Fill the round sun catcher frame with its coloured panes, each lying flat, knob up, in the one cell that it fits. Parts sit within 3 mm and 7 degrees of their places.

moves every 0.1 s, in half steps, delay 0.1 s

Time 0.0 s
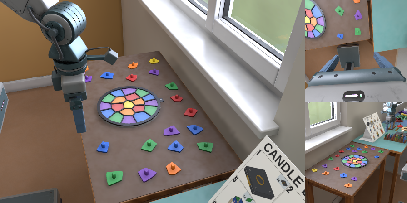C538 R458615382500600500523500403110e383513399

hold
B505500503
B518500511
B534501522
B547501531
R503502503 B553502533
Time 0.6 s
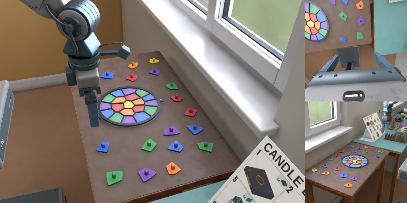C538 R471615392501600500528500404110e394513405

B550501531
B541501526
B525501515
R497498497
hold
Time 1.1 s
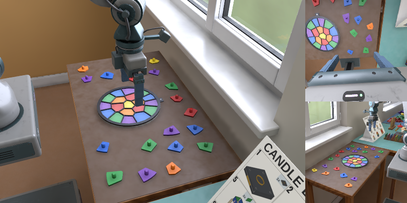C538 R488615407500600500536500407110e411514414

hold
hold
hold
hold
R505494503500500500488
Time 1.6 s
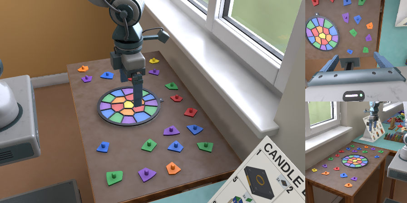C538 R487615406500600500535500406110e411514413

R516492510500500502474
R537500524
R553520534500500502486
R550564533
R535604523500500500487
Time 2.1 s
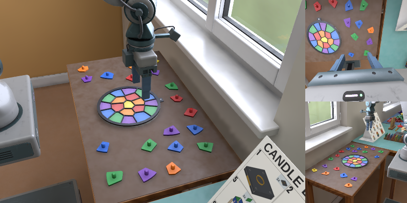C538 R497620412499600500536500407070e421517415

R520626511
R513630507500500498486
R507630504
R503628503500502498497
R502614500
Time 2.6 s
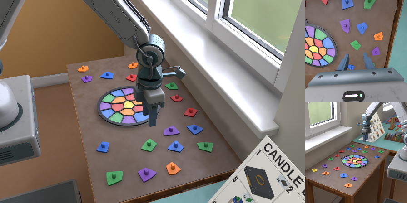C538 R500657414499600500535500406040e441530417

R502592500
R500562500
R498538500
R498518500
hold
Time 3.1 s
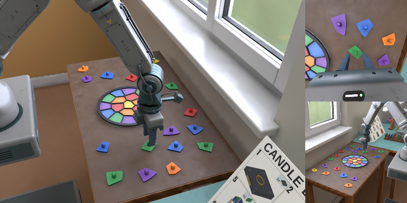C538 R500669414500600500534500406040e450538416

hold
hold
R500512502
R500524502
R500526502
R500516500500500500460
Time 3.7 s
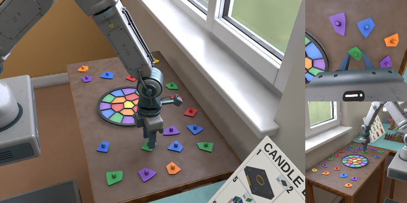C538 R500673415500600500535500406040e452540417

R500508500
hold
hold
R500498500
R500488502
R497474503
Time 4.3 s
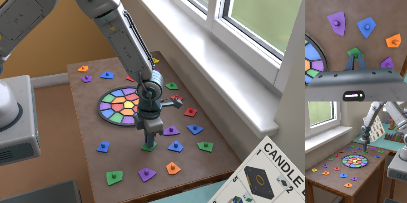C538 R500673414500600500535500406012e452540417

R487454519
R473444543500498500500
R450458576500496500500
R434480601500494502500
R424494615500494502500
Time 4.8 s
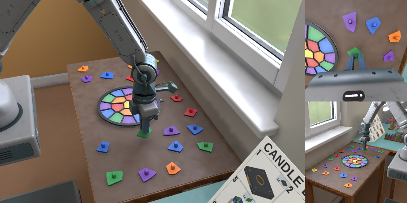C538 R493663426500600500536500407012e442531425

R423498619500494500500
R423500619500494500500
R424500617500494500500
R424500617
R426502614500496500500
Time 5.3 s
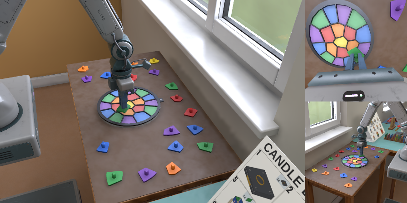C538 R471663460500600499541500409012e431528442

R437514596
R451528574
R473534543
R489530518502498500500
R497518503
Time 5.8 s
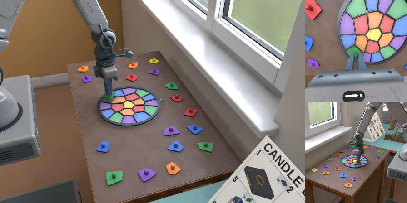C538 R460669477500600499543500410012e428531454

hold
hold
hold
R500504498
R500508500500502500500
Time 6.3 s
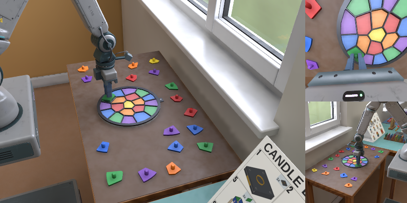C538 R460670477500600500543500410012e429532454

R500510500
R500512500
hold
hold
R500502500500500500510
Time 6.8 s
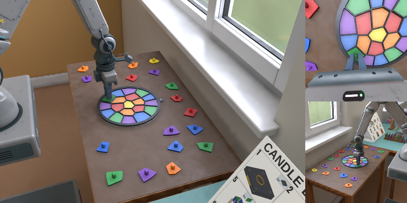C538 R460672477500600500542500409012e430533455

R500500500500500500512
hold
R500498500
R500488500
R499478504
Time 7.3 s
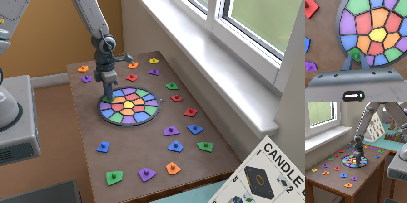C538 R460671477500600500542500409024e429533455

R496466526
R492462556500500500516
R488472592
R484488615
R483498628
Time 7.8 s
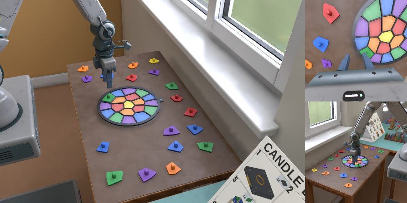C538 R457664494500600500542500409040e422532461

R483502628500502500500
R483512611
R486520589
R493524554
R498522526
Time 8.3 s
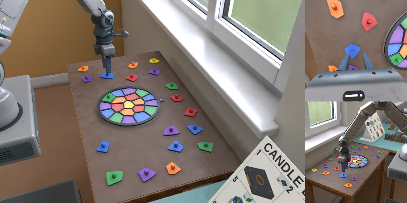C538 R453668520499600499541500409040e419541475

R500514508
R500506502
hold
hold
R498512500
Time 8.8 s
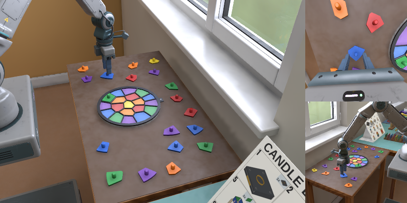C538 R453669521499600500542500409040e419543476

R496522499
R498524500
R500516500500500500460
hold
hold
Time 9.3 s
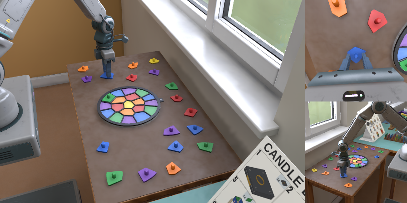C538 R453674521499600500542500409012e420545478

hold
R500498500
R500488500
R501474496500496500500
R509456482500490500500
R522446460500482500500
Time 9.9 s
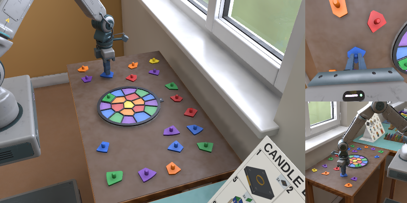C538 R453670520499600500543500410011e420542475

R541456428500472500500
R553478402500464502500
R563492388500460502500
R564498384500458500500
R561500385500458500500
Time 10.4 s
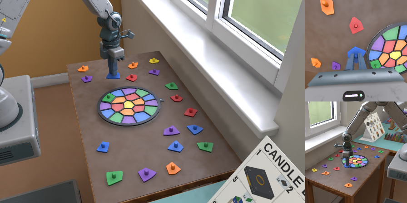C538 R465663498499600500567500426011e429534458

R561500385500460500500
R563500386500460500500
R564500384500458500500
R561500385500460500500
R560502389498466500500
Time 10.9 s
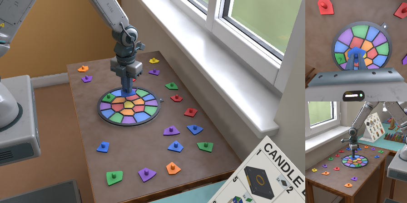C538 R484663465500600500591500459011e440533438

R550514405498474500500
R539528427500484500500
R522532460500492500500
R510528486
R502518499
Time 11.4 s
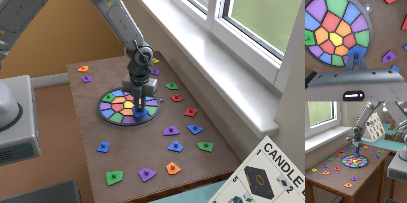C538 R492668449499600499596500472011e448537428

hold
hold
hold
R501500502
R504502501
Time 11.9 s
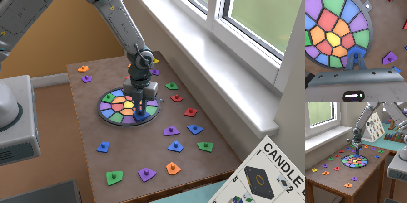C538 R492670449500600499596500472011e448538429

R504508501
R502514500
R500512500
hold
hold
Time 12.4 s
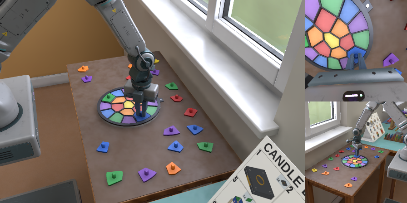C538 R493672449500600499596500472011e450539429

hold
R500500500500500500510
R500500500500500500513
hold
R500498500
R500488500
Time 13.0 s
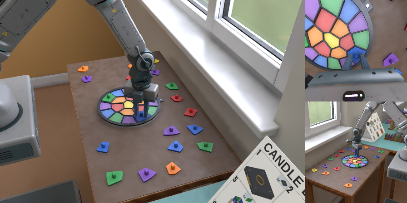C538 R493672449500600499596500472024e450539429

R505476497500498500500
R523464483500492500500
R549460467500484500516
R579472447500476500500
R598492436500472500500
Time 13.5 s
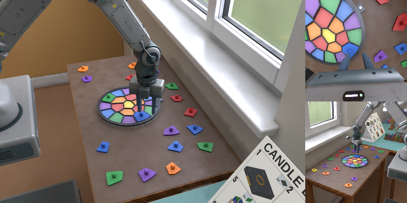C538 R502664443500600499598500482040e450538422

R594510437500472500500
R577520449500476500500
R547526468500484500500
R524526485500490500500
R507516496500496498500
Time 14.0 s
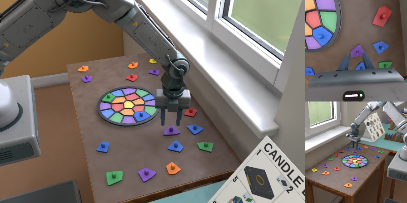C538 R519669432499600499600501500040e459548414

hold
hold
hold
R501512502
R501522502
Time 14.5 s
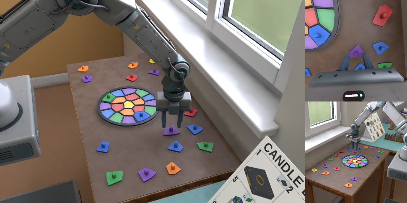C538 R519671432500600499600500501040e460549414

R500524500
R500516500500500500460e504508507
Re502504507
R500502500
hold
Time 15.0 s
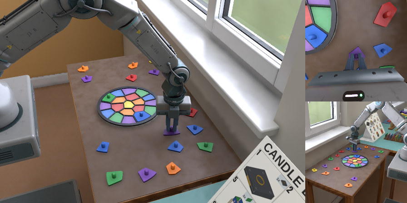C538 R519674432500600499600500501012e461551415

hold
R500492500500502500500
R500482502500506500500
R497468505500524500500
R491458512500544500500
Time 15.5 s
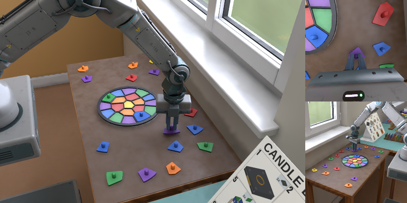C538 R519670432500600499600500493012e460549415

R478456530500570500500
R466464547500590500500
R458478560500600500500
R455490563500602500500
R455498565500604500500
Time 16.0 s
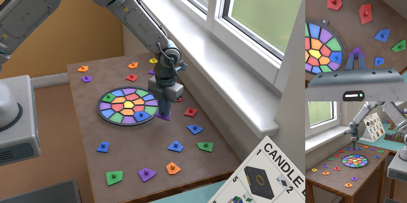C538 R511663444500600500566500425012e451541429

R455500565500604500500
R453500565500604502500
R455500565500604500500
R455500567500604500500
R455500567500602500500
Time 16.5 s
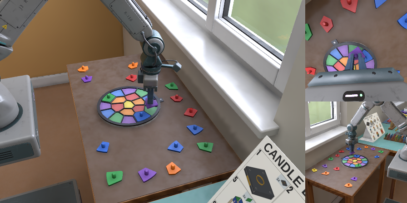C538 R497663463499600500469500405012e442538448

R453500565500602500500
R453500565500604500500
R453500565500604500500
R455500565500602500500
R455504563500598500500
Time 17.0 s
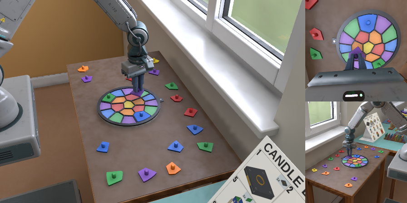C538 R486663479500600501409500459012e429539465

R456510559500588500500
R466520547500564500500
R477530534500540500500
R489530518500520500500
R494522507
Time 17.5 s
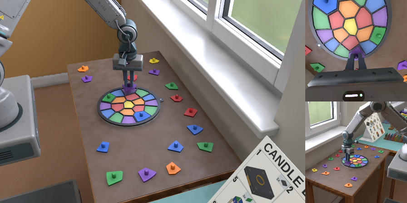C538 R479668490500600501400500509012e422544476

R500510500
hold
hold
hold
R500504500
R500508500
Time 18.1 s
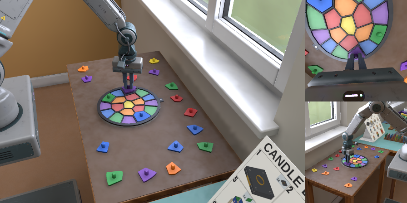C538 R479670490500600501400500510012e423545476

R500512500
R500512500
hold
hold
R500502500500502500510
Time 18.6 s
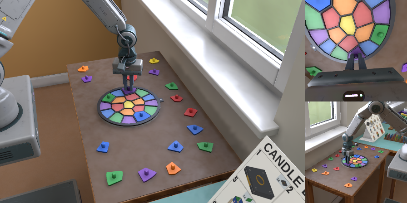C538 R479672490500600501400500510012e424546476

R500500500500502500512
R500500498500500500500
R500496498
R500490500
R501478504
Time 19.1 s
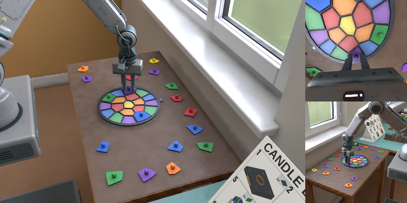C538 R479672489500600501401500510024e423545476

R501466523500496500500
R503460548500492500516
R505472580500486500500
R508490601500482500500e484534539
R506510598500482500500
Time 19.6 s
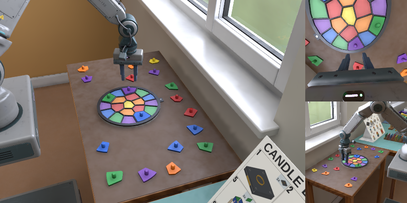C538 R480664505500600501400500501040e419547481

R505520581500484500500
R503526548
R503524521502496499500
R500514506502498499500
hold
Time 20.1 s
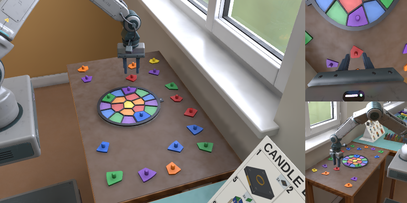C538 R480670517500600501400500493040e419555486

R500500500
hold
R500502498
R500512500
R500522500
R500522500
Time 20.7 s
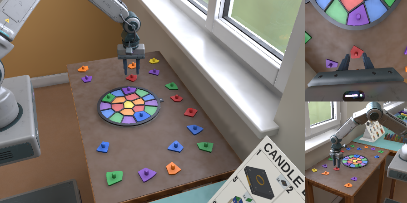C538 R480671517500600501400500493040e420556487

R500514500500500500460
R500506500
hold
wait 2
R500496500500498500500
R500490500500492500500
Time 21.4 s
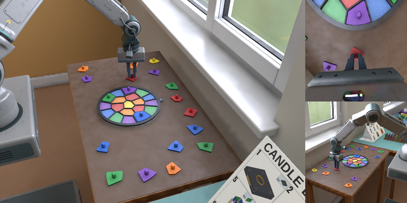C538 R480674517500600501400500492012e421557487

R500478498500476500500
R500470494500456500500
R498462485500432500500
R494462474500414500500
R491468461500406500500
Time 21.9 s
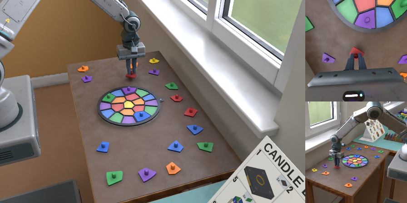C538 R480667515500600501411501455012e422549480

R491480452500402502500
R490490450500400502500
R490494448500400500500
R488498448500400500500
R488498448500400500500
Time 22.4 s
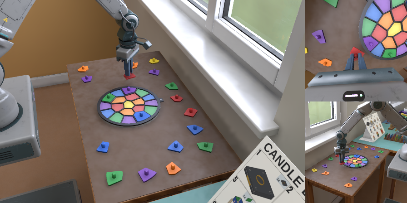C538 R477663502500600501478501402012e428540467

R490500448500400502500
R491500446500400500500
R491500446500400500500
R488500448500400500500
R488498448500400500500
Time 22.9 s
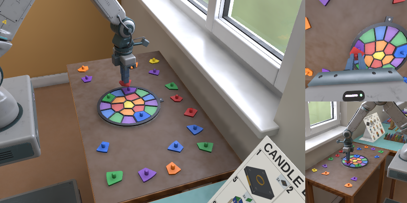C538 R475663488499600500564500423012e433534453

R488500448498400500500
R490500448500400500500
R490500448500400502500
R491500446500400502500
R491502446500402500500
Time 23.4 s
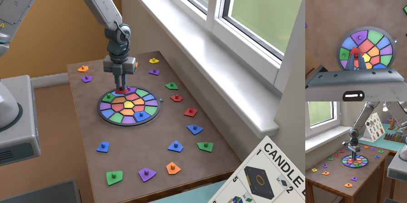C538 R472663475500600499600500503012e437531439

R490508450500408500500
R491516454500416500500
R494524468500438500500
R497528481500460500500
R498524491500482500500
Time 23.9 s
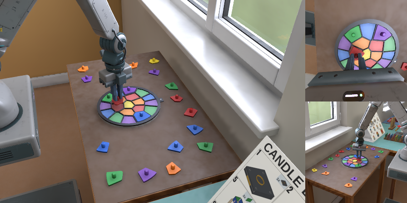C538 R470667464501600500574500567012e442532430

R499516498
R500506500500500500500
hold
hold
hold
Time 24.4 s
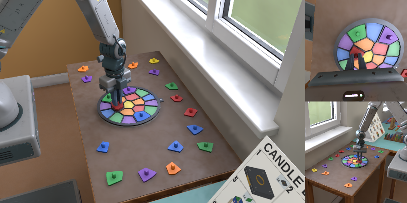C538 R470670463501600500570500571012e443533431

R500504500
R500508500500498500500
R500512500
R500512500
R500508502
hold
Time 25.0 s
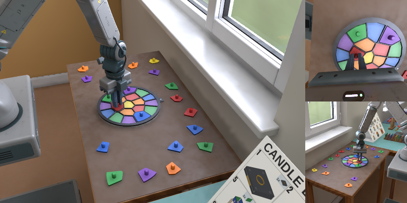C538 R470672463501600500570500572012e444535432

hold
R500502500500500500510
R500500500500500500512
hold
R498496500
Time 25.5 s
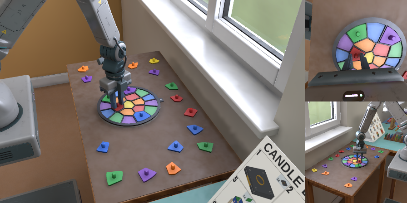C538 R470672463501600500570500572024e444535432

R500488500
R504478501500502500500
R527466509500508500500
R556460516500512500516
R591472525500518500500
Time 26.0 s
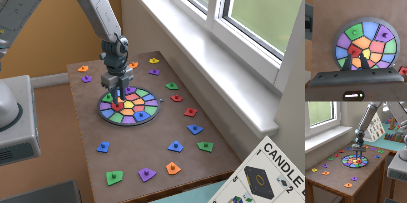C538 R477664465501600500574500567040e443533429

R616490531500524500500
R629500536500528500500
R631500539500528500500
R631500539500528498500
R627504536500528498500
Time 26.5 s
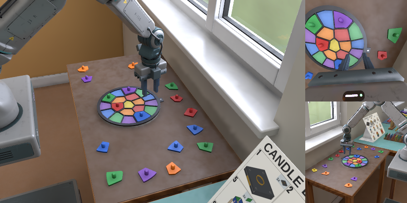C538 R507664474500600499587500549040e456547432

R610514529500524498500
R589522524500520498500
R556526516500514498500
R529524509500508498500
R510514502
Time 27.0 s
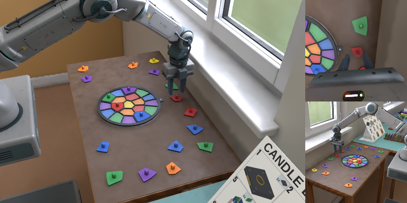C538 R527669479500600500594500535040e465564437

hold
R500500500500500500500
hold
hold
R500510500
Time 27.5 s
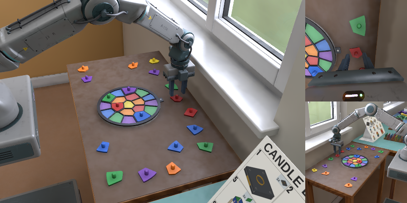C538 R527670479500600500594500534040e465564438

R500522500
R500524500
R498516500500500500460
R498506500
R500502500
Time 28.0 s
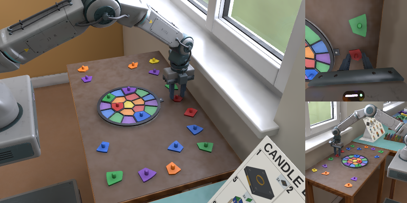C538 R527674479500600499594500535012e466567438

hold
hold
R500494500500502500500
R500484500500508500500
R497470497500524500500
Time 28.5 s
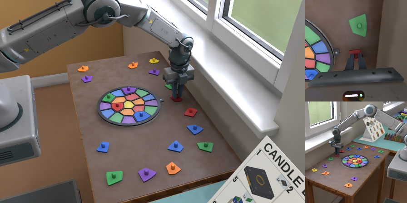C538 R527672480500600500595500532012e466566438

R487460493500544500500
R471458485500568500500
R452462478500586500500
R441474473500596500500
R435488470500600502500
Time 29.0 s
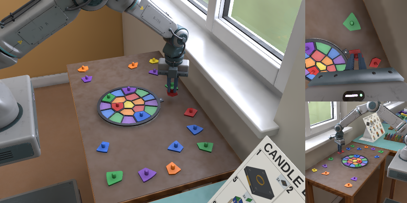C538 R518663475500600500595499470012e457552439

R432498467500602502500
R432500467500602500500
R432498467500602500500
R433500469500600502500
R433504469500594502500
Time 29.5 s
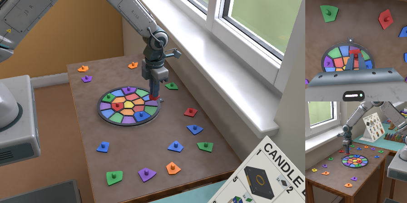C538 R501663467500600500534501406012e446540443

R437510470500584502500
R450520475500562500500
R467530484498540500500
R483530492498520501500
R494522499
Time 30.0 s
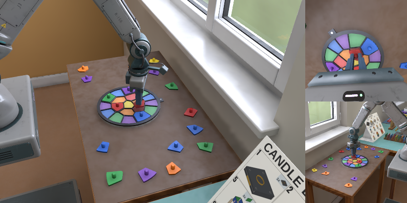C538 R490669461499600500485500401012e442538447

hold
hold
R500500500
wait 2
R500504500
R502506500
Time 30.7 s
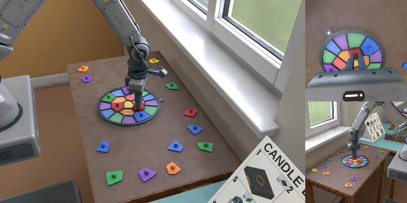C538 R490670461499600500485500401012e443539447

R502510500
R500512500
hold
hold
hold
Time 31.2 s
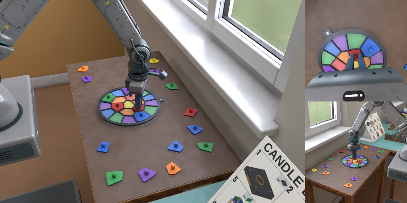C538 R490672461499600500485500401012e444540447

hold
R500502500500500500510
R500500500500500500505
hold
hold
R500500500500500500507
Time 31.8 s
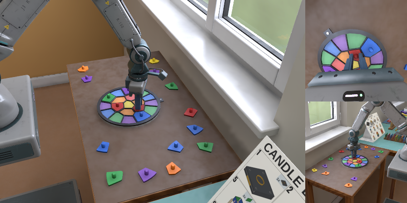C538 R490672461499600500485500401017e444540447

hold
hold
hold
R500494498
R500484498
R511472499500500498500
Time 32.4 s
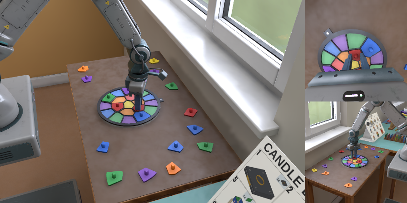C538 R490671461499600500485500401024e443539447

R529462499
R559464496500498498516
R590476494501498496500
R609492492
R615500493499498496500
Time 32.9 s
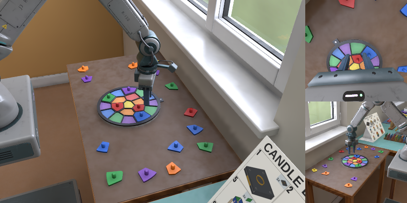C538 R507664460501600500486501401040e447542444

R615502493
R613502493500498494500
R605510491
R586518493499500496500
R561524496499500496500
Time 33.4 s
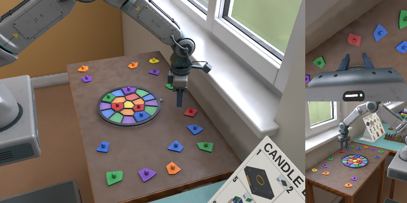C538 R533665458504600500487500401040e460558443

R533524498
R513518499
hold
hold
R500500500
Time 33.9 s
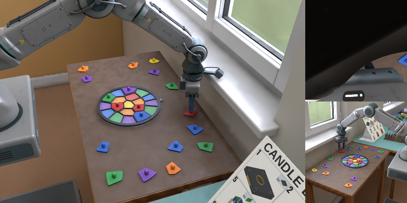C538 R539669458506600499487500401040e463563443

hold
R500508500
R498518500
R500522502
R500518500
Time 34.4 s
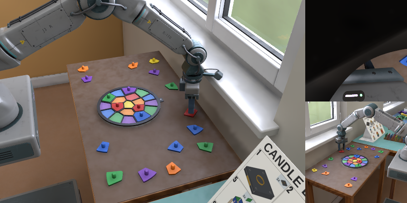C538 R539672458506600499487500401040e464565443

R500510500500500500460
hold
hold
hold
R500496500
R500488500500498500500
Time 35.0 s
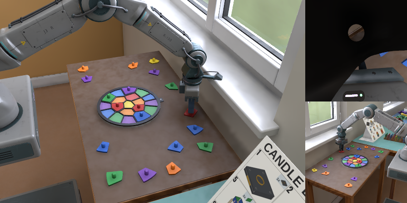C538 R539674458506600499487500401011e464566443

R496474501500484500500
R489458503500464500500
R472452512500440500500
R448460520500416500500
R430474526500400500500
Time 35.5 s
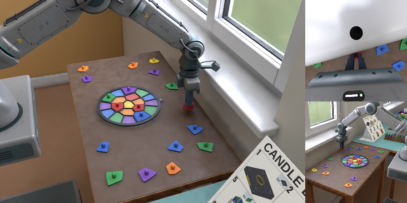C538 R533664460506600502528500404011e460556440

R421486528500394500500
R419496529500394502500
R416500531500392502500
R416500531500392502500
R418500531502392500500
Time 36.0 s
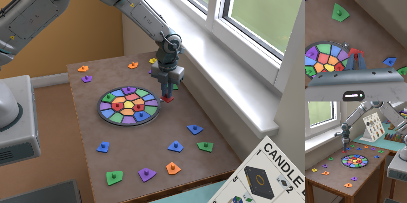C538 R512663468502600506595499469011e454545432

R418500531502392500500
R419500529500394500500
R418500531500398502500
R418504531500402502500
R430512526500420500500
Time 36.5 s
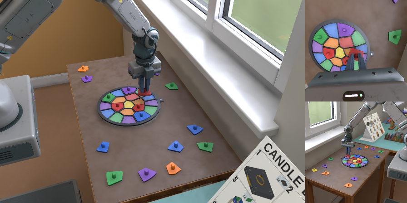C538 R491663476497600505581500559011e451541428

R446526520500446500500
R466532514500470500500
R484528504e506512516
R496516501e503506511
R500508500e502504507
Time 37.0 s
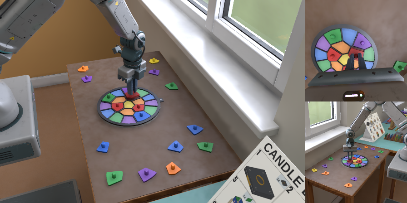C538 R482669479496600504562499578011e452542431

hold
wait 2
R500502500
R500508500
R500512500
R500512500
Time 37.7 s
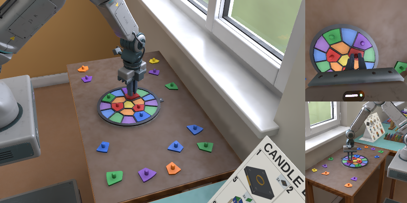C538 R483671479496600504563500578011e453544432

hold
hold
R500502502500500500510
R500500502500500500513
hold
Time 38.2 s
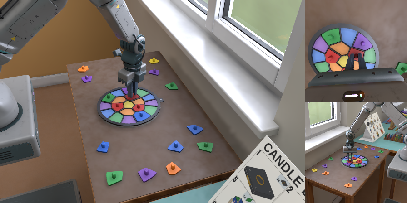C538 R483672479496600504563500578024e453544432

R500496500
R500488500
R499476504
R499464529
R497460561499500498516
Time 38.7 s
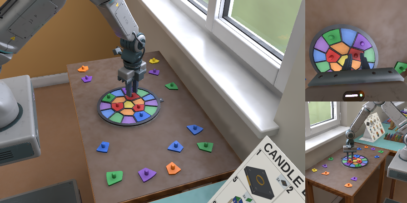C538 R482667482496600504563499578024e452542432

R498474600
R495488627497500497500
R496500639497500497500
R495500643
R496502641499500496500
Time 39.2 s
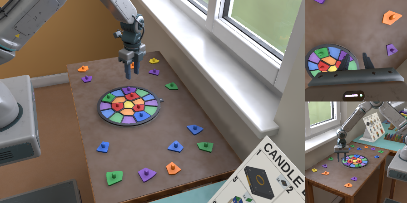C538 R482664510498600502563500578040e450550452

R497504637497500495500
R495512620
R497520596499500498500
R500526558
R499526529500500498500
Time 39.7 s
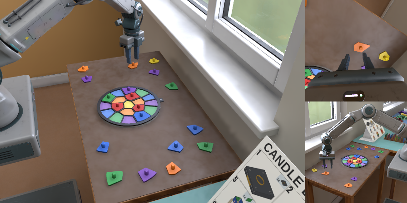C538 R480667540500600500563500578040e448566472

R500516508
hold
hold
hold
hold
R500512498
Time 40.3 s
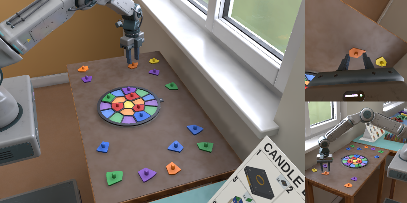C538 R480670542501600500563500578040e447568473

R500522498
R500524500
R500514500500500500460
R500506500
hold
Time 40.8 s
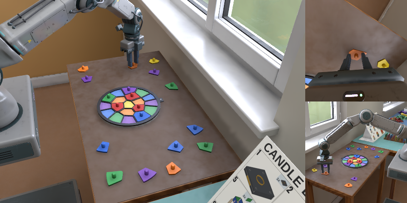C538 R480674542501600500563500578012e448570474

hold
hold
R500494500500502500500
R500486500500508500500
R499472496500524500500
R499460489500544500500
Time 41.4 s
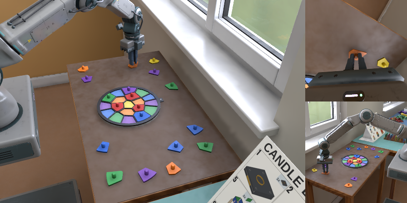C538 R480671542501600499569500573012e447568473

R495456472500568500500
R493462453500586500500
R491474438500596500500
R488486431500600500500
R489496429500600500500
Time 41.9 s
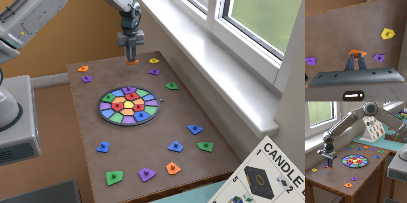C538 R478663530500600500600500506012e441553468

R489498429500600500500
R489500429500602502500
R489500429500602502500
R488500431498600500500
R488498431498600500500
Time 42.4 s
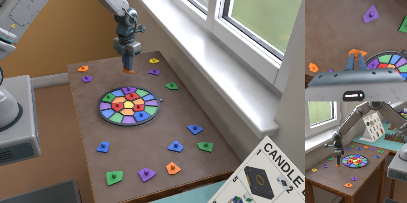C538 R475663509500600500558500419012e434542464

R488498431500600500500
R491500430500600500500
R491500430500600500500
R489500429500600500500
R491498430500600500500
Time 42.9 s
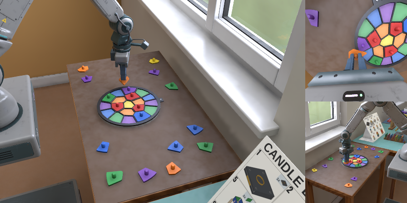C538 R473663493500600501480501402012e427535462

R490500432500598502500
R490506432500594502500
R489512436498584500500
R492522449498562500500
R496530466500538500500
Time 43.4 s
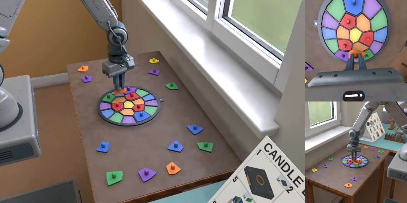C538 R470665476500600501417500444012e425533460

R499528481500518500500
R498518493500506500500
R498510501
hold
hold
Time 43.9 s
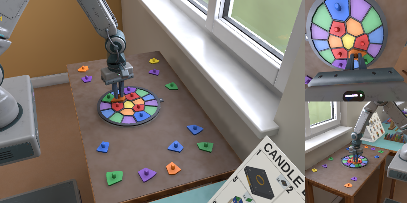C538 R470670474500600501413500451012e428535461

R500498500
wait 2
R500504498
R500508498
R500512500
R500512500
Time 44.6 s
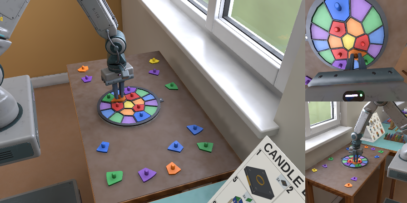C538 R470671474500600501413500451012e428536461

hold
hold
hold
hold
R500502500500502500510
R500500500500502500512
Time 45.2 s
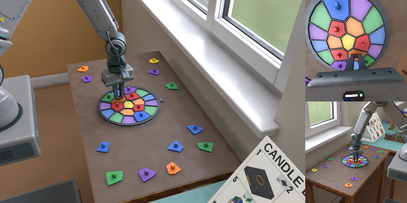C538 R470672474499600501412500452024e429536462

hold
R500496500
R500488500
R500476494
R495466470
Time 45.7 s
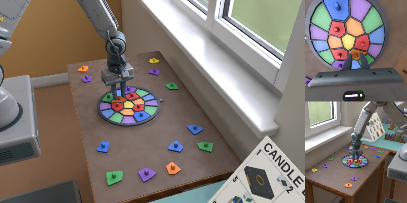C538 R470670474500600501412500452024e427535461

R492460440500500500516
R489472403
R488488375
R485498362
R483498360
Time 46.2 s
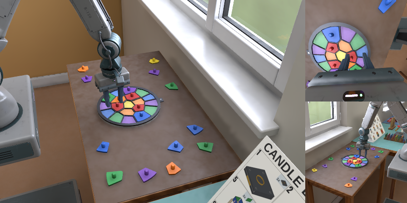C538 R467664448500600501412500452040e428527444

R483500362
R484504366
R486512383
R488520406
R494526443
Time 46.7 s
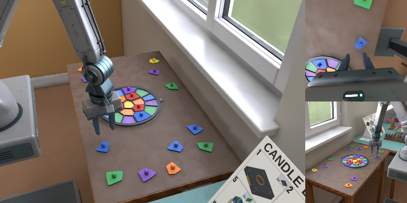C538 R463667414500600501412500452040e434525423

R497526472
R500516492
hold
hold
R500500500
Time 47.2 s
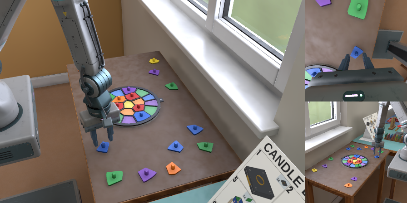C538 R463670412500600501412500452040e437527420

R500502500
R500512500
R498520500500502500500
R500522500
R500516500500500500460
R500508500
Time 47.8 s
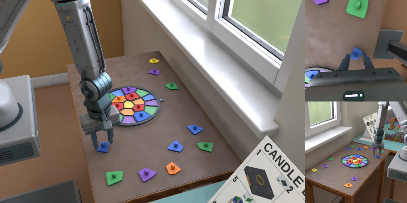C538 R463673412500600501412500453040e441530418

hold
hold
R500498500
R500490500500498500500
R501478502500494500500
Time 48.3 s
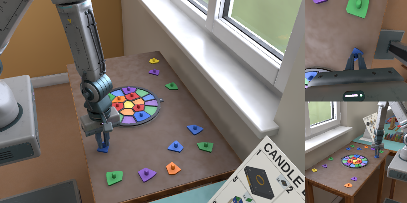C538 R463673412500600501412500452011e441529418

R505462512500478500500
R512450526500458500500
R528456552500434500500
R541472574500418500500
R550488589500408500500
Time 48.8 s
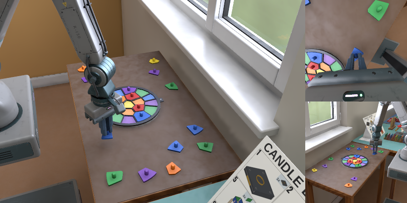C538 R470663425500600500449500414011e433524425

R551496593500404500500
R551500593500404500500
R551500593500406500500
R551500593502406500500
R551500593502404500500
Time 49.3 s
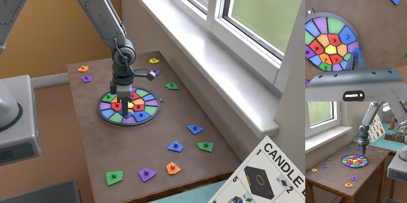C538 R482663447499600500525500403011e438529433

R552500591500404500500
R551500593500406498500
R549502593502412499500
R548506588502420500500
R542518572500442500500
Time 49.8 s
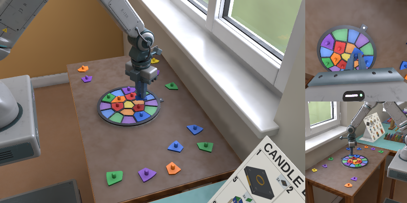C538 R495663471499600500588500452011e447539437

R530530555500464500500
R515532531500482498500
R508524510
R502512500
hold
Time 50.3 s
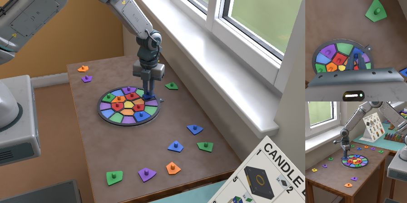C538 R499670479500600499595500468011e452546441

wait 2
R500500500
hold
R500504500
R500508500
R500512500
R500512500
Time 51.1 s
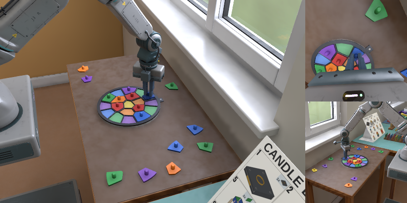C538 R499671479500600499595500468011e453547442

R500508500
hold
hold
R500502500500498500510
R500500500500500500513
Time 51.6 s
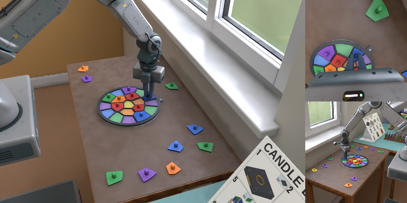C538 R499672479500600499595500468024e453547442

R500500500500500500500
R498496500
R498488500
R503476503500504500500
R524464520502512500500
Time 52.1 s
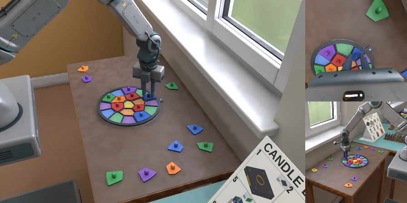C538 R500669479500600500594500466024e452546442

R547460543504520499516
R574474566505530497500
R589492582505538497500
R587510581505538497500
R572520567505534495500
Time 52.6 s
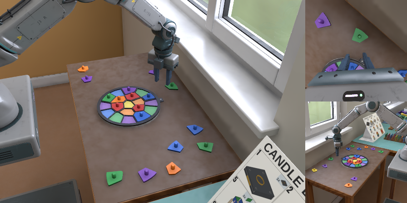C538 R517665495502600503582500443040e457557450

R544526540505524497500
R522528520503512497500
R507518506500504498500
hold
R500500498
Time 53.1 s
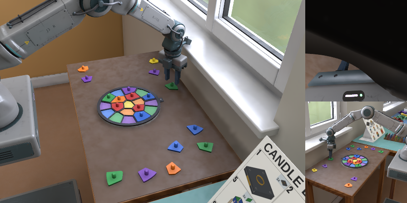C538 R523670501504600504575500434040e459566454

hold
R500502498
R500512498
R500520498
R500520500
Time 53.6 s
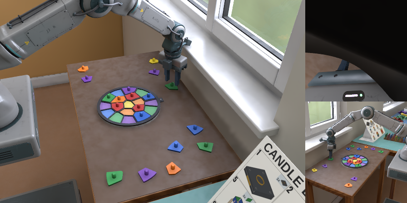C538 R524672501504600504575500434040e460567454

R500514500502500500460
hold
hold
hold
hold
R500490500500502500500
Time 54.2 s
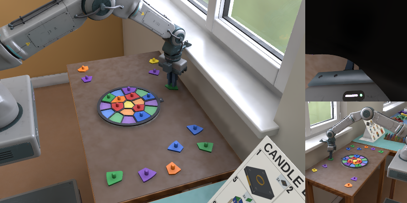C538 R524674501504600505575501434012e461568454

R499478498500504500500
R491458485500512500500
R483446469500524500500
R467454440500538500500
R453474414500546500500
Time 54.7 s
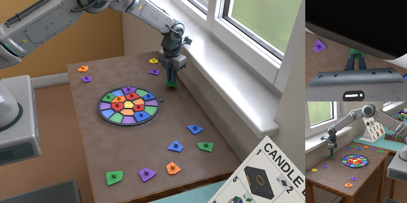C538 R521665497505600505566501425012e456557451

R447490398498552500500
R443496397500552502500
R443500399500550502500
R446502400500544500500
R457516417498534500500
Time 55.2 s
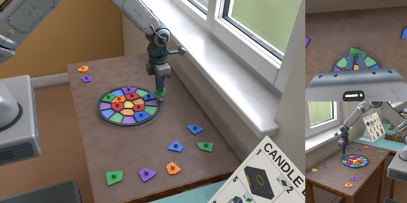C538 R507663471506600502527501404012e447540442

R466530438498522501500
R482534467500510502500
R493526486
R499514496
hold
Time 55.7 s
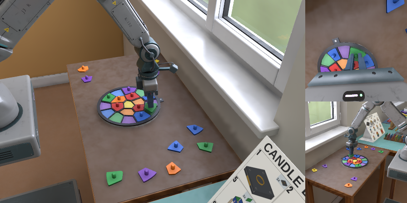C538 R501670459506600501513500401012e448540440

hold
hold
R501504502
R502508500
R500512500
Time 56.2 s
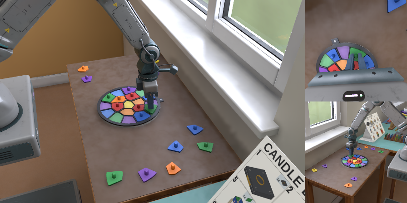C538 R501671459506600501513500401012e448541441

R500512500
R500508500
hold
hold
R500502500500500500510
R500502500500500500512
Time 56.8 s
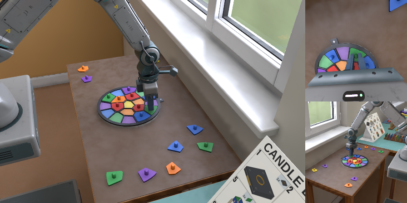C538 R501672459506600501513500401016e449542441

R500500500
R500496500
R500488500
R501480496
R509468482
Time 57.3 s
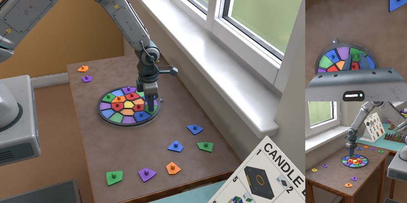C538 R501670459506600501513500401024e448541440

R518460459500500502516
R532468430499502504500
R542484405499502504500
R549498395499502504500
R547500392499504504500
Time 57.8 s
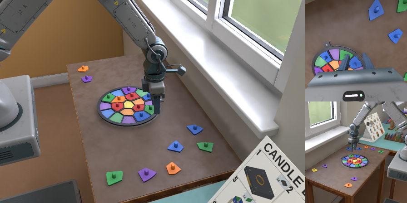C538 R509664443504600501512500401040e450539429

R547502394501504504500
R546506396501502504500
R541516409499502504500
R532522430
R518524459500502502500
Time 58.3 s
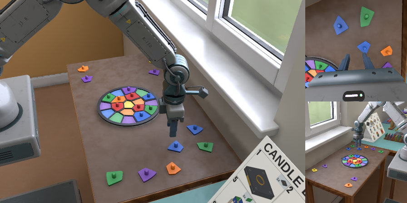C538 R521667416500600500510500400040e458546415

R509522480
R503514495
hold
R500500500
hold
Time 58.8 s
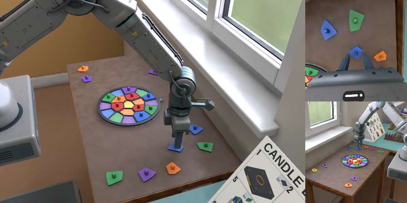C538 R522670413499600501509501400040e460549414

R500502500
R500510500
R500520500
R500522500
R500516500500500500460
R500506500
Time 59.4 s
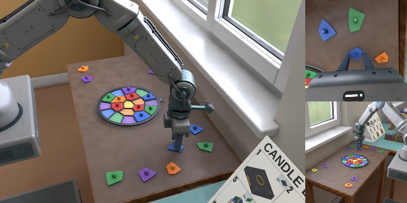C538 R522673413499600500509501400040e461551414

R500502500
hold
R500498500
R500488500500498500500
R495474503500494500500
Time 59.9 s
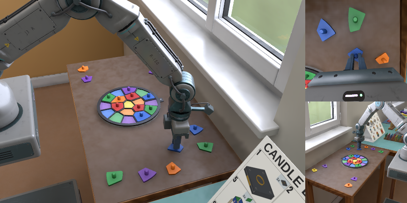C538 R522673413499600500510501400012e461551414

R480454514500482500500
R458444527500468500500
R428456550500448500500
R399480568500434502500
R386494577500426502500
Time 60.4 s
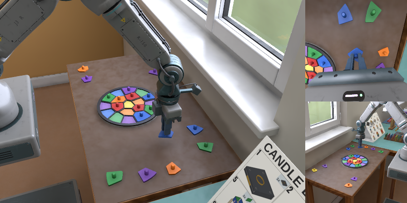C538 R505663425499600500550500413012e451538415

R384498578500424500500
R384500578500424500500
R384500578500426500500
R386500577500430502500
R389502573500436502500
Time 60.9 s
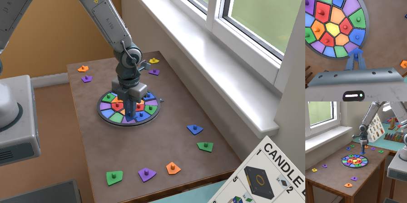C538 R475663445500600499593500463012e438528423

R406514565500454502500
R426526550500472500500
R458532529502486500500
R483530510
R498518501
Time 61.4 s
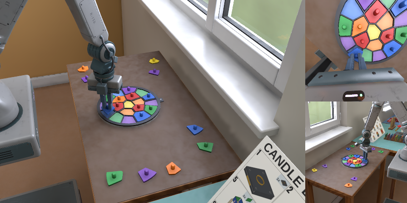C538 R461669454500600500598500481012e437528432

hold
R500500500
hold
hold
R500504500
R500508500
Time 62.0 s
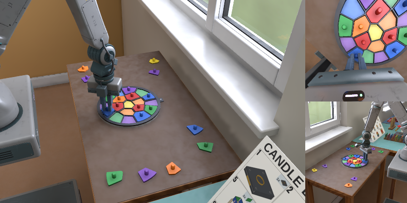C538 R461670454500600500598500481012e437529433

R500512500
R500512500
R500508500
hold
hold
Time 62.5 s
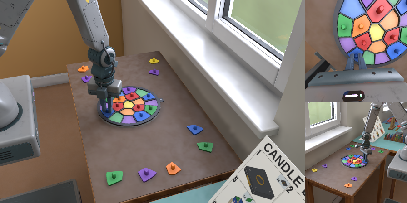C538 R461672454500600500598500481012e439530434

R500502500500500500510
R500502500500500500512
R500500500
hold
R500490500
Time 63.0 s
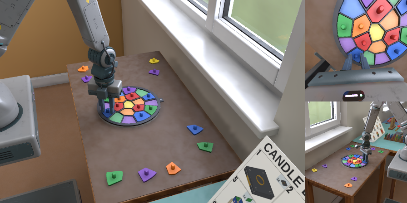C538 R461672454500600500598500481024e439530434

R497480503500502500500
R489466520500508500500
R479458542498514500516
R463468573498520500500
R451486597500526500500
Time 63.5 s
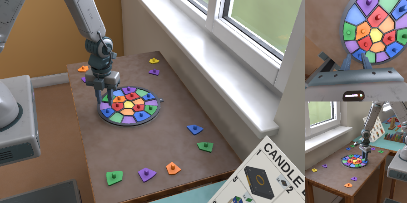C538 R457664463500600499596499472040e431526437

R447498606500528500500
R444500608500528500500
R444500610502528500500
R444500608502530500500
R444502608500530500500
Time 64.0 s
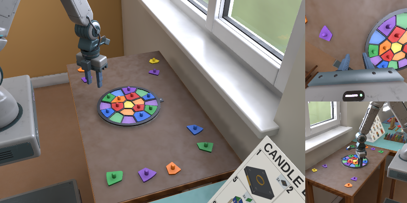C538 R443664491500600499585500448040e421528455

R447504604500528500500
R453514591502526500500
R464522571502522500500
R479526544500514500500
R490522522500508500500
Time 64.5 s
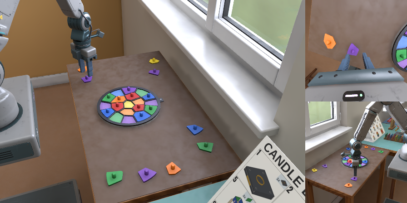C538 R432668512500600499573500431040e414534470

R497514505
hold
hold
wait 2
R500510500
R500520500
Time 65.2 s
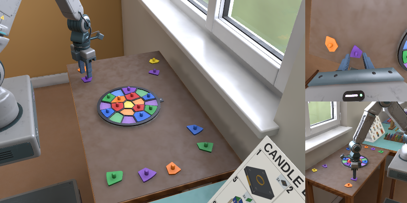C538 R431670513500600499572500430040e414536472

R500522500
R500516500500500500460
hold
hold
hold
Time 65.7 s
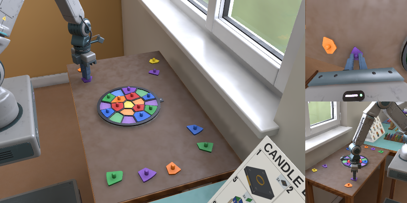C538 R431674513500600499572500430012e415538474

R500498498
R500488498500498500500
R503474497500492500500
R511456482500476500500
R522446460500456500500
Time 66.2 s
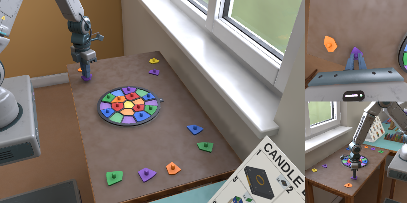C538 R433667511500600499580500439012e415535470

R539456427500432500500
R554478400500414500500
R561494385500404502500
R564498384500400502500
R562500383500404500500
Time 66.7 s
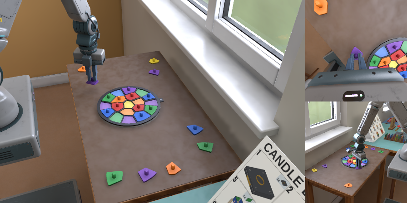C538 R447663484500600500599500515012e427527448

R561502387500416500500
R551514403498438500500
R541528426498460500500
R523532458498480500500
R511528482
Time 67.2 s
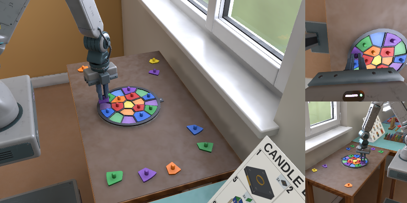C538 R458668465500600499584500554012e437529434

R501516496
R500506500
hold
hold
R500504502
R500510502
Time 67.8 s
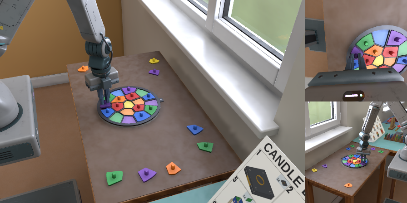C538 R458670465501600499584500554012e438530435

R500512500
R500512500
hold
hold
R500502500500500500510
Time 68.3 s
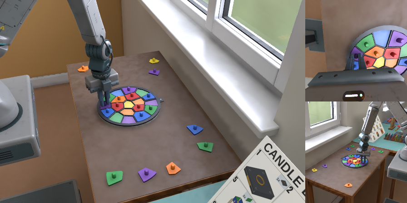C538 R457672465501600499584500554012e439532437

R500500500500500500512
hold
R500496500
R500488500
R497478503
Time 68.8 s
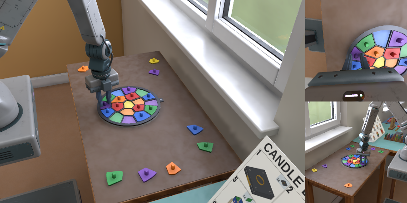C538 R458671465501600499584500554024e439531436

R485466525502498500500
R474460555502494499516
R457470588500492500500
R445488612500492500500
R440500625500492500500
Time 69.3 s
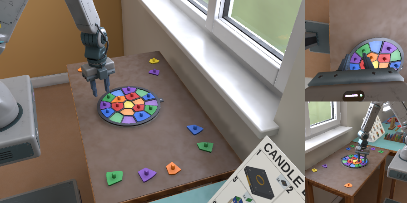C538 R449664481501600500582499557040e432528442

R438500627500490500500
R438500625500490500500
R438500625500490500500
R440502625500490500500
R441504621502490500500
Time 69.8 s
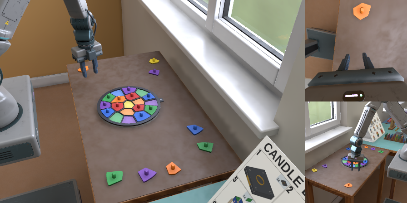C538 R433664515501600499576500565040e427535462

R449512605502492500500
R458520584500492500500
R474524553
R487524526
R499514506
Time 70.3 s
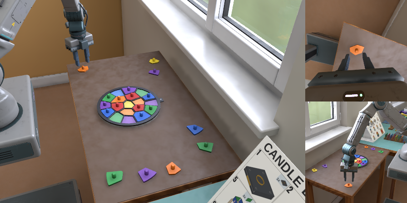C538 R424668533501600499573500569040e424545475

R500506500502498500500
hold
hold
R500510500
R500522498
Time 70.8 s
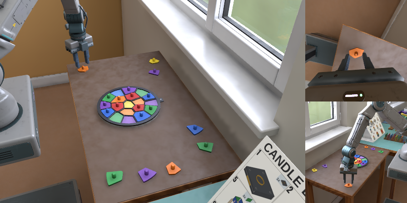C538 R423670534501600500572500569040e425545475

R500522498
R500514500500500500460
hold
R500504500
hold
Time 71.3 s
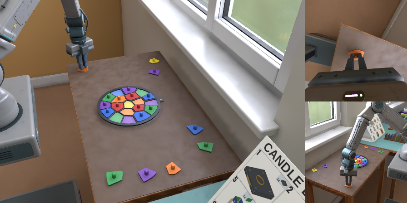C538 R424674533501600500572500569011e425547477

R500500500
R500494500500502500500
R500486498500508500500
R503470495500524500500
R509456488500544500500
R522454470500568500500
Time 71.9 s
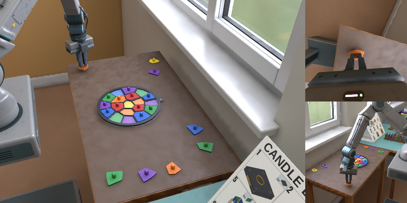C538 R424668532501600500583500556011e423543474

R532464452500586500500
R542478440500596500500
R545490437500598500500
R547498435500598500500
R547500435500598500500
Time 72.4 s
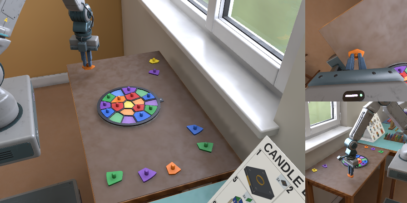C538 R435663518500600500597500475011e419534467

R547498435500600500500
R547498435500600500500
R545500435500598500500
R545500435500598500500
R546500437500598500500
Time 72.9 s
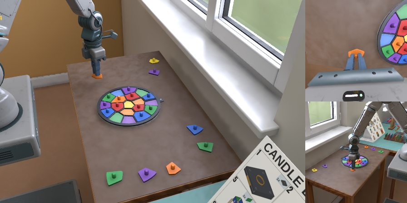C538 R447663501500600500541501409011e419530462

R547500435500598500500
R547500435500600500500
R547500435500600500500
R547500435500598500500
R547500435500598500500
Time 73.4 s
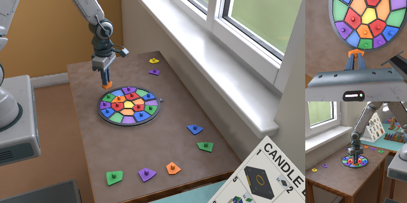C538 R461663482500600501446501416011e420529459

R547500435500598500500
R547500435500598500500
R547500435500600500500
R547500435500598500500
R547504435498592500500
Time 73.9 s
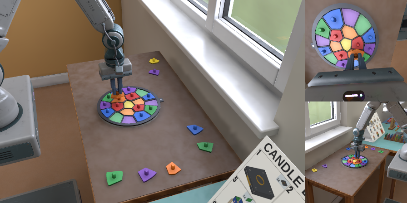C538 R472663467500600502402501482011e424531457

R544508439498582500500
R532520452500562500500
R523530466500538500500
R513530483500518500500
R505522495
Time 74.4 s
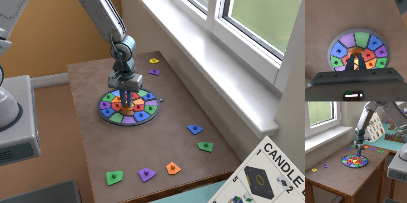C538 R480668456500600501405500530011e431536458

hold
hold
hold
hold
R500504500
R498510500
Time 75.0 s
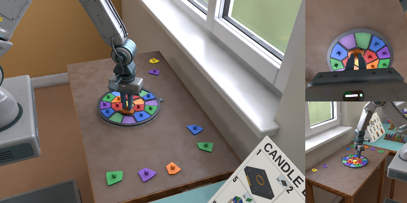C538 R480670456501600501405500530011e432537458

R498512500
R498512500
R500508498
hold
hold
R500502500500500500510
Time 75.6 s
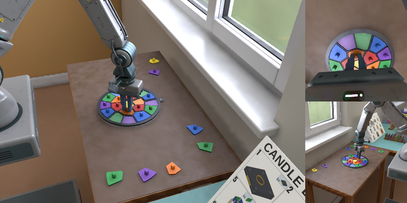C538 R480672456501600501405500530011e434538459

R500500500500500500513
hold
R500498498
R500490500
R499478496500498500500
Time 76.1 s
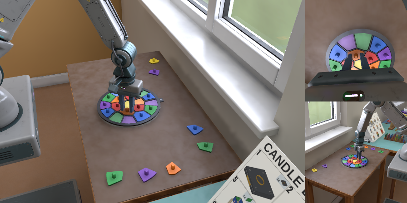C538 R480672456501600501405500530024e433537458

R497466472500490500500
R496460443500480500516
R494470406500470500500
R494486381500462500500
R492498366500460500500
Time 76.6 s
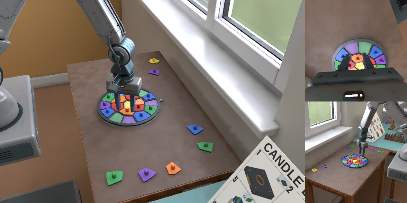C538 R479664438501600501401501510040e433530445

R491500364500458502500
R490500366500456502500
R492500366500456500500
R490502366500456500500
R489504370500458500500
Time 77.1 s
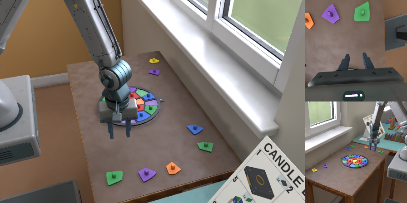C538 R477664406500600501403500476040e438528420

R491512387500462500500
R494520408500468500500
R497526444498478500500
R498524473498488500500
R500516492
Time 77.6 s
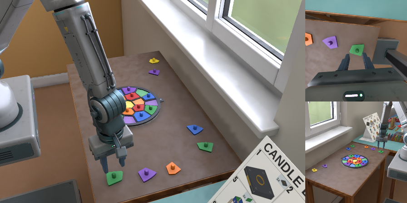C538 R475669382500600501414500449040e442531404

hold
R500500500500500500500
hold
R500502500
R500512500
R500520502
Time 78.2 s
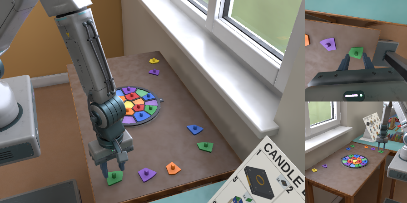C538 R475670382500600501414500449040e444532403

R500520500
R500514500500500500460
R500508500
hold
hold
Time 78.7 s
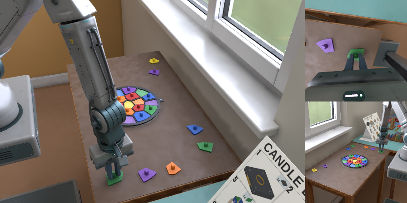C538 R475674382500600501414500449012e446534402

R500500500
R500490500
R499476504500496500500
R497456520500488500500
R498446543500478500500
R495456577500464500500
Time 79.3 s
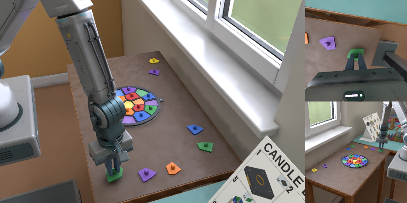C538 R475667385500600501417500444012e440529406

R492476607500454500500
R492492622500450500500
R491498626500450500500
R491500628500450500500
R491500628500450500500
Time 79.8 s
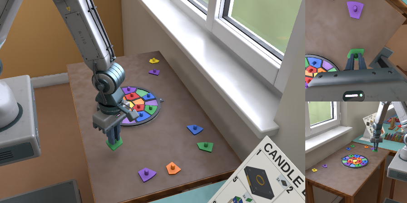C538 R473663414500600500447500415012e434525422

R491500626502452500500
R492504622502456500500
R493516603500468500500
R495528579500480500500
R497532545
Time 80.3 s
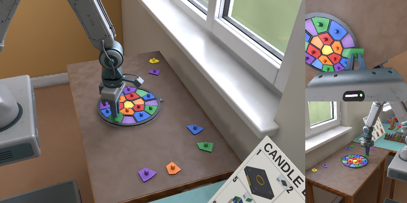C538 R470665444499600500482500402012e434528437

R500528516
R500516502
hold
hold
hold
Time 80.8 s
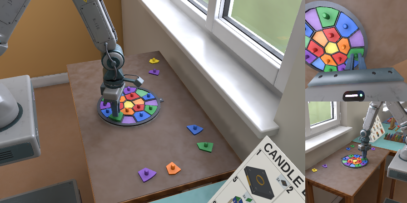C538 R470670448500600500484500401012e437530439

hold
R500504498
R500510498
R500512500
R500512500
R500508500
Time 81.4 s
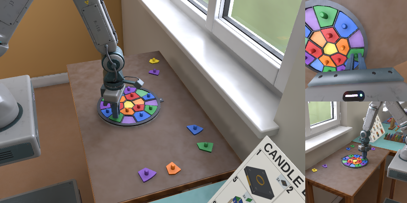C538 R470672448499600500484500401012e438532439

hold
hold
R500502500500498500510
R500500500500498500512
hold
R500498500
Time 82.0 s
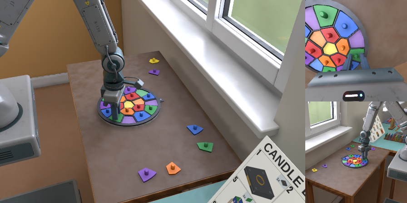C538 R470672448499600500484500401024e438532439

R500490500
R501480496
R510466478
R520460451500500500516
R536470420
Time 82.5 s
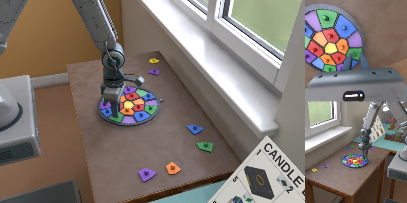C538 R473665441500600500485500401040e435528435

R546486398
R553496387
R554500383500498500500
R552500383
R551502385
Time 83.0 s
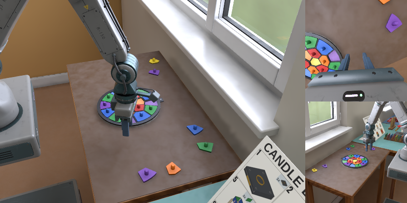C538 R485664414499600501485501401040e441529417

R553502387
R550504389
R545512402
R534522422
R522526454
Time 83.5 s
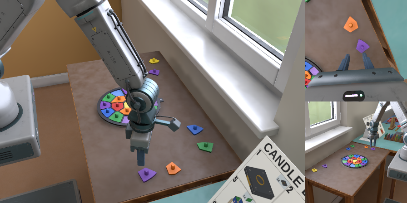C538 R498667386499600501485501401040e448536402

R510524478
R503514495
hold
hold
hold
R500510500
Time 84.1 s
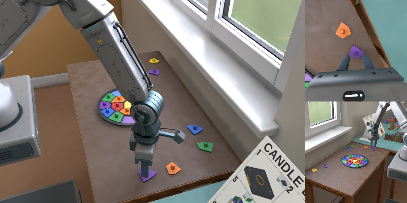C538 R499670385500600500485500401040e450539400

R500522500
R500522500
R500514500500498500460
R500506500
R500502500500500500500
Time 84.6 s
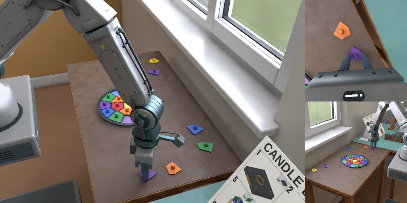C538 R499674385500600500486500401012e452542399

hold
R500500500
R500490500
R500478502500502500500
R494458515500510500500
R489448536500518500500
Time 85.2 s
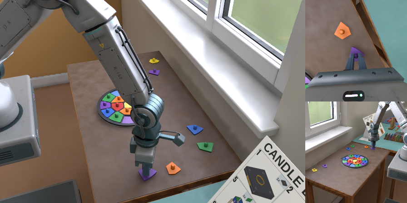C538 R498669386500600501483500401012e450538401

R481456569500526500500
R472476598500534502500
R468490614500538502500
R467496617500538500500
R467500616500538500500
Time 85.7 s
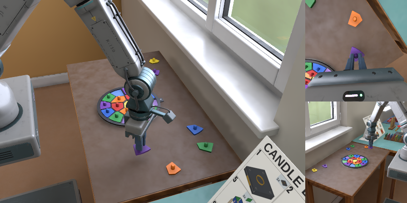C538 R492663408499600500458500409012e443531419

R467500616500538500500
R467500616500536500500
R468504612502534500500
R473516594502526500500
R478530571500516500500
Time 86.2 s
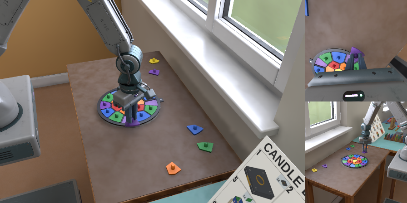C538 R484663437500600501431500427012e437530437

R488532540
R496526516
R500516502
hold
hold
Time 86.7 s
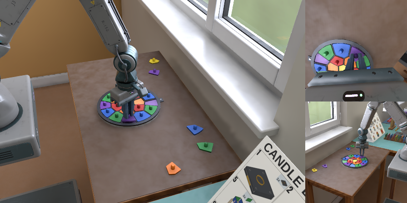C538 R481670445500600501428500431012e440534441

hold
R500504498
R500508498
R502512499
R502512499
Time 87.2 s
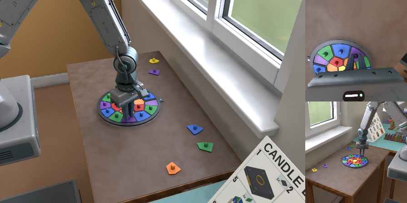C538 R482672444500600501428500431012e441535441

R500508500
hold
hold
R500502500500500500510
R500500500500500500512
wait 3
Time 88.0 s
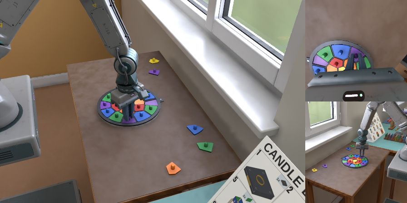C538 R482672444500600501428500431024e441535441

hold
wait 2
R500492500
R501480496
R511466480
R526460461498498500516
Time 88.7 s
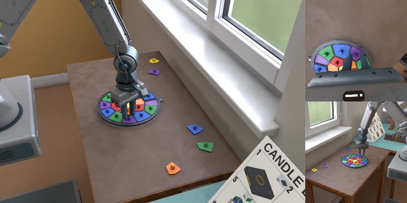C538 R482668443500600501428500431024e439533440

R547468433
R560486414499498498500
R568496399499500498500
R569500398497500497500
R568500399497498497500
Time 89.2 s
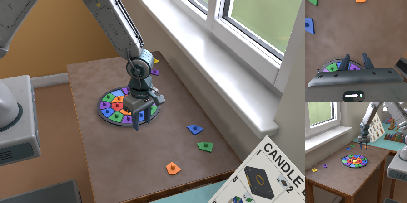C538 R499664418502600499429500430040e445534429

R568500399497498497500
R570502400497498497500
R567506405
R558514417499498498500
R545520433
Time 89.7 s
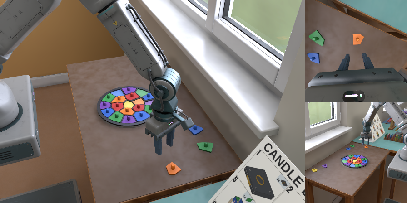C538 R516666394503600497430500428040e455543416

R527524459499500498500
R513524481
R503514495499500498500
hold
hold
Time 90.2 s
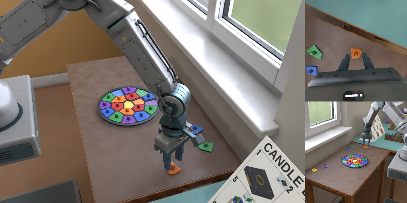C538 R519669390505600496430500428040e458547413

R500512502
R500522500
R500522500
R500514500500500500460
hold
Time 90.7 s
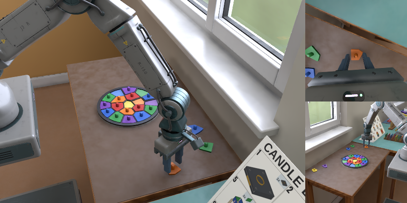C538 R518673390505600496430500428022e460549413

hold
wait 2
R500488500500498500500
R499474504500496500500
R493454521500484500500
R485446546500470500500
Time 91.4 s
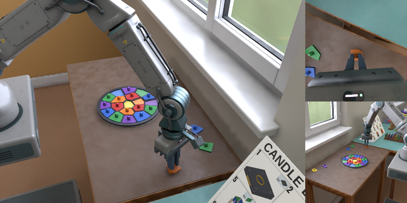C538 R518670391505600496432500427011e457546414

R472458582500454500500
R460478612500440500500
R454494627500434502500
R453498631500432500500
R453500631500432500500
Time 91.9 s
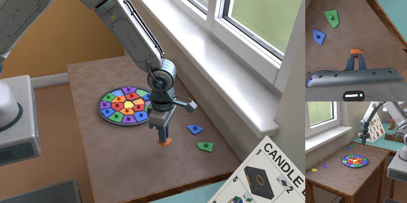C538 R509663416506600498474500403011e448536423

R454500629500432500500
R456500629500432500500
R456500629502434500500
R454500629501438502500
R455502625500444500500
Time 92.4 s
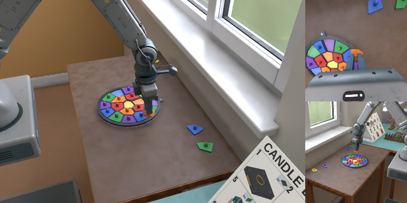C538 R496663454506600503539500408011e443534433

R461514606500458500500
R472528582500474500500
R485534546502488500500
R493530519
hold
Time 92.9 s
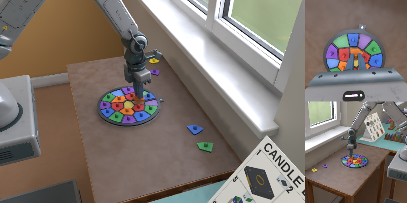C538 R490668472505600504559500419011e444538443

R500506500500500500500
hold
hold
R500502498
R500508498
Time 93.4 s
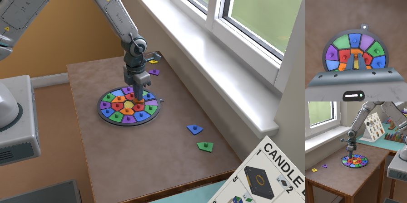C538 R490670472505600504559500419011e444538443

R502512499
R502512500
R500508500
hold
hold
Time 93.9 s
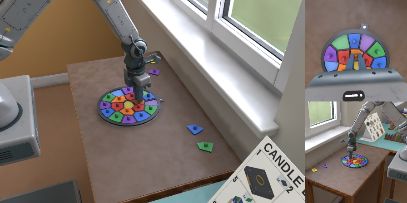C538 R490672472505600504559500419011e445539444

R500502500500500500510
R500500500500500500513
hold
R500496500
R500490500
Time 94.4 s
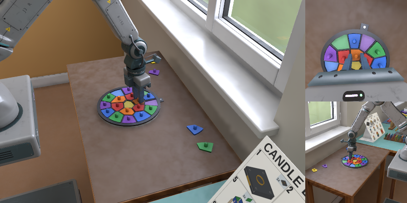C538 R490671472505600504559500419024e445539444

R501480504
R506466526500500502500
R515460555498498501516
R527472591497498503500
R531488615
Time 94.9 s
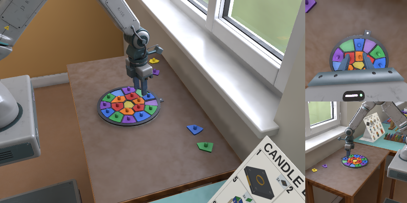C538 R494664485503600503559500420040e443539448

R535498626497500503500
R536500628497500503500
R536502628
R535506624500498502500
R531512609500498502500
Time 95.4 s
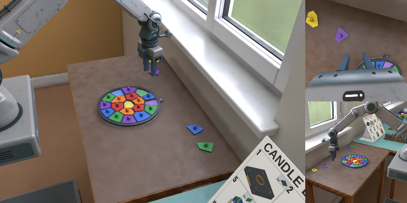C538 R502664518500600500560500420040e447557465

R524522586500500502500
R516526553500500502500
R508524527
R504514509
hold
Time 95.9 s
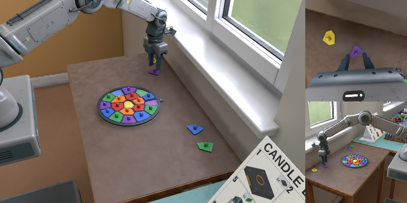C538 R505670528499600500560500420040e449572473

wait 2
R500500498
R500502498
R500510500
R500520500
R500522500
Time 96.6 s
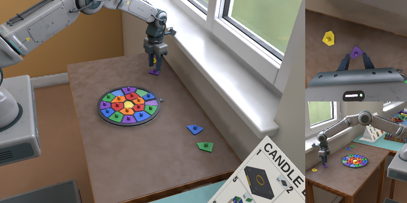C538 R505671528499600500560501420040e450573473

R500514500500500500460
R500506500
hold
hold
R500500498
R500490498
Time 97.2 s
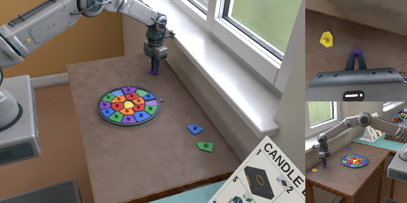C538 R505674528499600500560501420011e450574474

R499474496
R498454477500494500500
R498444450500490500500
R495456410500484500500
R493478379500480500500
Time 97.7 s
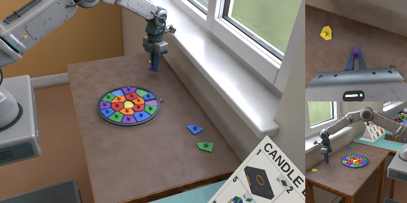C538 R505664518499600500565500424011e449561466

R493492362500478500500e507426415
R491498360500478500500
R491500362498480501500
R492502366498482501500
R493514385500486500500
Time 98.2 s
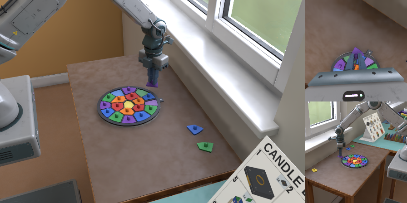C538 R503663479500600500579500439011e450545445

R493526412500490500500
R496532450
R501530480
R501518496
R500506500
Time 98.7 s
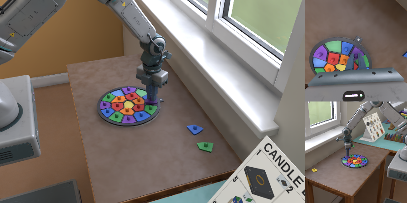C538 R502670470500600500581500442011e452545439

hold
hold
R500504502
R501508502
R502512500
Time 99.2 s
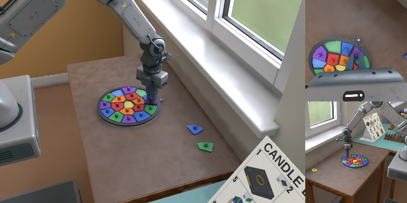C538 R502671470500600499581500442011e453546440

R500512500
hold
R500504500
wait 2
R500502500500500500510
R500500500500500500513
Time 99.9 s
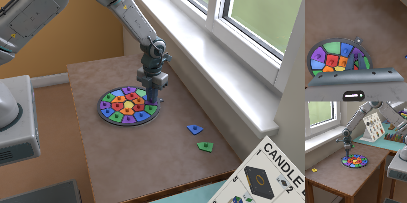C538 R502672470500600500581500442011e453547440

hold
R500496500
R500490500500502500500
R502482499500506500500
R516468485500518500500
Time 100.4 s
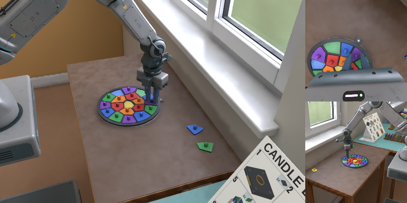C538 R502670470500600500580500440024e452545440

R535460467500534500516
R559470445500552500500
R577486429500566500500
R588496419500572500500
R588500419500574500500
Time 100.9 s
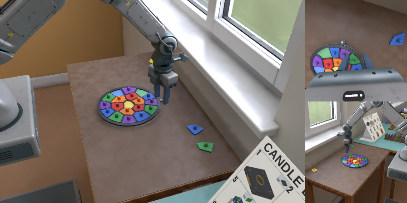C538 R516664458499600500549500413040e456547434

R586502418500576500500
R585506422500574500500
R575514430500568500500
R559522447500556500500
R535526467499538498500
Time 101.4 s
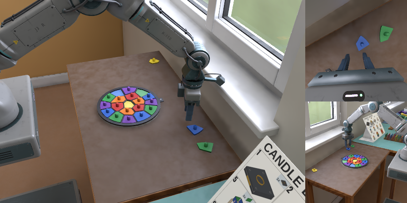C538 R538667437498600501482500402040e465560430

R516522485499520498500
R505512497
R500506498500502500500
hold
R500500500
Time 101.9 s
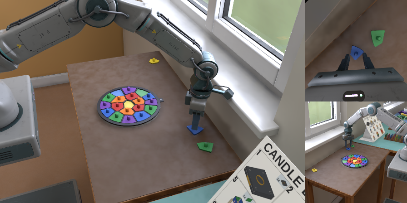C538 R540670435499600500473500404040e467564429

R500500500
R500510500
R498520500
R500522502
R500514500500500500460
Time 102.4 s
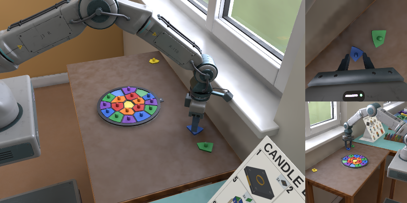C538 R540673435499600500473500404040e468565430

R500508500
hold
R500502500
R500500500
R500494500500498500500
R498482501500492500500
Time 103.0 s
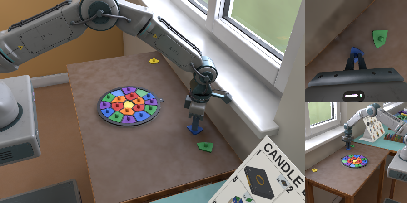C538 R540673435499600500473500404012e468566430

R490462506500476500500
R480450514500458500500
R460454529500436500500
R438468542500418500500
R425484552500406500500
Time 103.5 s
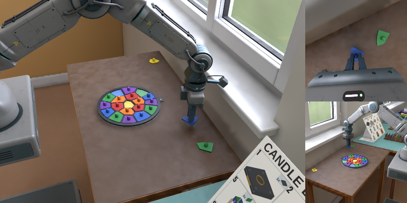C538 R532664440500600500518500402012e462554429

R421494554500404500500
R421500554500404502500
R420500556500404502500
R420500556500402502500
R421500554502402500500
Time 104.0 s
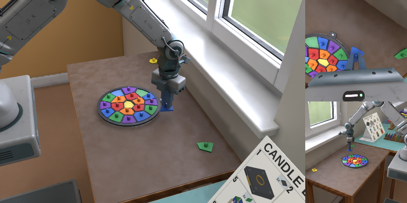C538 R511663455500600499587500452012e454543429

R421500554502404500500
R421500554500404500500
R421500554500404500500
R421500554500404500500
R421500554500404502500
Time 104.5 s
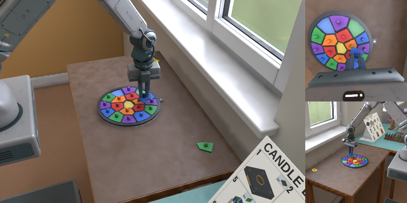C538 R491663469501600500593499536012e448538430

R422500557500404502500
R422500557500410500500
R425506553500420500500
R438518542500442500500
R455532530500462502500
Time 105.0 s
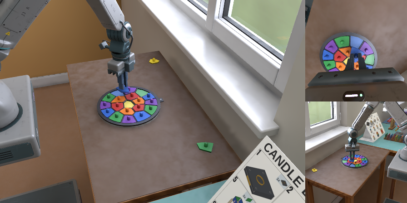C538 R471665483501600500544500590012e446537435

R475530517502482500500
R490524506
R498512500
hold
hold
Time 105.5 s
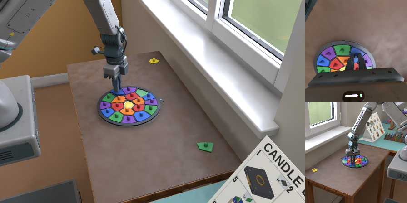C538 R468670485501600501536499593012e447539438

R500504500
R500510500
R500512502500498500500
R498512501
hold
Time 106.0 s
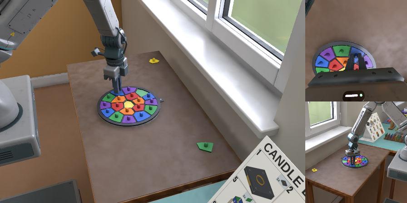C538 R468672485501600501535499594012e448540439

hold
R500502500500500500510
R500500500500500500512
hold
hold
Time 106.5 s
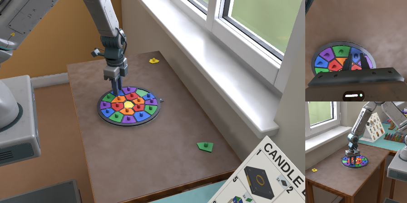C538 R468672486501600500535499594024e448540439

R499492498500502502500
R501480502500506502500
R510466519500518502500
R521458540501532502516
R538468569503550505500
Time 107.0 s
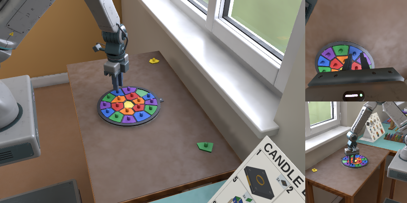C538 R470666489500600501547500588035e447539438

R552484591504564507500
R556498605506572508500
R558500607507574504500
R558500605508574502500
R558500607510574502500
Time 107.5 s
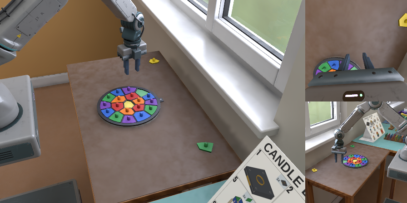C538 R486663518497600508593500537040e451550452

R558500607510574502500
R556500607510574500500
R556502605511574499500
R557506603509574498500
R550514589509566498500
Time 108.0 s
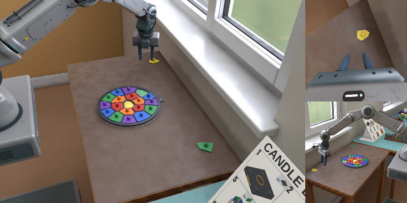C538 R499664543503599516598500478040e450567470

R540522572507554496500
R524524543505538495500
R512522519503520497500
R505514505502508499500
hold
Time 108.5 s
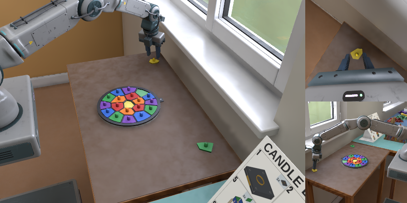C538 R504669553510598518587500450040e448580479

hold
hold
R500512498
R502522499
R502524499
R500514500500500500460
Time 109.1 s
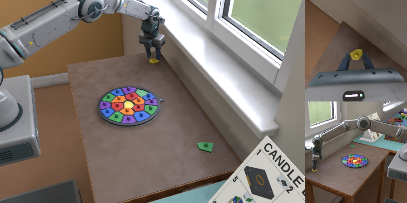C538 R505672553510598518587500450040e448582479

hold
R500502500
hold
R500500498
R500490498
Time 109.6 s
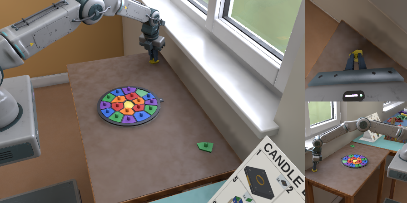C538 R505673553510598518587500450011e448582479

R499476496500496500500
R494456482500482500500
R489444462500468500500
R481454427500450500500
R472476398500436500500
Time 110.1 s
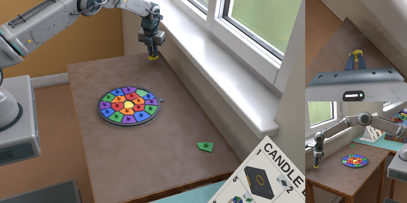C538 R502664545507598520595500470011e450569471

R465492382500430502500
R464496380500428502500
R463500382500426502500
R466500380500426502500e526466397
R466500380500426500500e521472398
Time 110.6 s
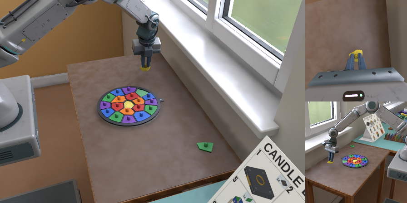C538 R493662515494598520594499534011e456553444

R466500380498428500500e516476403
R466500380498428500500e511480408
R466500380500428502500e503482412
R466500380500430502500e498482415
R467502385500438502500
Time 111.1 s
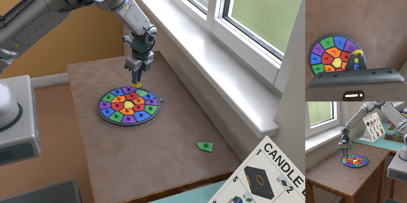C538 R484662483484598512554499584011e458547420

R473516403500454500500
R479530427500472500500
R487534460498486501500
R496528484
R499516498
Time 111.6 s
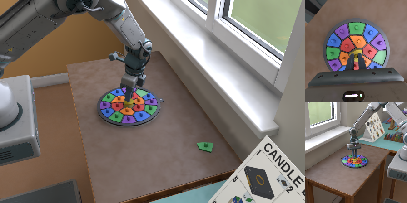C538 R480669467481598507532500595011e459548411

hold
R500500500
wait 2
R500502500
R500506500
R500512500
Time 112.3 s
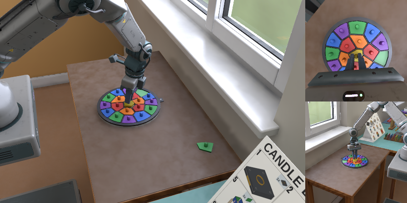C538 R480670467481598506533500595011e459548411

R500512500
R500508500
hold
hold
R500500500
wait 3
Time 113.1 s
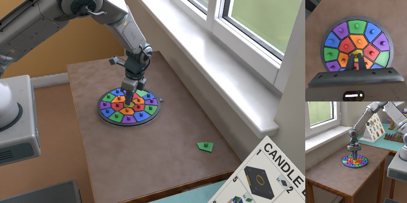C538 R480671467481598507533500595011e460549412

R500500500500500500510
R500500500500500500506
hold
hold
R500500500500500500507
hold
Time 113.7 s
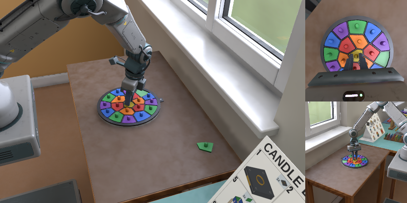C538 R480671467481598507533500595017e460549412

hold
hold
R500496498500502500500
R500490498500504500500
R503478495500512498500
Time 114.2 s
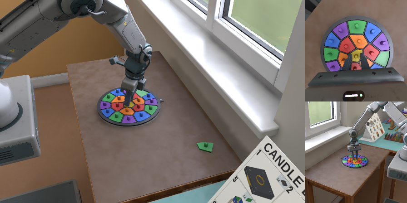C538 R480671467481598507534500594024e459549411

R515466487500530498500
R533462473499552498516
R556472456499576498500
R572486444497594497500
R579496437497602497500
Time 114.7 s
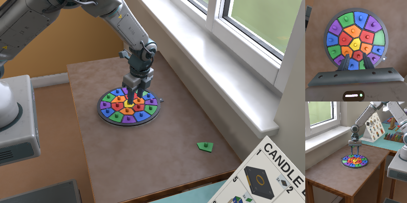C538 R493663457491599514583500556040e454542407

R579500437497602497500
R579500437496602499500
R580500435496604499500
R582500436494604500500
R579500437494602500500
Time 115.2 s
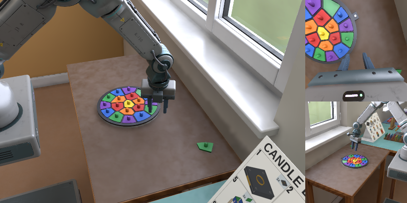C538 R514663440504599513594500466040e454542409

R579500439496602501500
R579500437495604503500
R580500435497604503500
R581500438497604503500
R579504437497604503500
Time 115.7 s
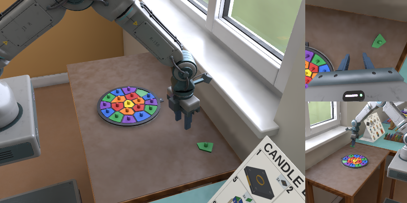C538 R533663425509600504537501407040e460549417

R574510444499598504500
R562520451499586504500
R546524464500570502500
R525526482500544502500
R510520492500522500500
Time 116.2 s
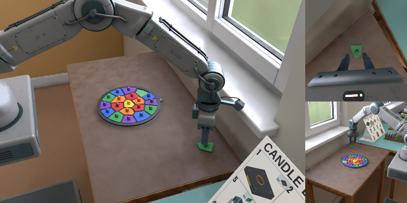C538 R547669414505600498468500405040e468564420

hold
hold
R500500500500500500500
hold
hold
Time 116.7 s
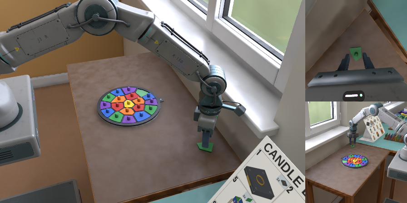C538 R547670414506600498466500406040e469565420

R498510500
R498520500
R500522500
R500516500500500500460
hold
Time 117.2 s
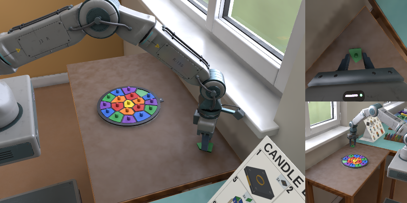C538 R547673414506600498466500406023e470567420

R500502500
hold
R500498500
R500488500
R497476503500502500500
R488456516500506500500
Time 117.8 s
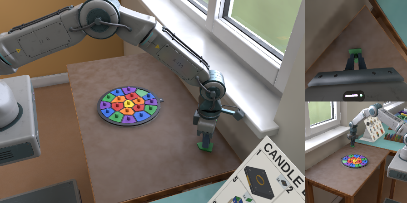C538 R547672414506600498466500406011e469566421

R475446533500510500500
R456456561500514500500
R436476585500518500500
R426492597498522500500
R424496599500522502500
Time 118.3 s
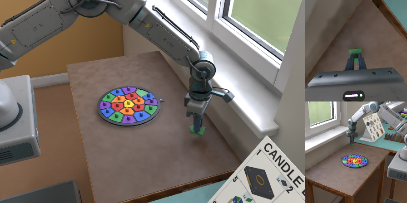C538 R536663428506600498454501411011e460552432

R424500601500522502500
R424500599500522500500
R424500601500522500500
R424500601500522500500
R425500601500522500500
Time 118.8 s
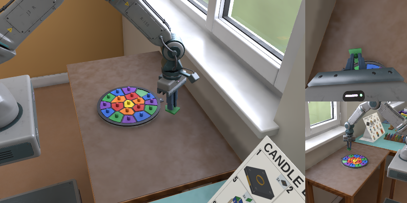C538 R516663454505600496437500422011e447544450

R424500599500522502500
R424500599500520500500
R427502595500518500500
R439516582500514500500
R454528563502508500500
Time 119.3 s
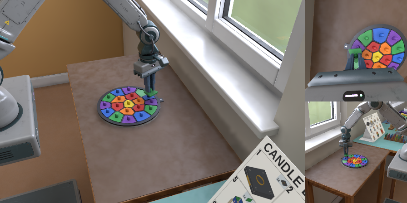C538 R495664482504600495424500435011e434543465

R473534534502504500500
R489528512
R498516501
hold
hold
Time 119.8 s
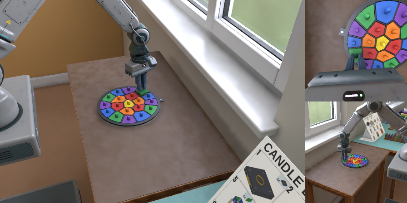C538 R492670486504600496422501437011e434546468

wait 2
R502504500
R502510500
R500512500
R500512500
hold
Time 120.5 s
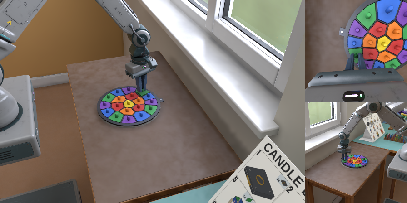C538 R492672487504600496422501437011e435547469

hold
R500502500500500500510
R500500500500500500513
hold
R500498498
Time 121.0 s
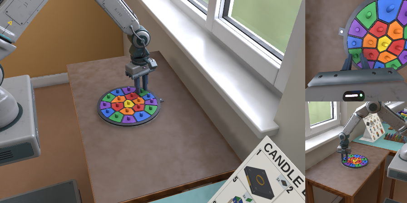C538 R492672487504600496422500437024e435547469

R500490498
R500476498
R495448497
R487422493501500502526
R473398483503500503500
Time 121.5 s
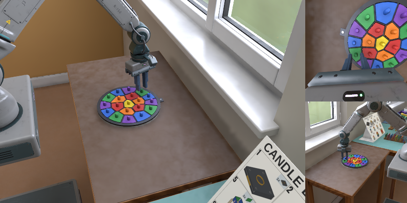C538 R491664486504600496422501437024e431541466

R463386474505500505534
R461390474505500505500
R466408477505500505510
R477438484
R486462490501500502500
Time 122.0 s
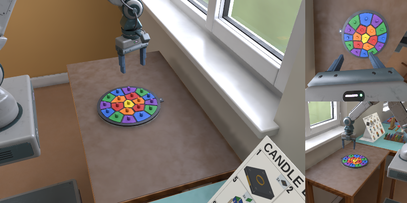C538 R483638480500600501423501437080e418525452

R493482496
hold
hold
hold
hold
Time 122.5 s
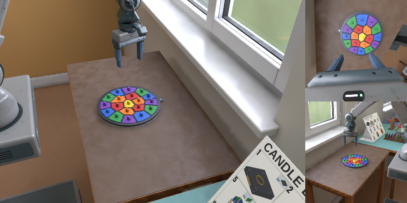C538 R482635479500600501422500437080e417524451

hold
hold
hold
hold
hold
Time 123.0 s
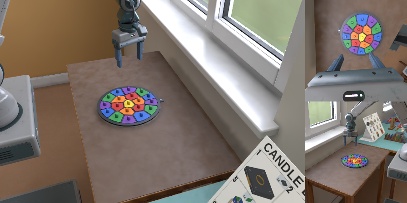C538 R482635480500600501422500437080e417524451

done
